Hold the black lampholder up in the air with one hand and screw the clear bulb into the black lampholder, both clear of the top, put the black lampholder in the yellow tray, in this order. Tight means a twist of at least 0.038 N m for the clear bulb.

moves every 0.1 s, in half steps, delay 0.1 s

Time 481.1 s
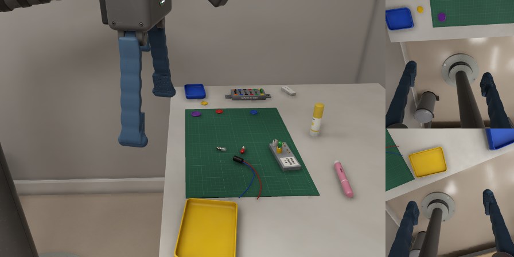C530 R481560358500600500480500402124e449520430 L467575493500600500480500402124e419530558

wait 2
Re505518494
R500500500500500500460e506530492 L500500500500500500460
R502510506500500500460 L501500498498500499460
R505522515500500500460 L503500495493500496460
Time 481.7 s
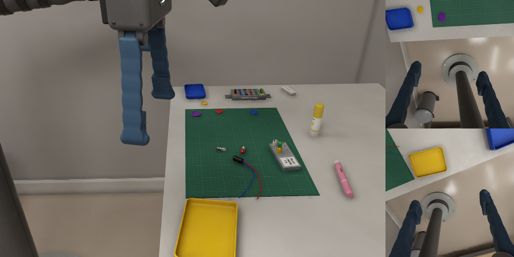C530 R481560358500600500480500402113e449522430 L467575493500600500480500402108e419530558

R510546535500502500460 L506498492485500490460
R515570552500504500460 L509498487475500485460
R522590567500504500460 L511498482469500480472
R521600571500504500460 L513496481465500479500
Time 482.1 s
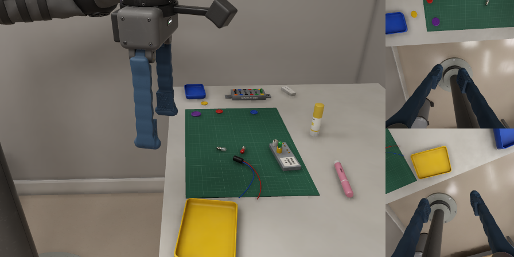C530 R483569364500600500479500402068e448530433 L468575491506599489480491402024e417534561

R524602574500502500470 L515494479464500477500e472584531
R522602575502502499500 L513494481464500477500
R522602575502502499500e463592536 L513496480464500477500
R522602575502504499500 L513496480462500478500
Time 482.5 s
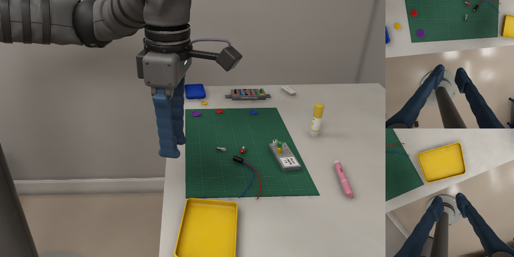C530 R487587377500600499477499403025e444548441 L471574487519593469477473406022e413548566

R526596580 L513494480462500476500
R527586586500504500500 L513494481464500475500
R530570595499504498500e454582514 L513494481464500477500
R533556605501506498500e456582500 L513492480464500477500
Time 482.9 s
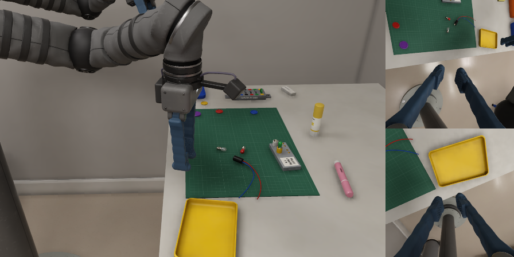C530 R491603391499600499475499403025e436564446 L473573484532580449472457414022e406563569

R533546613e461578489 L513492481464500477500
R535540617502506499500e468566482 L513492481464500477500
R537538618e475546486 L512494484469498480500
R537538618502506499500e483532491 L509496487475498485500
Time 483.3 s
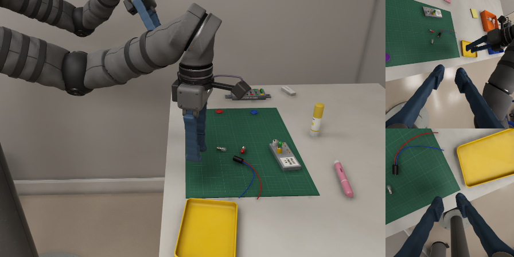C530 R497611411500600499472499404025e429578445 L475572481541563434466443425022e398578568

R538536616e490524488 L504498493485500490500
R538536616503506497500e498520478
R538536616503506497500e506516471
R536538615e512504476
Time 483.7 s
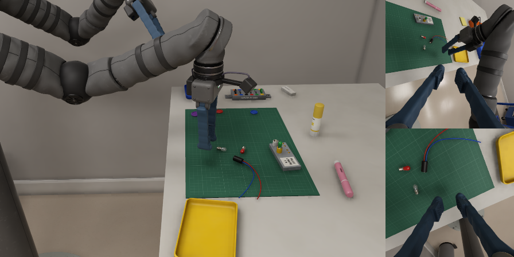C530 R503617429499600499469499405025e427582443 L476571479544554429462439430022e393586566

R531532597501504498500e512492490
R525522576503504497500
R516512547
hold
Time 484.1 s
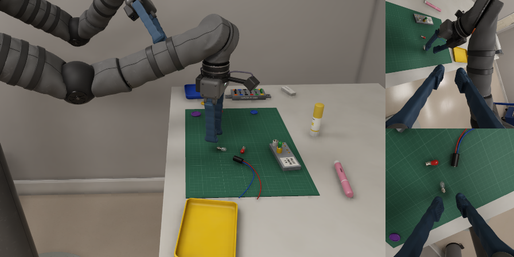C530 R508624448499600499466499406025e429582440 L476571479544554428462439430022e393586566

R506498507
hold
hold
R502500499500500500500
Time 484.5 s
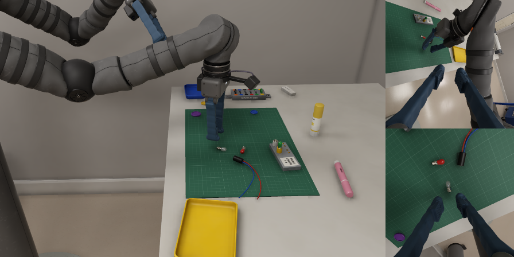C530 R509624450500600500466500406025e429581441 L476571479544554428462439430022e393586566

hold
R500502500
R499512498
R501526498
R501540498500498500500
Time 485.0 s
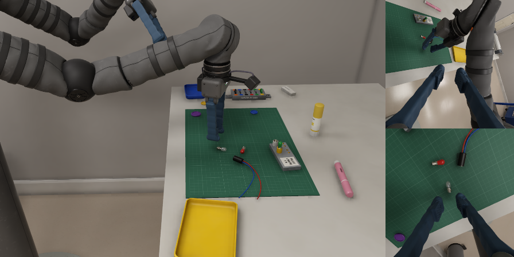C530 R509625450500600500466500406025e429581441 L476571479544554428462439430022e393586566

R502546499
R500540500
R500530500
R500520500
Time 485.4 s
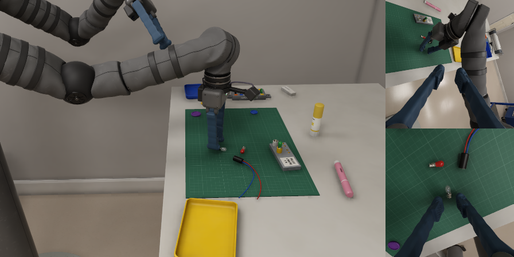C530 R509632450500600500467500406025e428582441 L476571479544554428462439430022e393586566

R500512500
R500506500
hold
hold
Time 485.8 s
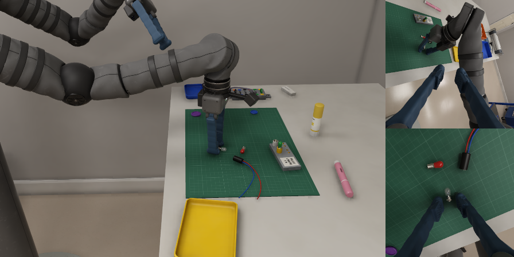C530 R509634450500600500467500406025e428583441 L476571479544554428462439430022e393586566

hold
hold
hold
hold
R500502500500500500482
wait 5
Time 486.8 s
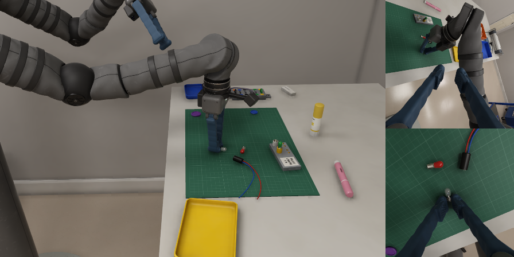C530 R509635450500600500467500406008e428583441 L476571479544554428462439430022e393586566

hold
R500500500500500500497
R500500500500500500504
hold
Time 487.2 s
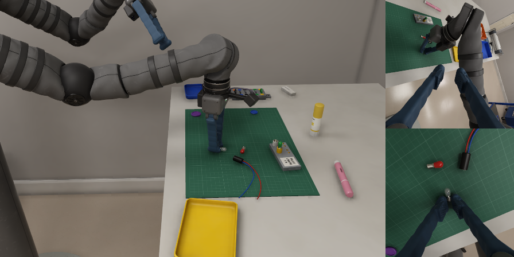C530 R509635450500600500467500406008e427583441 L476571479544554428462439430022e393586566

hold
hold
hold
hold
R500488500 L500498500485480525500e499502498
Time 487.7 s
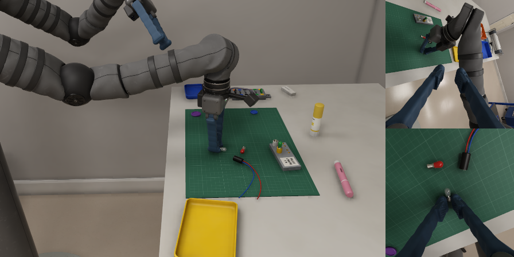C530 R509635450500600500467500406008e427583441 L476571479544554428462439430022e393586566

R500474500 L500500500469462549500
R500456500499496498500 L500500500457448567500
R497446503499492496500e502498499 L500500500454446572500
R493448506500480492500 L501500502454446572500
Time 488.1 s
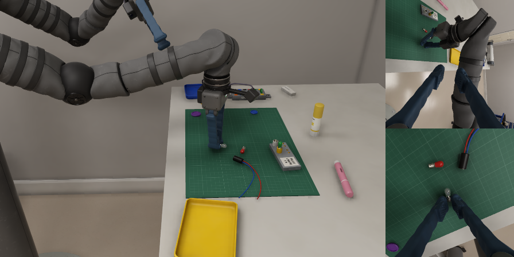C530 R509631450501600500467500405008e428582442 L476571479545554429491423436022e393586566

R488456508501470489500 L501500502458448569500e501496504
R486466508502462485500e474528504 L500500500470464548500
R484468511501460483500e476536488
R483470511501458483500e477538484 L500500500496494507500
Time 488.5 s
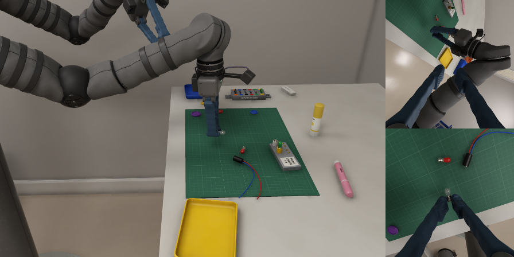C530 R508623451507600501483502402008e425585442 L476571480545554429540417462022e393585567

R483470513501458483500e478532488
R483472513501458483500e476528495
R485470513501458483500
R484470511501458483500
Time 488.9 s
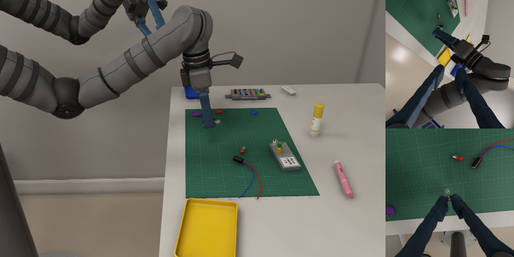C530 R505617453518598505509504400008e420592440 L476571480545554429543417464022e393585567

R483470511501458483500 L498498501
R483470511501458483500
R483470513501458483500e483520486
R485468513501458481500e489520483
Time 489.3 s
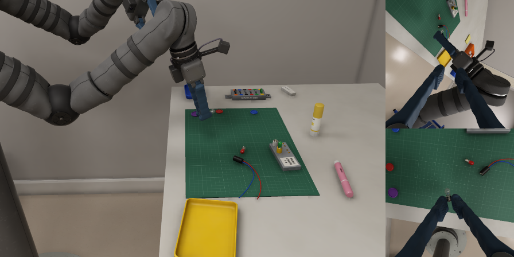C530 R502612455526596511531502405008e416596440 L476571480545554429543417464022e393585567

R485470513501458483500
R483468513501458483500 L501500502
R483470513501458483500
R483470513501458481500
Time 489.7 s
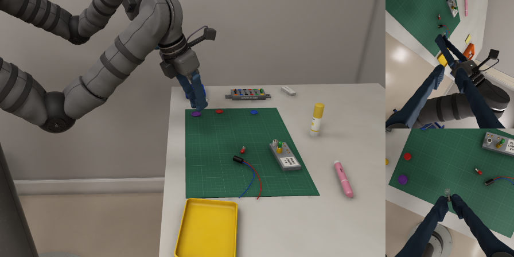C530 R499606458533592520557497418008e414599437 L476571480545554429543417464022e393585567

R481468514501458481500
R481468514501458483500e500512471 L498500501
R483470511501458483500e502512466
R483470511501458483500e505510467
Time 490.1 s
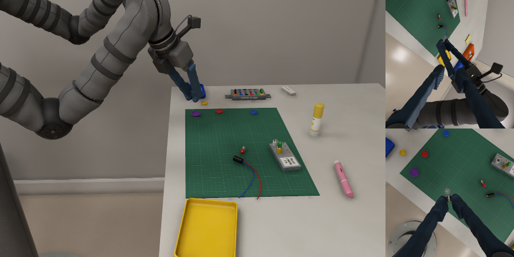C530 R496600460537588529575489435008e413602433 L476571480545554429543417464022e393585567

R481470514503458482500e504508472 L500498500
R481468514503458482500
R481468514503458482500
R483468511501458481500 L501500502
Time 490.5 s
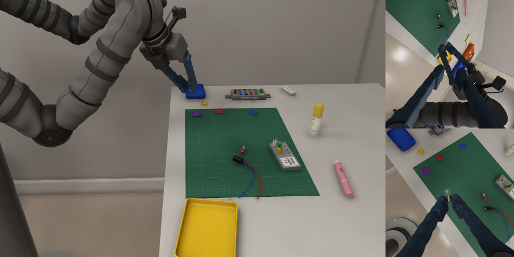C530 R493596462538584538587482453008e413603428 L476571480545554429543417464022e393585568

R481468514501458481500
R481468512501458483500
R481468514503458482500
R481468512503458482500 L499502498
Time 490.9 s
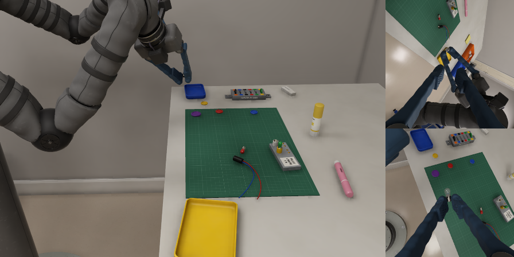C530 R489589465536579550593471480008e415603423 L476571480545554429543417464022e393584568

R481470512503458482500 L502504493
R481470512501458481500 L509512483
R481472512501460483500 L515518475
R484476511500466485500 L515520475
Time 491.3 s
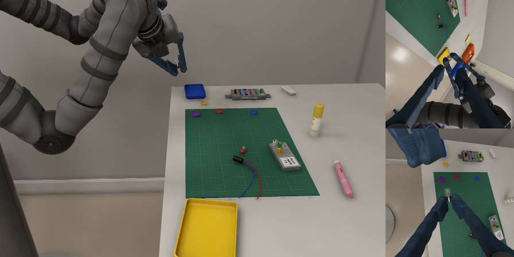C530 R486584467530575559592460503008e418602420 L476571479545554429543417464022e394585567

R488482508501474489500 L513516480
hold
L505504494
hold
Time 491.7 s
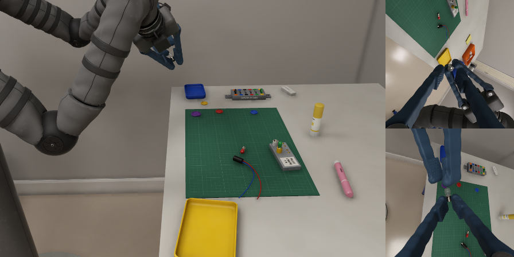C530 R484580468525573564587454519008e420601417 L479574475545554429543417464022e395586563

hold
hold
L501502496
L503506491
L508508485
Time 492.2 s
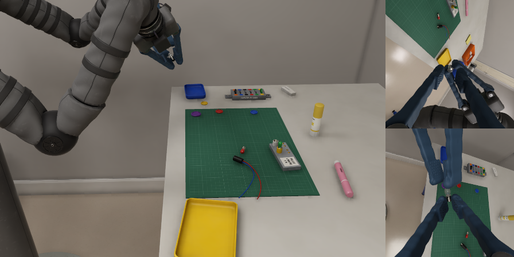C530 R484580468525572564587454519008e420601417 L479574475545554429543417464022e395586563

L510510485
L510510485
L509508487
L505506490498502501500
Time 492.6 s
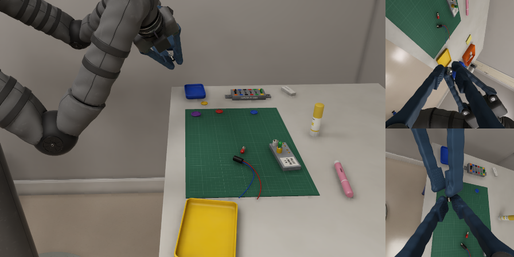C530 R483580468525572564587454519008e420601417 L481576472545554429543417464022e396587561

hold
hold
L500500500499500498486
hold
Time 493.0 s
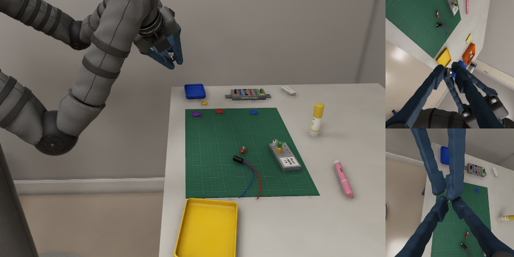C530 R484580468525572564587454519008e420601417 L481577471544554428543417464022e396587560

hold
hold
hold
hold
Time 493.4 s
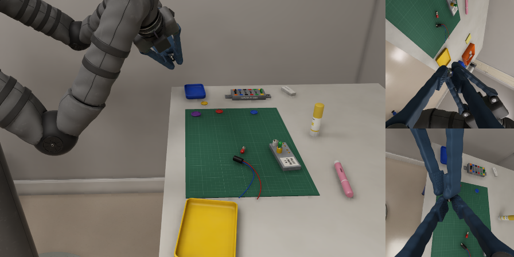C530 R484580468525572564587454519008e420601417 L481577471544553428543417465010e396588560

hold
L500500500500500500497
L500500500500500500505
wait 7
R500498500500500500522
hold
hold
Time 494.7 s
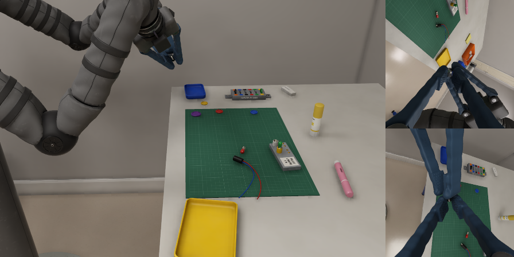C530 R483580468525572564587454519008e420601417 L481577471544553428543417465009e396588560

R500500500
hold
hold
L497496503
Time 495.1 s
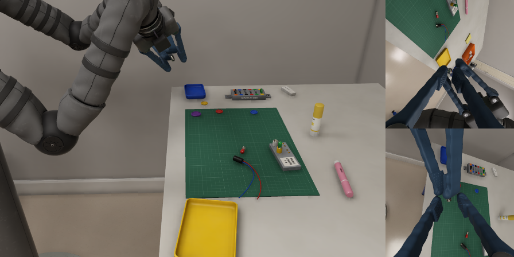C530 R484580468525572564587453519030e420601417 L481577471544553428543417464009e396588560

R503504497 L495492510
R508510491498498501500 L487484520
R516518483496496501500 L481476533e491490526
R529532471488492501500 L475472536e488488531
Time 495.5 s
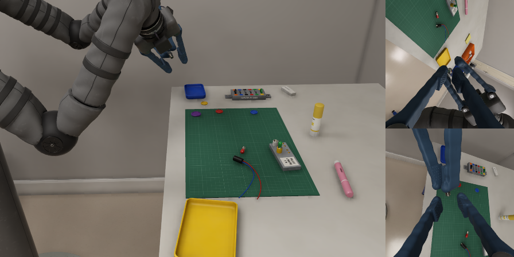C530 R484581467524573564587454519030e420601417 L480575473545553428542417465009e396587561

R544548460478486502500 L479474533501500502500e490488530
R557562452470480503500 L485482525
R564568448465476502500 L491490513
R567570445463474503500
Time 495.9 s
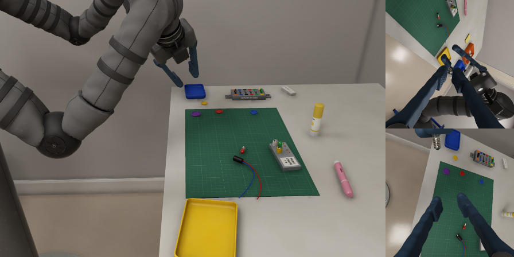C530 R491588462519580557585458531030e424598410 L476571478545554428543417464009e394585566

R569572444461474503500
R570572442461476503500
R569572444461476501500e539452497
R571572444463476501500e536452515
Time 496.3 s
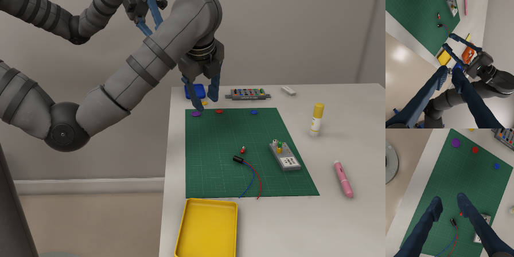C530 R504603451507592537579471555030e433589403 L476571479544554428543417464009e394585567

R571572444461474501500e533452534
R569570444461474501500e532448545
R568568447461474501500e530444558
R559560453465478500500
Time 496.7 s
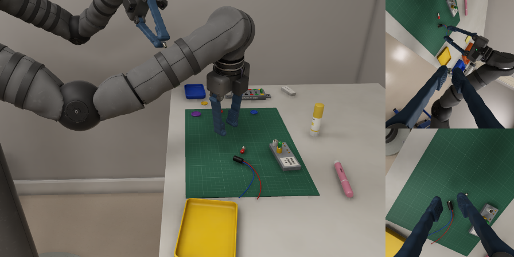C530 R517616441501599516569488572030e439580407 L476571479544554429543417464009e394585567

R548548465473482500500
R531532478480488497500
hold
R506506498
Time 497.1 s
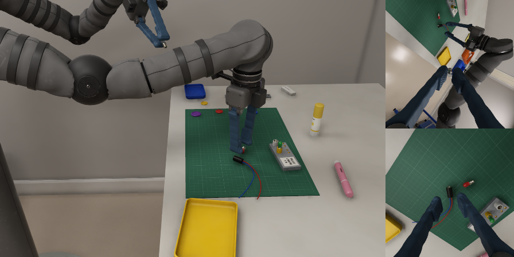C530 R524624434499600501561500579030e444570415 L476571479544554428543417464009e394585567

hold
hold
R502512499500502500500
R504526499500504500500
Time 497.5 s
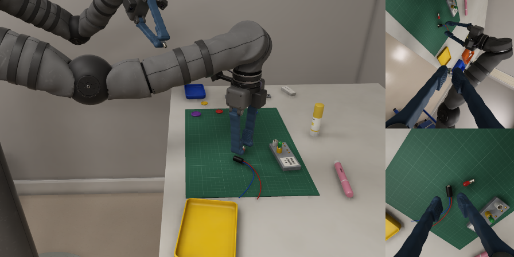C530 R525624434500600500560500580030e444570415 L476571479544554428543417464009e394585567

R504540499500506500500
R504546499499506498500
R502542499
R500532500
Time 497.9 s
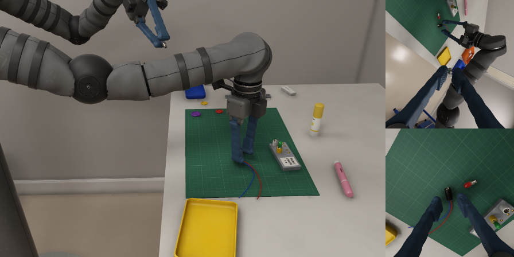C530 R525631434500600500563500578030e444570417 L476571479544554428543417464009e394585567

R500522500
R500514500e497504511
hold
hold
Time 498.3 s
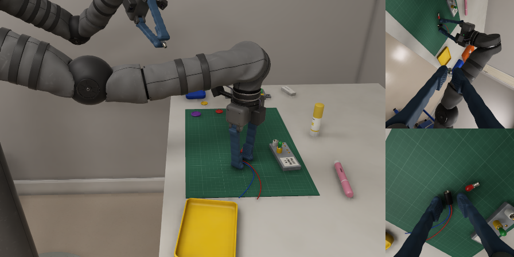C530 R525634434500600500563500577030e443571418 L476571479544554428543417464009e394585567

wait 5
R500502500500500500477
hold
hold
hold
hold
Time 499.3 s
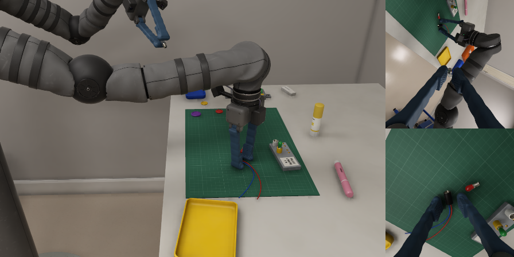C530 R525634434500600500563500577030e443571419 L476571479544554428543417464009e394585567

hold
hold
hold
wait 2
R500484500
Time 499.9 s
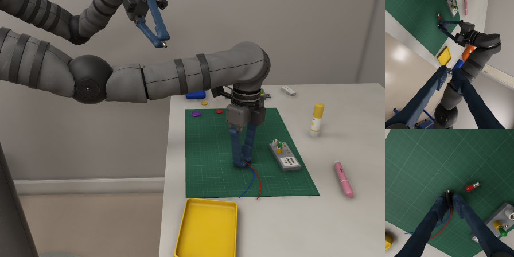C530 R525635434500600500563500577012e443571419 L476571479544554428543417464009e394585567

R500464500 L501500502
R500432500
R498408501
R495394504504502501500
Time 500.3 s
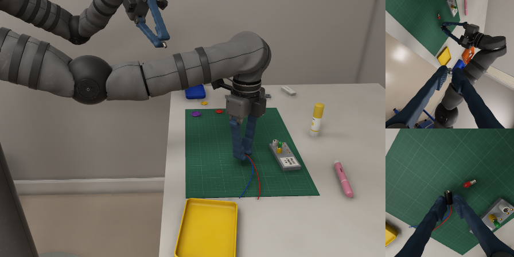C530 R525627434501600500563500577012e443571418 L476571479544554428543417464009e394585567

R488396508507506502500
R471410523517510501500
R454428536525516501500e490532459 L501500502
R439442547535520500500
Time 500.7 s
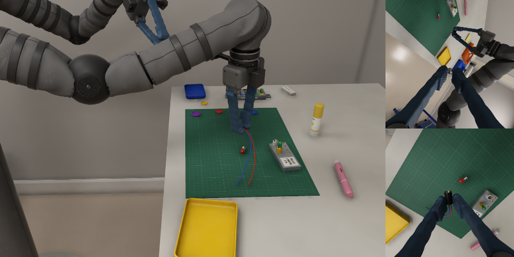C530 R522610436502600505566495575012e444569415 L476571479544554428543417464009e393585567

R430450554539522499500
R427450557542522500500 L498500501
R428452559542522500500
R430452558542524500500 L498500501
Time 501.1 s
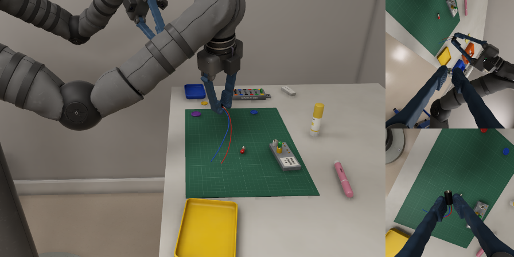C530 R511600446507596527575477562012e439580409 L476571480544554428543417464009e393585567

R430452558542524500500 L501500502
R427450557542524500500
R429450556542522500500
R429450556542522500500 L501502498
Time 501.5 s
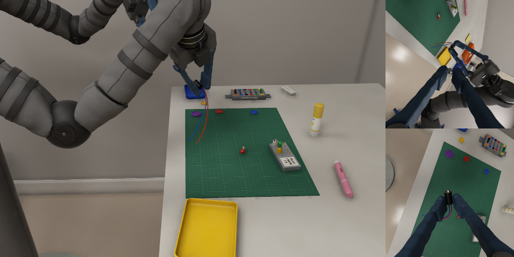C530 R498592456514586549583463543012e431591409 L476571480544554428543417464009e393585567

R432452553539522499500 L504506493
R444462544533518499500 L508512485
R460472533525514499500 L514518477
R478484519 L516520477
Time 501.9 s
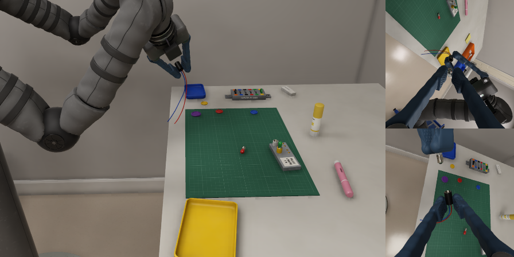C530 R488584464521574563586455524012e421600419 L477572479544554428543417464009e394585566

L514518477
L509512483
L507508489
L507506494
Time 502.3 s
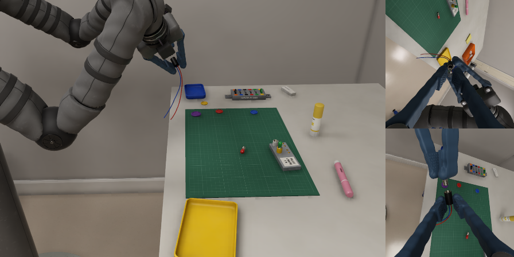C530 R485582466523571567587454519012e418601422 L479575475544554428543417464009e395586563

L503504495
hold
hold
L500500500
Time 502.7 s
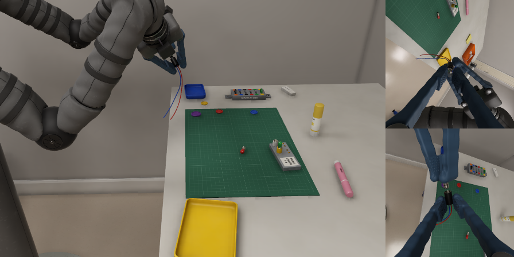C530 R485582466523571567587454519012e418601422 L480575474544554428543417464009e395587562

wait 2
L502500499
L503500497
L505500494
L505502494498500499500
L505502494
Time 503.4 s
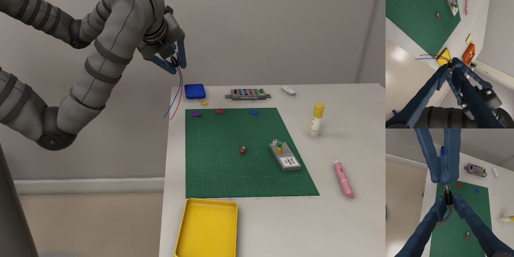C530 R485582466523571567587454519012e418601422 L480575473544554428543417464009e396587562

L505504494
L503504495
L503504495
L503504495
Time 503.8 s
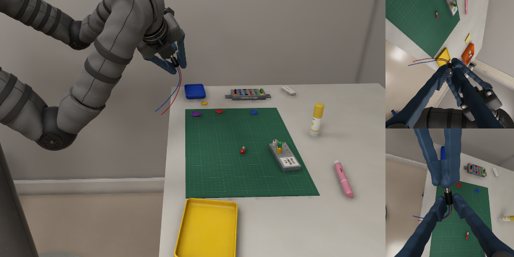C530 R485582466523571567587454519013e418601422 L481576472544553428543417465010e396587561

hold
hold
L501502498
hold
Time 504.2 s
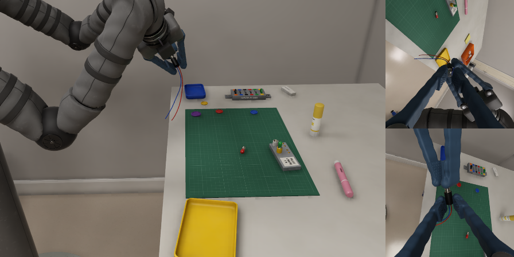C530 R485583466523571567587454519012e418601422 L481576472545553428543416465009e396588560

hold
hold
hold
hold
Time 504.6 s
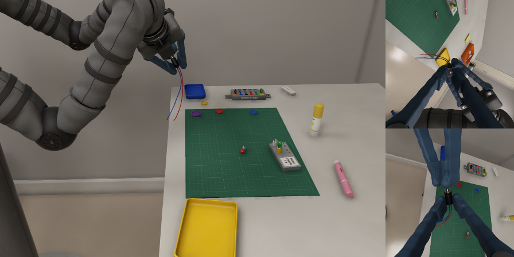C530 R485583466523571567587454519012e418601422 L481576472545553428543416465009e396588560

hold
hold
hold
hold
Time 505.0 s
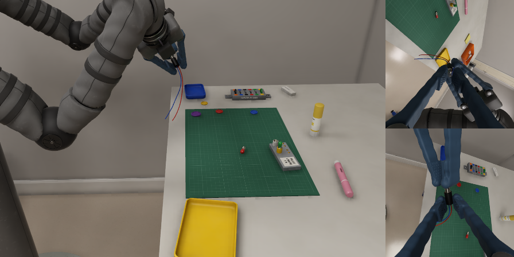C530 R485583466523571567587454519012e418601422 L481576472545553428543416465009e396588560

L501502498520524469500e502502493
L501502498540546438500e502502493
L501502498554562415500e503502495
L501502498556568408500e501500498
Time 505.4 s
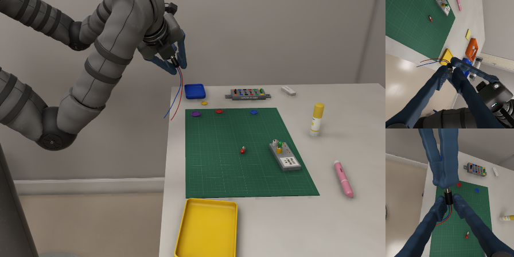C530 R485583466523571567587454519012e418601422 L481576472544553428517416448009e396588560

L501502498558570408500e501500498
L501502498558570408500
L501502498558568408500
L501500498558568406500
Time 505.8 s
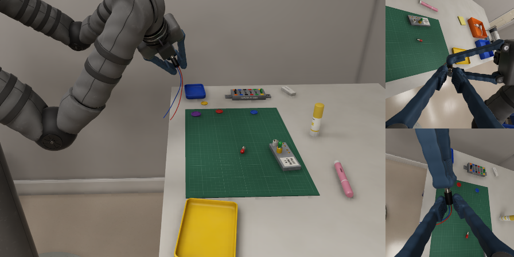C530 R485583466523571567587454519012e418601422 L481577472544553428450448431009e396588559

L501500498558568406500e501502496
L501500496558568408500e502502493
L501502496558568408500e502502493
L501502496558570408500e501500498
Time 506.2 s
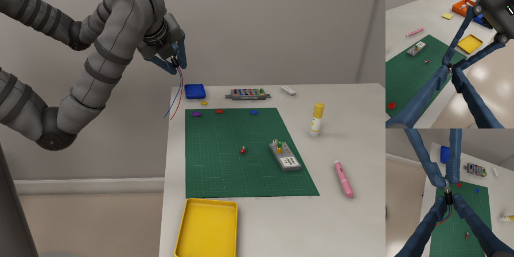C530 R485582466523571567587454519012e418601422 L481577472544554428412510453009e396588560

L501502496558570406500e501500498
L501502496558570406500e501500498
L501502496558570408500e501502498
L499502496556570408500e501502498
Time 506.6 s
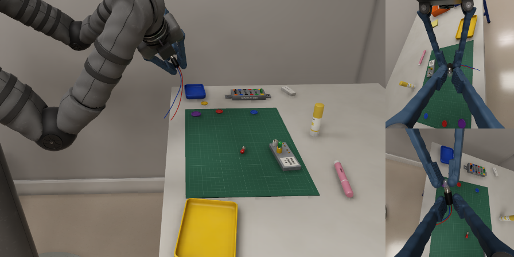C530 R485583466523571567586454519012e418601422 L481577472544554428425566504009e396588559

L499502496556570408500e499502498
L499502496556568406500e499502498
L499502496558568406500e499502498
L501502496558570406500e499502498
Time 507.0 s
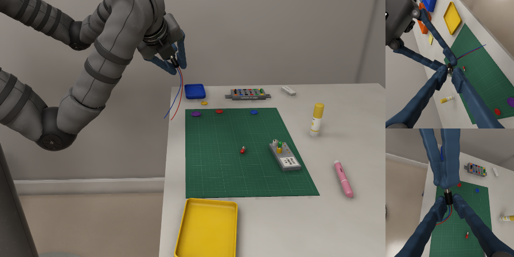C530 R485583466523571567586454519012e418601422 L481577472544554428481584551009e396588559

L501502496558570408500e501502496
L501502496558570408500e499502496
R499498502502500501500 L499502496556570408500e499504498
L499502498555566411500
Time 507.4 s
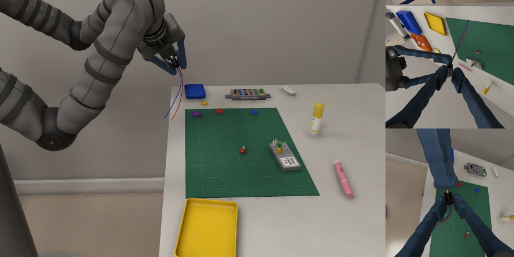C530 R485583466523571566586454519012e418601422 L481577472545554429541558570009e396588559

L499504498542552431500
L499504498528534454510
L501504498514518477500
hold
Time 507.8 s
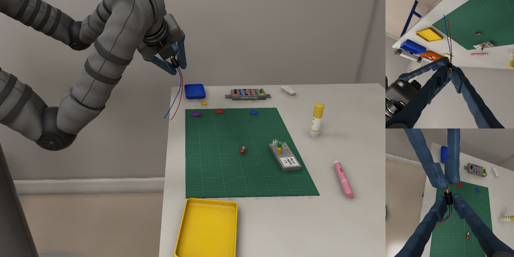C530 R485583466523571567587454519012e418601422 L481577472545554428580511559010e396588560

hold
hold
hold
L500498500480476531500
L500498500460452564500e499502498
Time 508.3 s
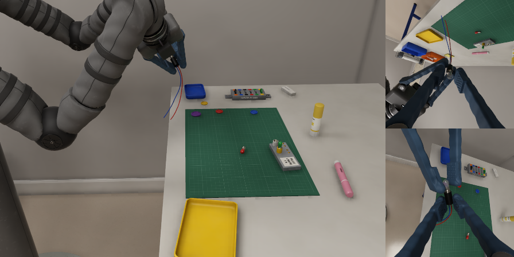C530 R485582466523570567587454519012e418601423 L481577471545554428582508557019e396588559

L498500501446436587500e499502498
L500500500442432594500e499502498
L500500500442430594500
L500500500442430594500
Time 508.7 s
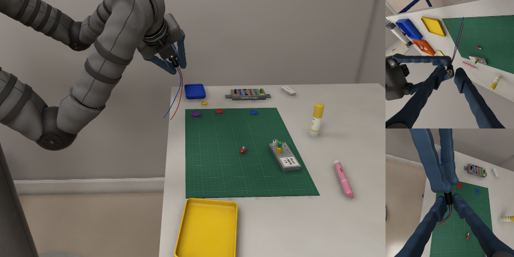C530 R485582466523570567587454519012e418601423 L481577471544554428546555570019e396588559

L500500500442430594500e500500500
L500500500440430595500e499502498
L500500500441428597500e499502496
L500500500441430597500
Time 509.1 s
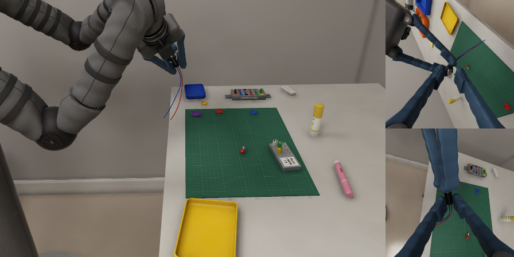C530 R485582466523570567587454519012e418601423 L481577471544554428477584548019e396588559

L500500500442430594500
L500500500442430594500e500500500
L498500501442430594500e499502498
L498500501440430595500e499502498
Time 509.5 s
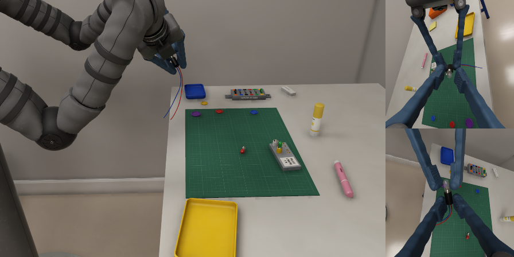C530 R485582466523570567587454519012e418601423 L481577471544554428426567504019e396588559

L500500500440430595500
L501500502441430597500
L500500500443430596500e500500500
L500500500442430594500e499502498
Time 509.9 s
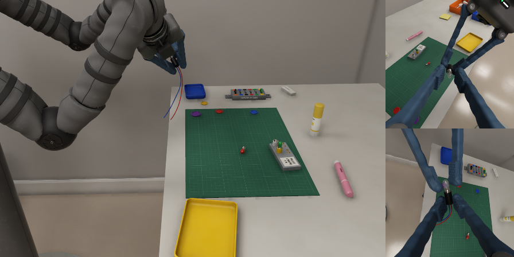C530 R485582466523570567587454519012e418601423 L481577471544553428414501448019e396588560

L500500500442430594500e499504496
L500500500440430595500e499502498
L500500500440430595500
L500500500440430595500
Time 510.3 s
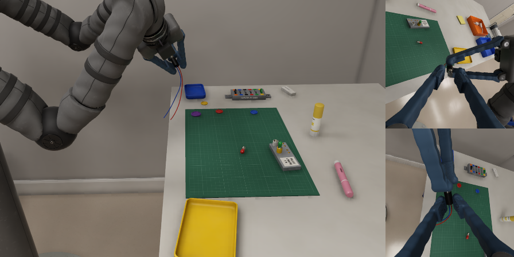C530 R485582466523570567587454519012e418601423 L481577472544553428452446431019e396588559

L500500500440430595500e500500500
L501500502441430597500e499502498
L500500500443430596500e501502496
L500500500442430594500
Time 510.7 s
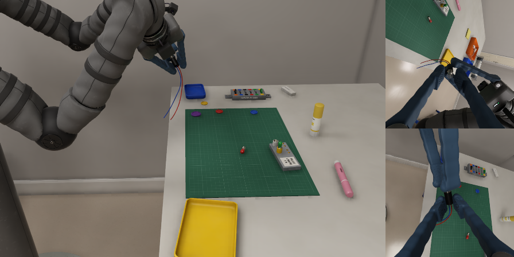C530 R485582466523570567587454519012e418601423 L481577472544553428530415457019e396588559

L500498500442428594500
L500500500443432590500
L500500500456448571500
L500500500470466546500
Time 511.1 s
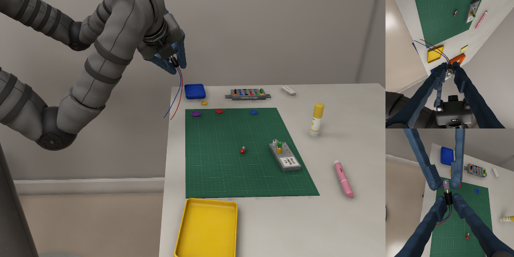C530 R485582466523570567587454519012e418601423 L481577472545553428581443508019e396588560

L500500500486482523500e499504496
hold
hold
L500500500500500500489
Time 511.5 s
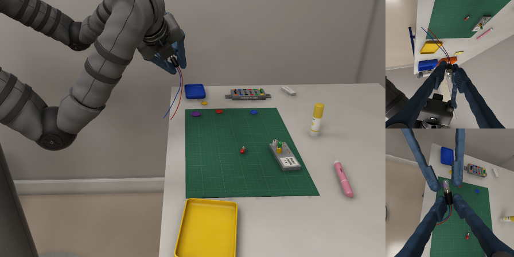C530 R485582466523570567587454519012e418601423 L481577472545553428589463528019e396588559

hold
hold
hold
hold
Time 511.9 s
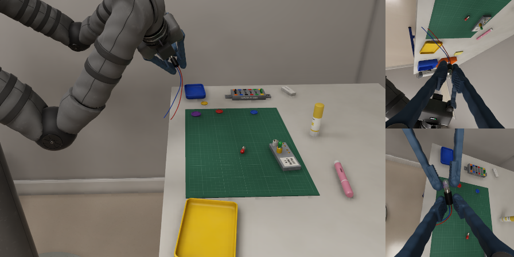C530 R485582466523570567587454519012e418601423 L481577472545553428589463528010e396588559

L500500500500500500497
hold
hold
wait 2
L500500500519524467500
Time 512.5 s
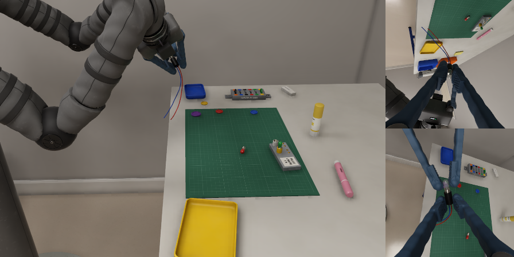C530 R485582466523570567587454519012e418601422 L481577472545553428589463528009e396588559

L500500500540548436500
L500500500556566413500e500500500
L500500500558570406500e499502498
L500500500560570405500e499504496
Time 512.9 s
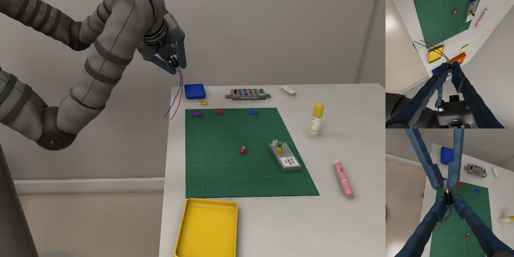C530 R485582466523570567587454519012e418601423 L481577472544553428571430492009e396588560

L500500500558570406500
L500500500560570405500
L500500500559570403500
L500500500559570403500e498502501
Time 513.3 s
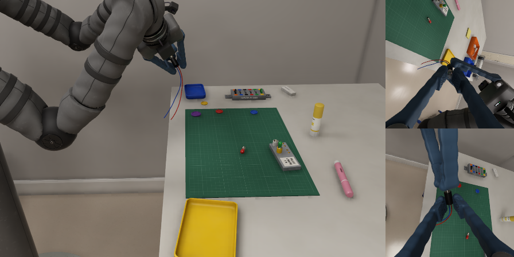C530 R485582466523570567587454519012e418601422 L481577471544553428510417445009e396588559

L498502501560570405500e499502498
L498502501560570405500e501502498
L500502500560572405500
L500502500560572405500
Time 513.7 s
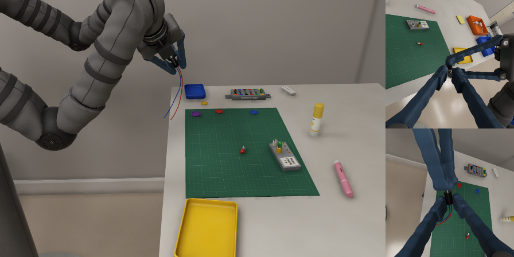C530 R485583466523570567587454519012e418601423 L481577471545553428450448431009e396588559

L500502500560570405500e500500500
L498502501558570406500e499504496
L498500501558570406500e499504496
L500502500560570405500e499500498
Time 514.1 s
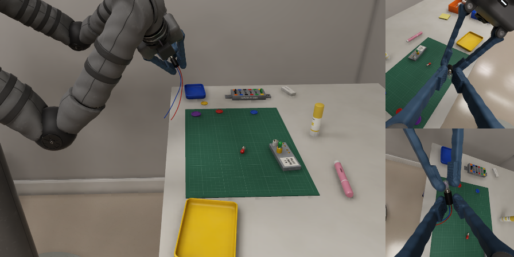C530 R485583466523571567587454519012e418601423 L481577471544554428410521461009e396588559

L500502500560570405500
L500500500559570403500
L501500502558570406500e498502501
L501500502558570406500e499504498
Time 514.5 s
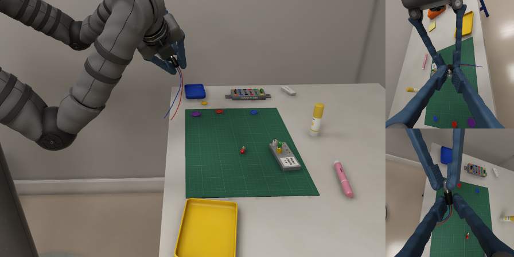C530 R485583466523571567587454519012e418601423 L481577471544554428434573514009e396588559

L500502500560570405500e499504496
L500502500559570403500e498502501
L500500500559572403500e498502501
L500500500560572405500e498502501
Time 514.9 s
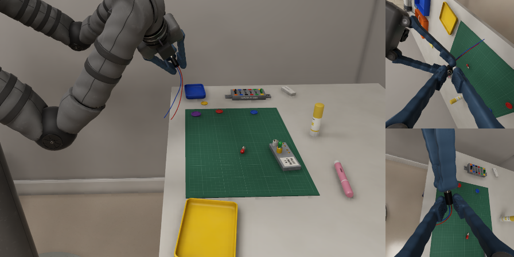C530 R485582466523571567587454519012e418601423 L481577471544554428497581559009e396588559

L500500500558570406500
L500500500558570406500
L500500500554568409500
L500500500544554429500
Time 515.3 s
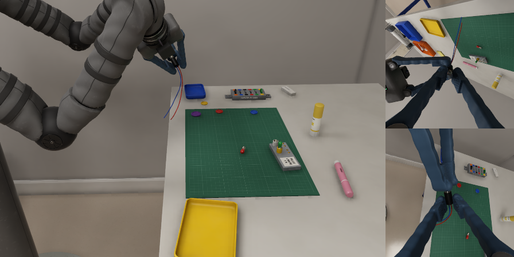C530 R485582466523570567587454519012e418601423 L481577471545554429563538568009e396588559

L500500500528534452509
L500500500514518477500
hold
L500500500501502498500
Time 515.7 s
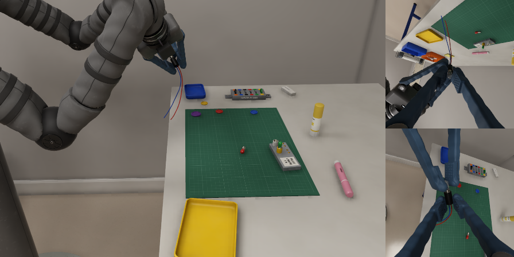C530 R485582466523570567587454519012e418601422 L481577471545554428582507557009e396587560

hold
hold
hold
hold
L500500500481476533500e500504494
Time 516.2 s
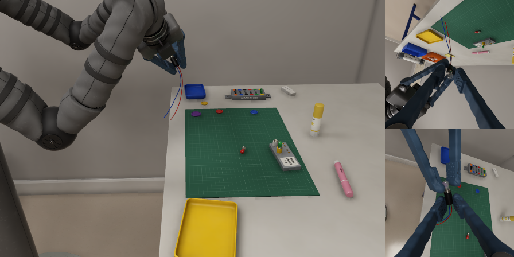C530 R485582466523570567587454519012e418601423 L481577471545553428582507556018e396587560

L500500500461452566500e500504494
L500500500445434589500e501504496
L500500500442430594500e499502498
L500500500440430595500
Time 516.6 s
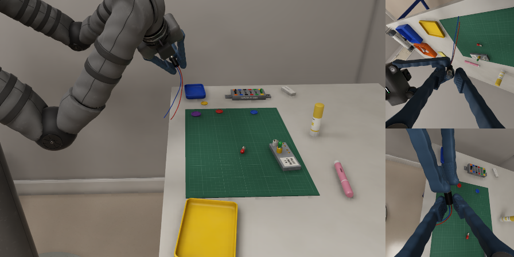C530 R485582466523570567587454519012e418601423 L481577471544554428554548569018e396588559

L500500500442430594500
L500500500442430594500
L500500500442428594500e499500498
L500500500441428597500e499504496
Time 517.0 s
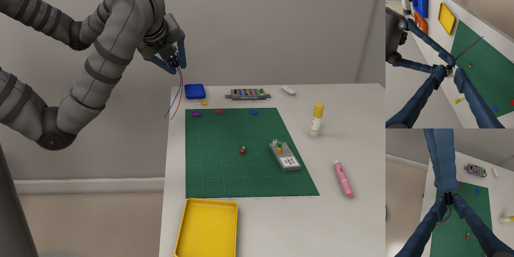C530 R485582466523570567587454519012e418601423 L481577471544554428495581558018e396588559

L500500500441430597500e499504496
L500500500440430595500e499500498
L500500500440430595500
L500500500440430595500
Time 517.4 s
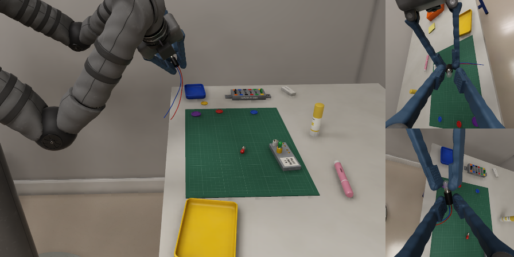C530 R485582466523570567587454519012e418601423 L481577471544554428431572512018e396588559

L500500500441430597500e500500500
L500500500443430596500e501500498
L499500498443430596500e501502496
L500500500442430594500e499502498
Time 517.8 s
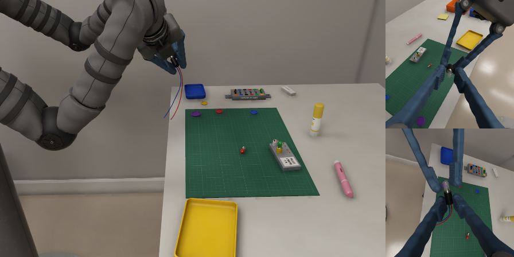C530 R485582466523570567587454519012e418601423 L481577471544554428412509453018e396588559

L500500500440428595500e498502501
L500500500440428595500e498500501
L500500500441430597500
L500500500440430595500
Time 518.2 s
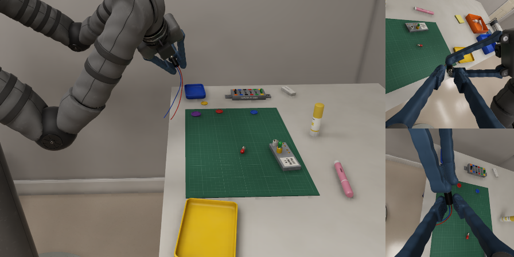C530 R485582466523570567587454519012e418601423 L481577471545553428453446431018e396588559

L500500500440430595500e499502498
L500500500440430595500e499504496
L500500500441430597500e501504496
L500500500441430597500e501502498
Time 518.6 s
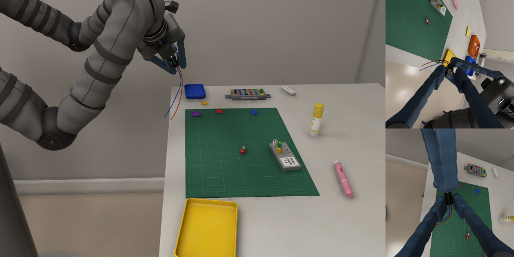C530 R485582466523570567587454519012e418601423 L481577471544553428522415452018e396588559

L500500500440428595500e499502498
L500500500442428594500e500502500
L500500500444432592500
L500500500456448571500
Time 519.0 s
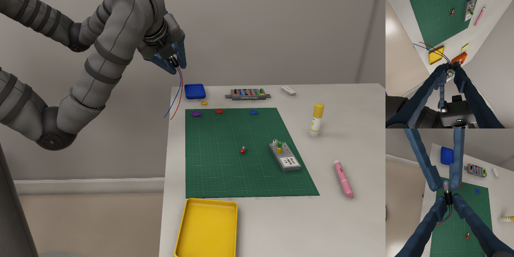C530 R485582466523570567587454519012e418601423 L481577471545553428578438502018e396589559

L500500500472466546500
L500500500486482523500
hold
hold
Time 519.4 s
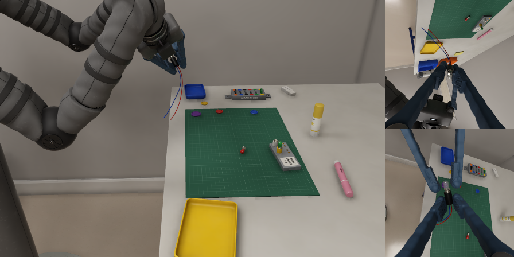C530 R485582466523570567587454519012e418601423 L481577471545554428589464528018e396588559

L500500500500500500490
hold
hold
hold
hold
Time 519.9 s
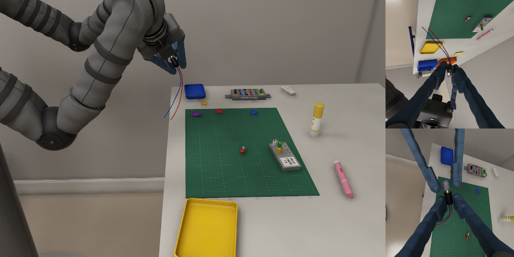C530 R485582466523570567587454519012e418601423 L481577471545554428589464529010e396588559

L500500500500500500497
hold
hold
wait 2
L500500500519524467500
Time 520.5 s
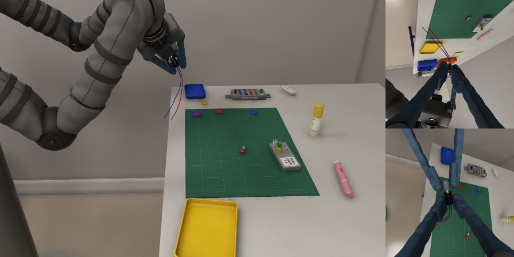C530 R485582466523570567587454519012e418601423 L481577471545554428589464529009e396588559

L500500500539548434500e499504498
L500500500555566411500e499504498
L498500501558570406500e499502498
L498500501560570405500
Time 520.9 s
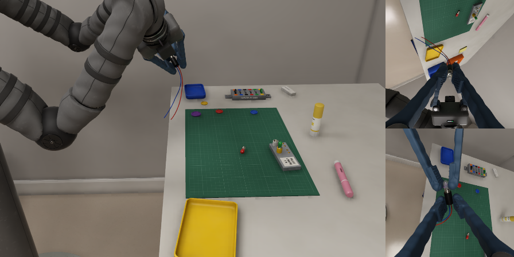C530 R485582466523570567587454519012e418601422 L482577471545553428577436500009e396589559

L498500501560570405500
L500500500560570405500e500500500
L500502500560572405500e499502498
L500502500560572405500e499502498
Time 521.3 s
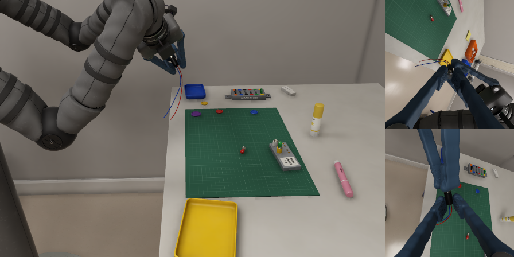C530 R485582466523570567587454519012e418601422 L482577471545553428520416450009e396588559

L498502501560570405500
L498500501558570406500
L498500501558570406500e500500500
L498502501560572405500e499502498
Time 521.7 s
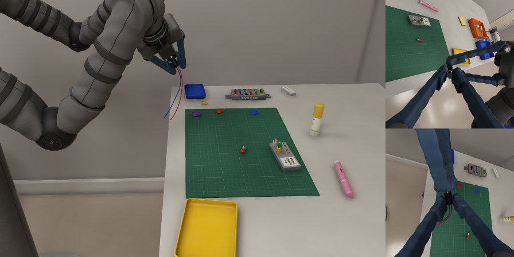C530 R485583466523571567587454519012e418601422 L482577471544553428451447431009e396588559

L498502501560570405500
L498502501560570405500
L500502500560570405500
L500502500560572405500e500500500
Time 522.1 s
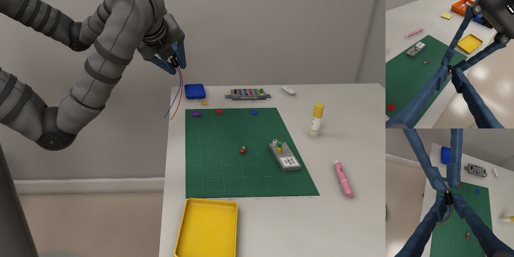C530 R485583466523571567587454519012e418601423 L481577471544553428414503449009e396588559

L500502500560572405500e499502498
L499502502558570406500e498504499
L499502502557570404500e498502501
L500500500557570404500e498502501
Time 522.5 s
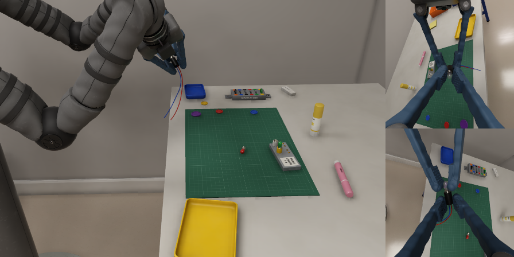C530 R485583466523571567587454519012e418601423 L481577471544554428427568507009e396588559

L500500500559570403500
L500500500560570405500
L500500500560570405500e500500500
L501500502560570405500e499502498
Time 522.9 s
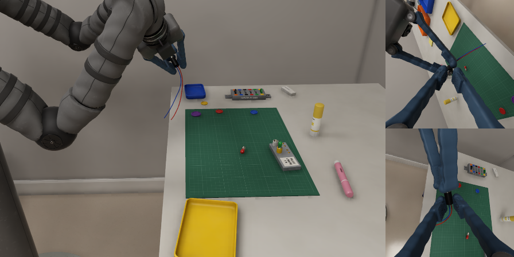C530 R485582466523570567587454519012e418601423 L481577471544554428488583554009e396588559

L500500500557570404500e497504497
L500500500557572404500e498502501
L500500500556568408500e498502501
L500500500544552429500
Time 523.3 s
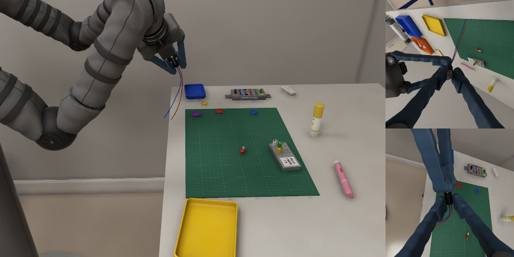C530 R485582466523570567587454519012e418601423 L482578471545554428555546569009e396588559

L498500501528534454509
L498500501514518477500
hold
L500500500
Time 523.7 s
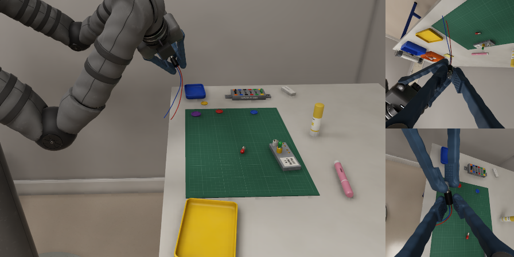C530 R485582466523570567587454519012e418601422 L482578471545554428581510558009e396588559

hold
hold
L500500500481476533500
L500500500460452564500
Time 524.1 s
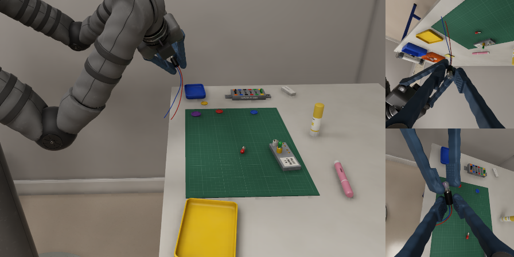C530 R485582466523570567587454519012e418601423 L481578471545554428582508557018e396588559

L500500500445434589500e499502498
L500500500442430594500e501504496
L500500500440430595500e500504494
L500500500442430594500e499502498
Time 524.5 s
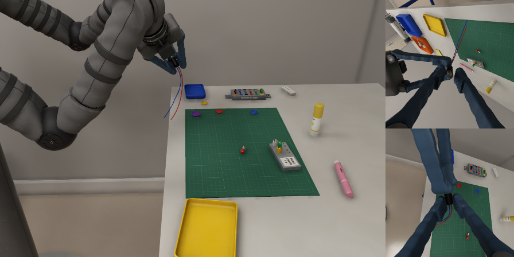C530 R485582466523570567587454519012e418601423 L481578471544554428538561569018e396588559

L500500500440430595500
L500500500440430595500
L500500500441428597500e500500500
L500500500443430596500e501500498
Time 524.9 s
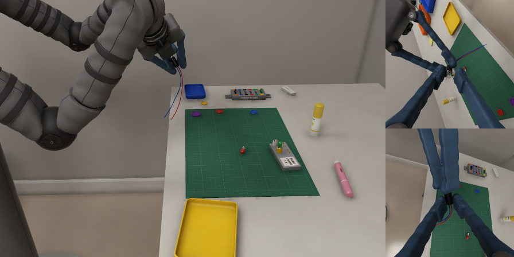C530 R485582466523570567587454519012e418601423 L481578471544553428468585543018e396588559

L500500500443430596500e501500498
L500500500442430594500e499500498
L500500500440430595500
L500500500440430595500
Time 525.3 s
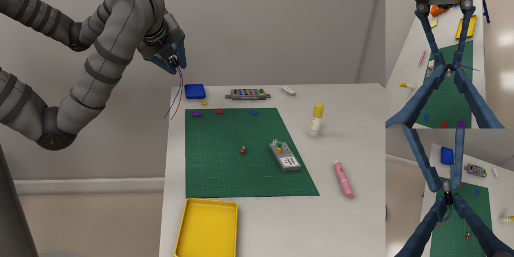C530 R485582466523570567587454519012e418601423 L481578471544554428417555490018e396588559

L500500500441430597500e500500500
L500500500443430596500e501502498
L499500498443430596500e501502496
L500500500442430594500e499502498
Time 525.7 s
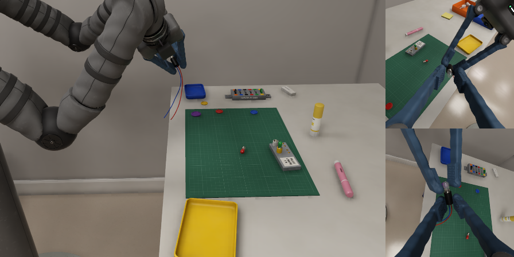C530 R485582466523570567587454519012e418601423 L481578471544554428418492444018e396588559

L500500500440428595500e498502501
L500500500440428595500e498502501
L500500500440430595500e500502500
L500500500440430595500e499502498
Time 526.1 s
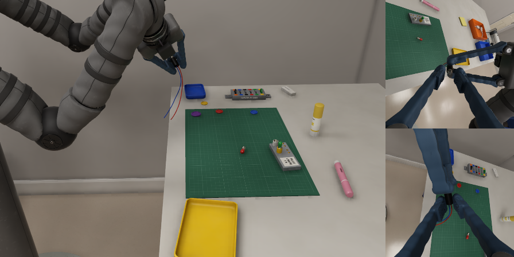C530 R485582466523570567587454519012e418601423 L481578471545553428469433432018e396589558

L500500500440430595500e499502498
L500500500440430595500e499502498
L500500500440430595500e499500498
L500500500441430597500e501500498
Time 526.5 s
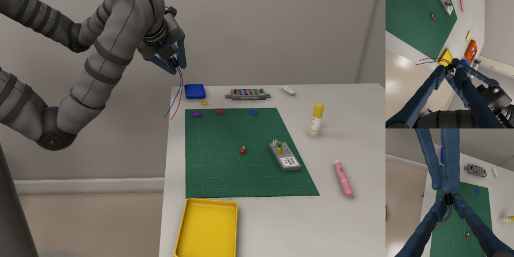C530 R485582466523570567587454519012e418601423 L481578471545553428539416463018e396589558

L500500500443430596500e501500498
L500500500444432592500
L500500500456446569500
L500500500472466546500
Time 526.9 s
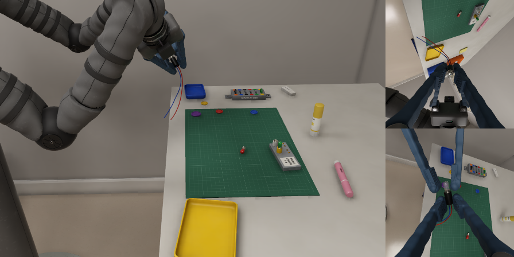C530 R485582466523570567587454519012e418601423 L481578471545553428585449515018e396589558

L500500500486484523500
hold
hold
L500500500500500500482
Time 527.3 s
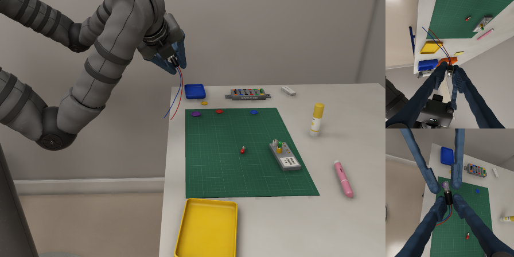C530 R485582466523570567587454519012e418601423 L481578471544553428589464528018e396589558

hold
hold
hold
hold
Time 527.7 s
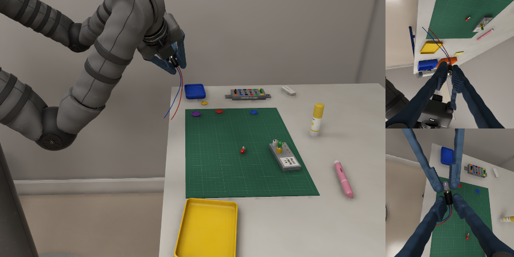C530 R485582466523570567587454519012e418601422 L482578471544553428589464528009e396589558

hold
L500500500519522467500
L500500500540546436500e498502499
L498500501554564413500e498502499
L498500501556568408500e500502500
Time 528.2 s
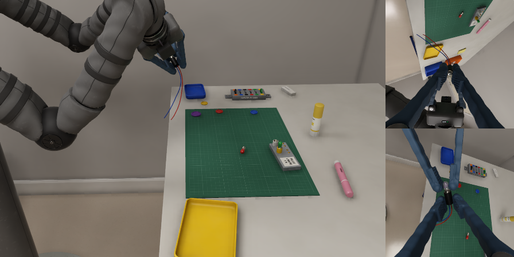C530 R485582466523570567587454519012e418601422 L482578471545553428581442507009e396589558

L498500501556570408500e499500502
L498500501558570408500e501500502
L500502500558570408500
L499502498558570406500
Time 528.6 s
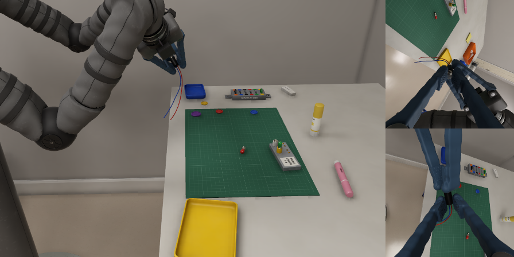C530 R485582466523570567586454519012e418601422 L482578471544553428539416462009e396589558

L498502501558570406500
L498500501558570406500e499500502
L498500501558570408500e500502500
L498502501558570408500
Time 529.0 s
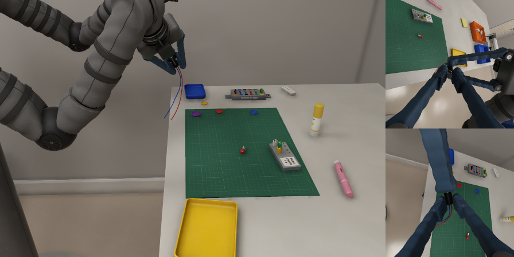C530 R485583466523571567587454519012e418601422 L482578471544553428461439431009e396588559

L498502501556570408500
L498502501556570406500
L498502501558570406500
L498502501558568406500e500502500
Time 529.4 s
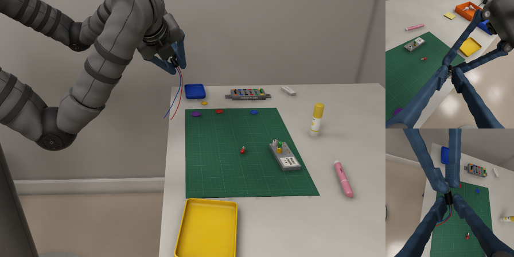C530 R485583466523571567587454519012e418601422 L482578471544553428415499447009e396588559

L498502501558568408500e499502498
L498502501558570408500e501502498
L498502501558570408500e500498500
L498502501558570408500e501498502
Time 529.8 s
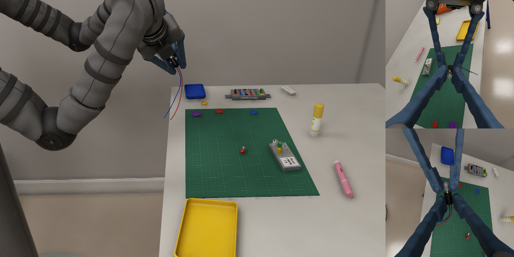C530 R485583466523571567587454519012e418601422 L482578471544554428420559495009e396588559

L498502501558570408500e501498502
L500502500558570406500e501500502
L500502500558570406500e499500502
L500500500558568406500e499500502
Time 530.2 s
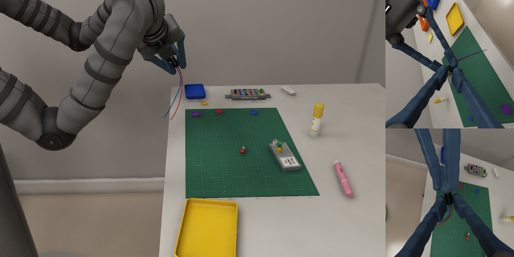C530 R485583466523570567587454519012e418601423 L482578471544554428472584546009e396588559

L498500501558568408500e501500502
L498500501556568408500e501500502
L500500500551562418500e501500502
L500500500542552431500e501500502
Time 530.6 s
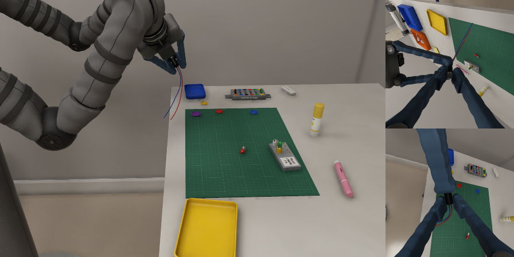C530 R485582466523570567587454519012e418601422 L482578471545554428540560570009e396588559

L500500500531538451500e501500502
L498500501521526467500
L498500501511514482500
hold
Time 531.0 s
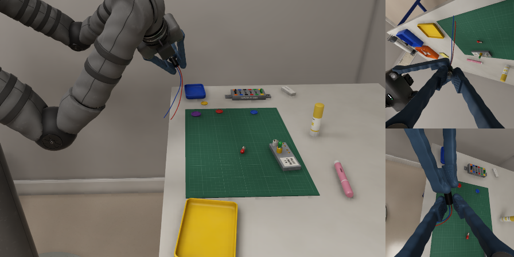C530 R485582466523570567587454519012e418601423 L482578471545554428569531566009e396588559

L498500501501502498500
hold
hold
L500500500506506492500
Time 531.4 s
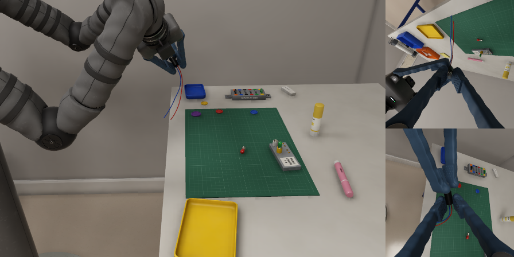C530 R485582466523570567587454519012e418601423 L482578471545554428571528565009e396588559

L500500500510512485500
L500500500508512485500
L498500501
L498500501501502498500
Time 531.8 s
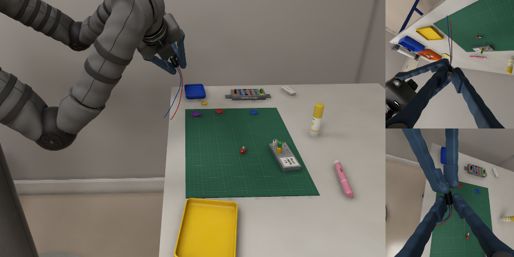C530 R485582466523570567587454519012e418601423 L482578471545553428576520562009e396588559

hold
hold
L498500501501500502519
hold
hold
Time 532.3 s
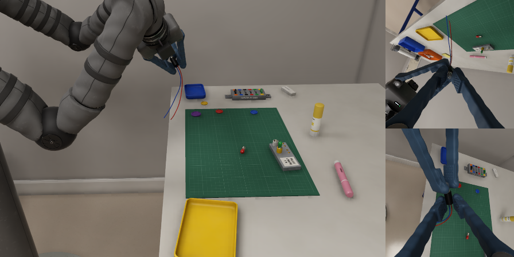C530 R485582466523570567587454519012e418601423 L482578471545553428576519562009e396588559

hold
L500500500
hold
hold
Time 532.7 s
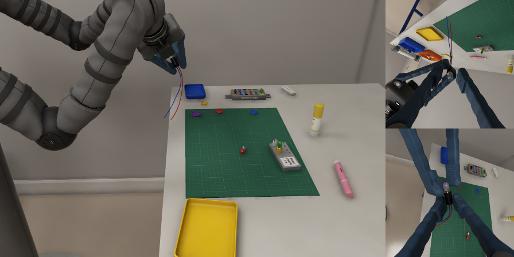C530 R485582466523570567587454519012e418601423 L481578471545554429576519562028e396588559

hold
R501502498 L495494506
R505504494 L490488515
R508510485498502501500 L482478530
R510514472497506503500 L475468543
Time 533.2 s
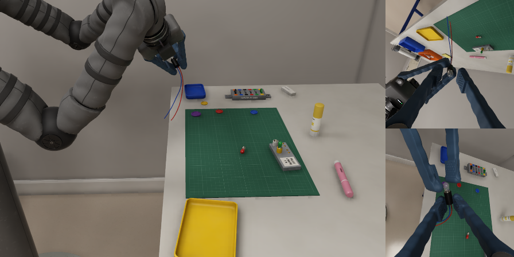C530 R485583466523570567587454519012e418601422 L481577472545554429576519562028e396587560

R517520451492514509500 L468460553
R520526434487522514500 L465458556
R524530418482528518500 L469464549e481484541
R525532409481532520500 L475472536e486488529
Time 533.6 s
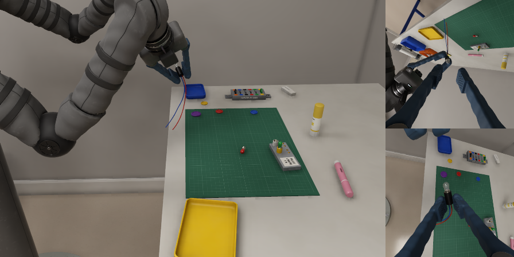C530 R488586459524574563590458514012e419602417 L476571480545554429576519562028e393584569

R526534405482534522500 L487484519
R526534405483534522500
R526534405481534520500
R525532403481532520500 L500500500
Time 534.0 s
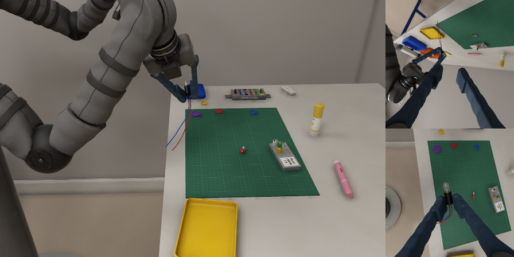C530 R493593440525585547596473497012e422600400 L473567485545554429576519562028e391582573

R524532403481534520500
R524532403482534522500
R524534405482534522500
R526532405481534520500
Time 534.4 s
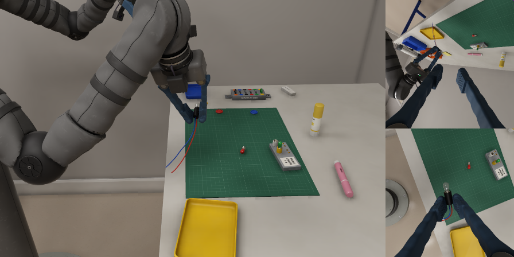C530 R497599423522592532597484480012e425596386 L473567485545554429576519562028e391582573

R524532405481534520500
R522532406481534520500
R524532403481534520500
R524532405481534520500
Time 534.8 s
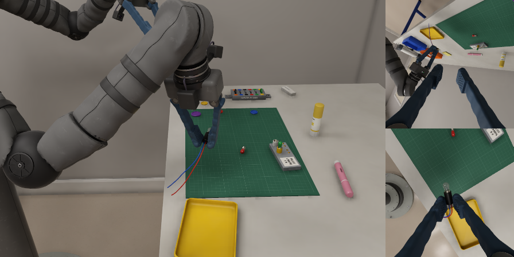C530 R502604407514598517592493462012e427589376 L473567485545554429576519562028e391582573

R522530406481532520500
R522528412480532518500
R518524428484526515500
R512518449489518512500
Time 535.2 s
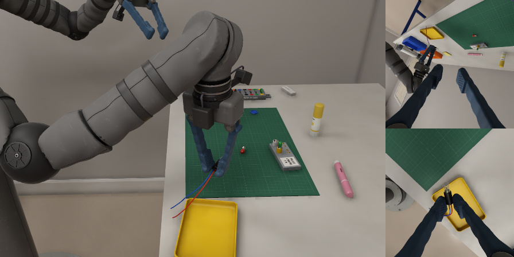C530 R506610390503600504583499445012e430582370 L473567485545554429576519562028e391582573

R506508471493510506500
R502504487
hold
hold
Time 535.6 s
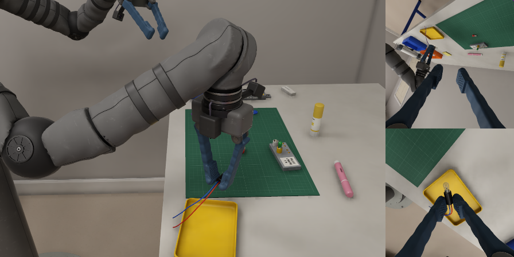C530 R507611385500600500580500439012e432580370 L473567485545554429576519562028e391582573

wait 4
R500510500
R498524499
R496548495500502500500e484532517
R496568493e479544527
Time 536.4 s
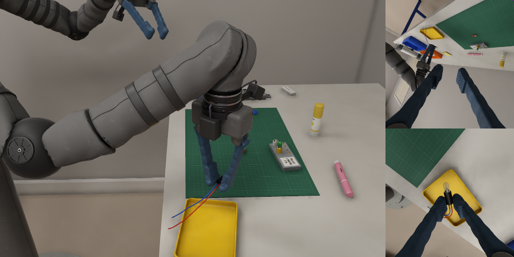C530 R507612385500600500580500440012e432581371 L473567485545554429576519562028e391582573

R496578493499504498500e477550534
R494578495
R496564495
R497548497
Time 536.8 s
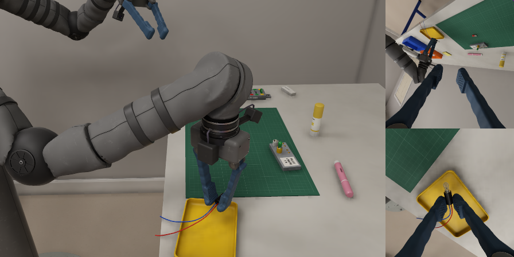C530 R506624384500600501579501438012e428589376 L473567485545554429576519562028e391582573

R499532498
R500522500
R500514500
R500510500500500500515
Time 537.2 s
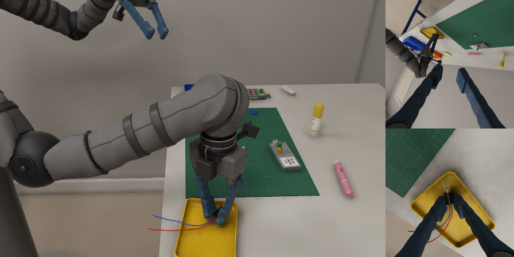C530 R506632384500600500579500438012e426592380 L473567485545554429576519562028e391582573

hold
hold
hold
R500500500
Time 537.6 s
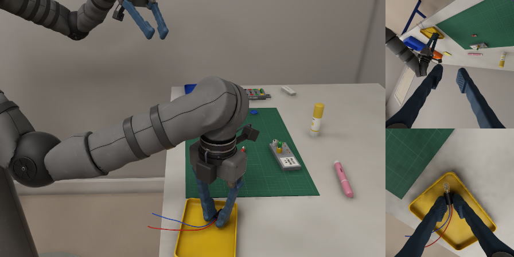C530 R506634384500600500579500438015e426593381 L473567485545554429576519562028e391582573

hold
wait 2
R500490500
R500474500500500500533
R500446500
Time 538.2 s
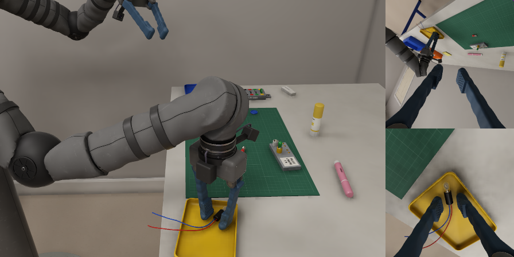C530 R506634384500600500579500438028e426593381 L473567485545554429576519562028e391582573

R500422500
R500398500
R500388500
R500402500
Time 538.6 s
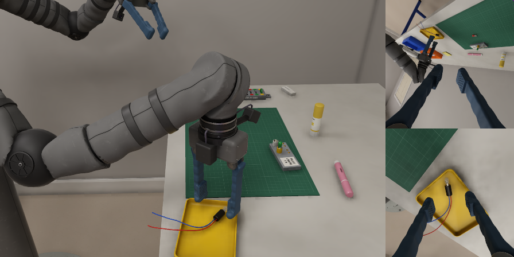C530 R506621384501600500579499438061e428587374 L473567485545554429576519562028e391582573

R500426500
R498458501
hold
hold
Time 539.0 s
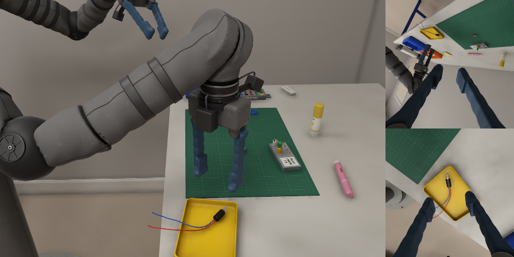C530 R506607384501600499578499438061e432576365 L473567485545554429576519562028e391582573

hold
hold
hold
hold
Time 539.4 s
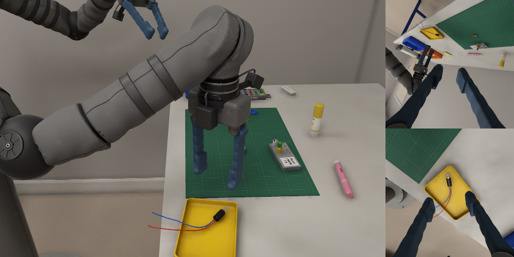C530 R506607384500600500578500438061e432576365 L473567485545554429576519562028e391582573

hold
hold
hold
hold
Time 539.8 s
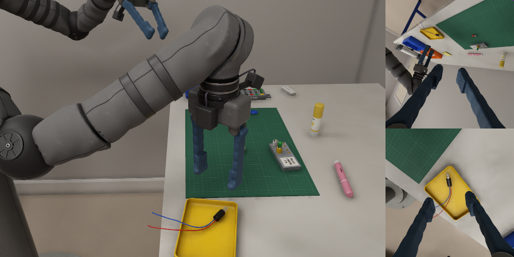C530 R506607384500600500578500438061e432576365 L473567485545554429576519562028e391582573

hold
hold
hold
hold
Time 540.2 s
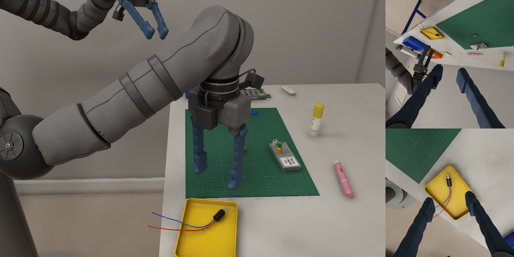C530 R506607384500600500578500438061e432576365 L473567485545554429576519562028e391582573

done
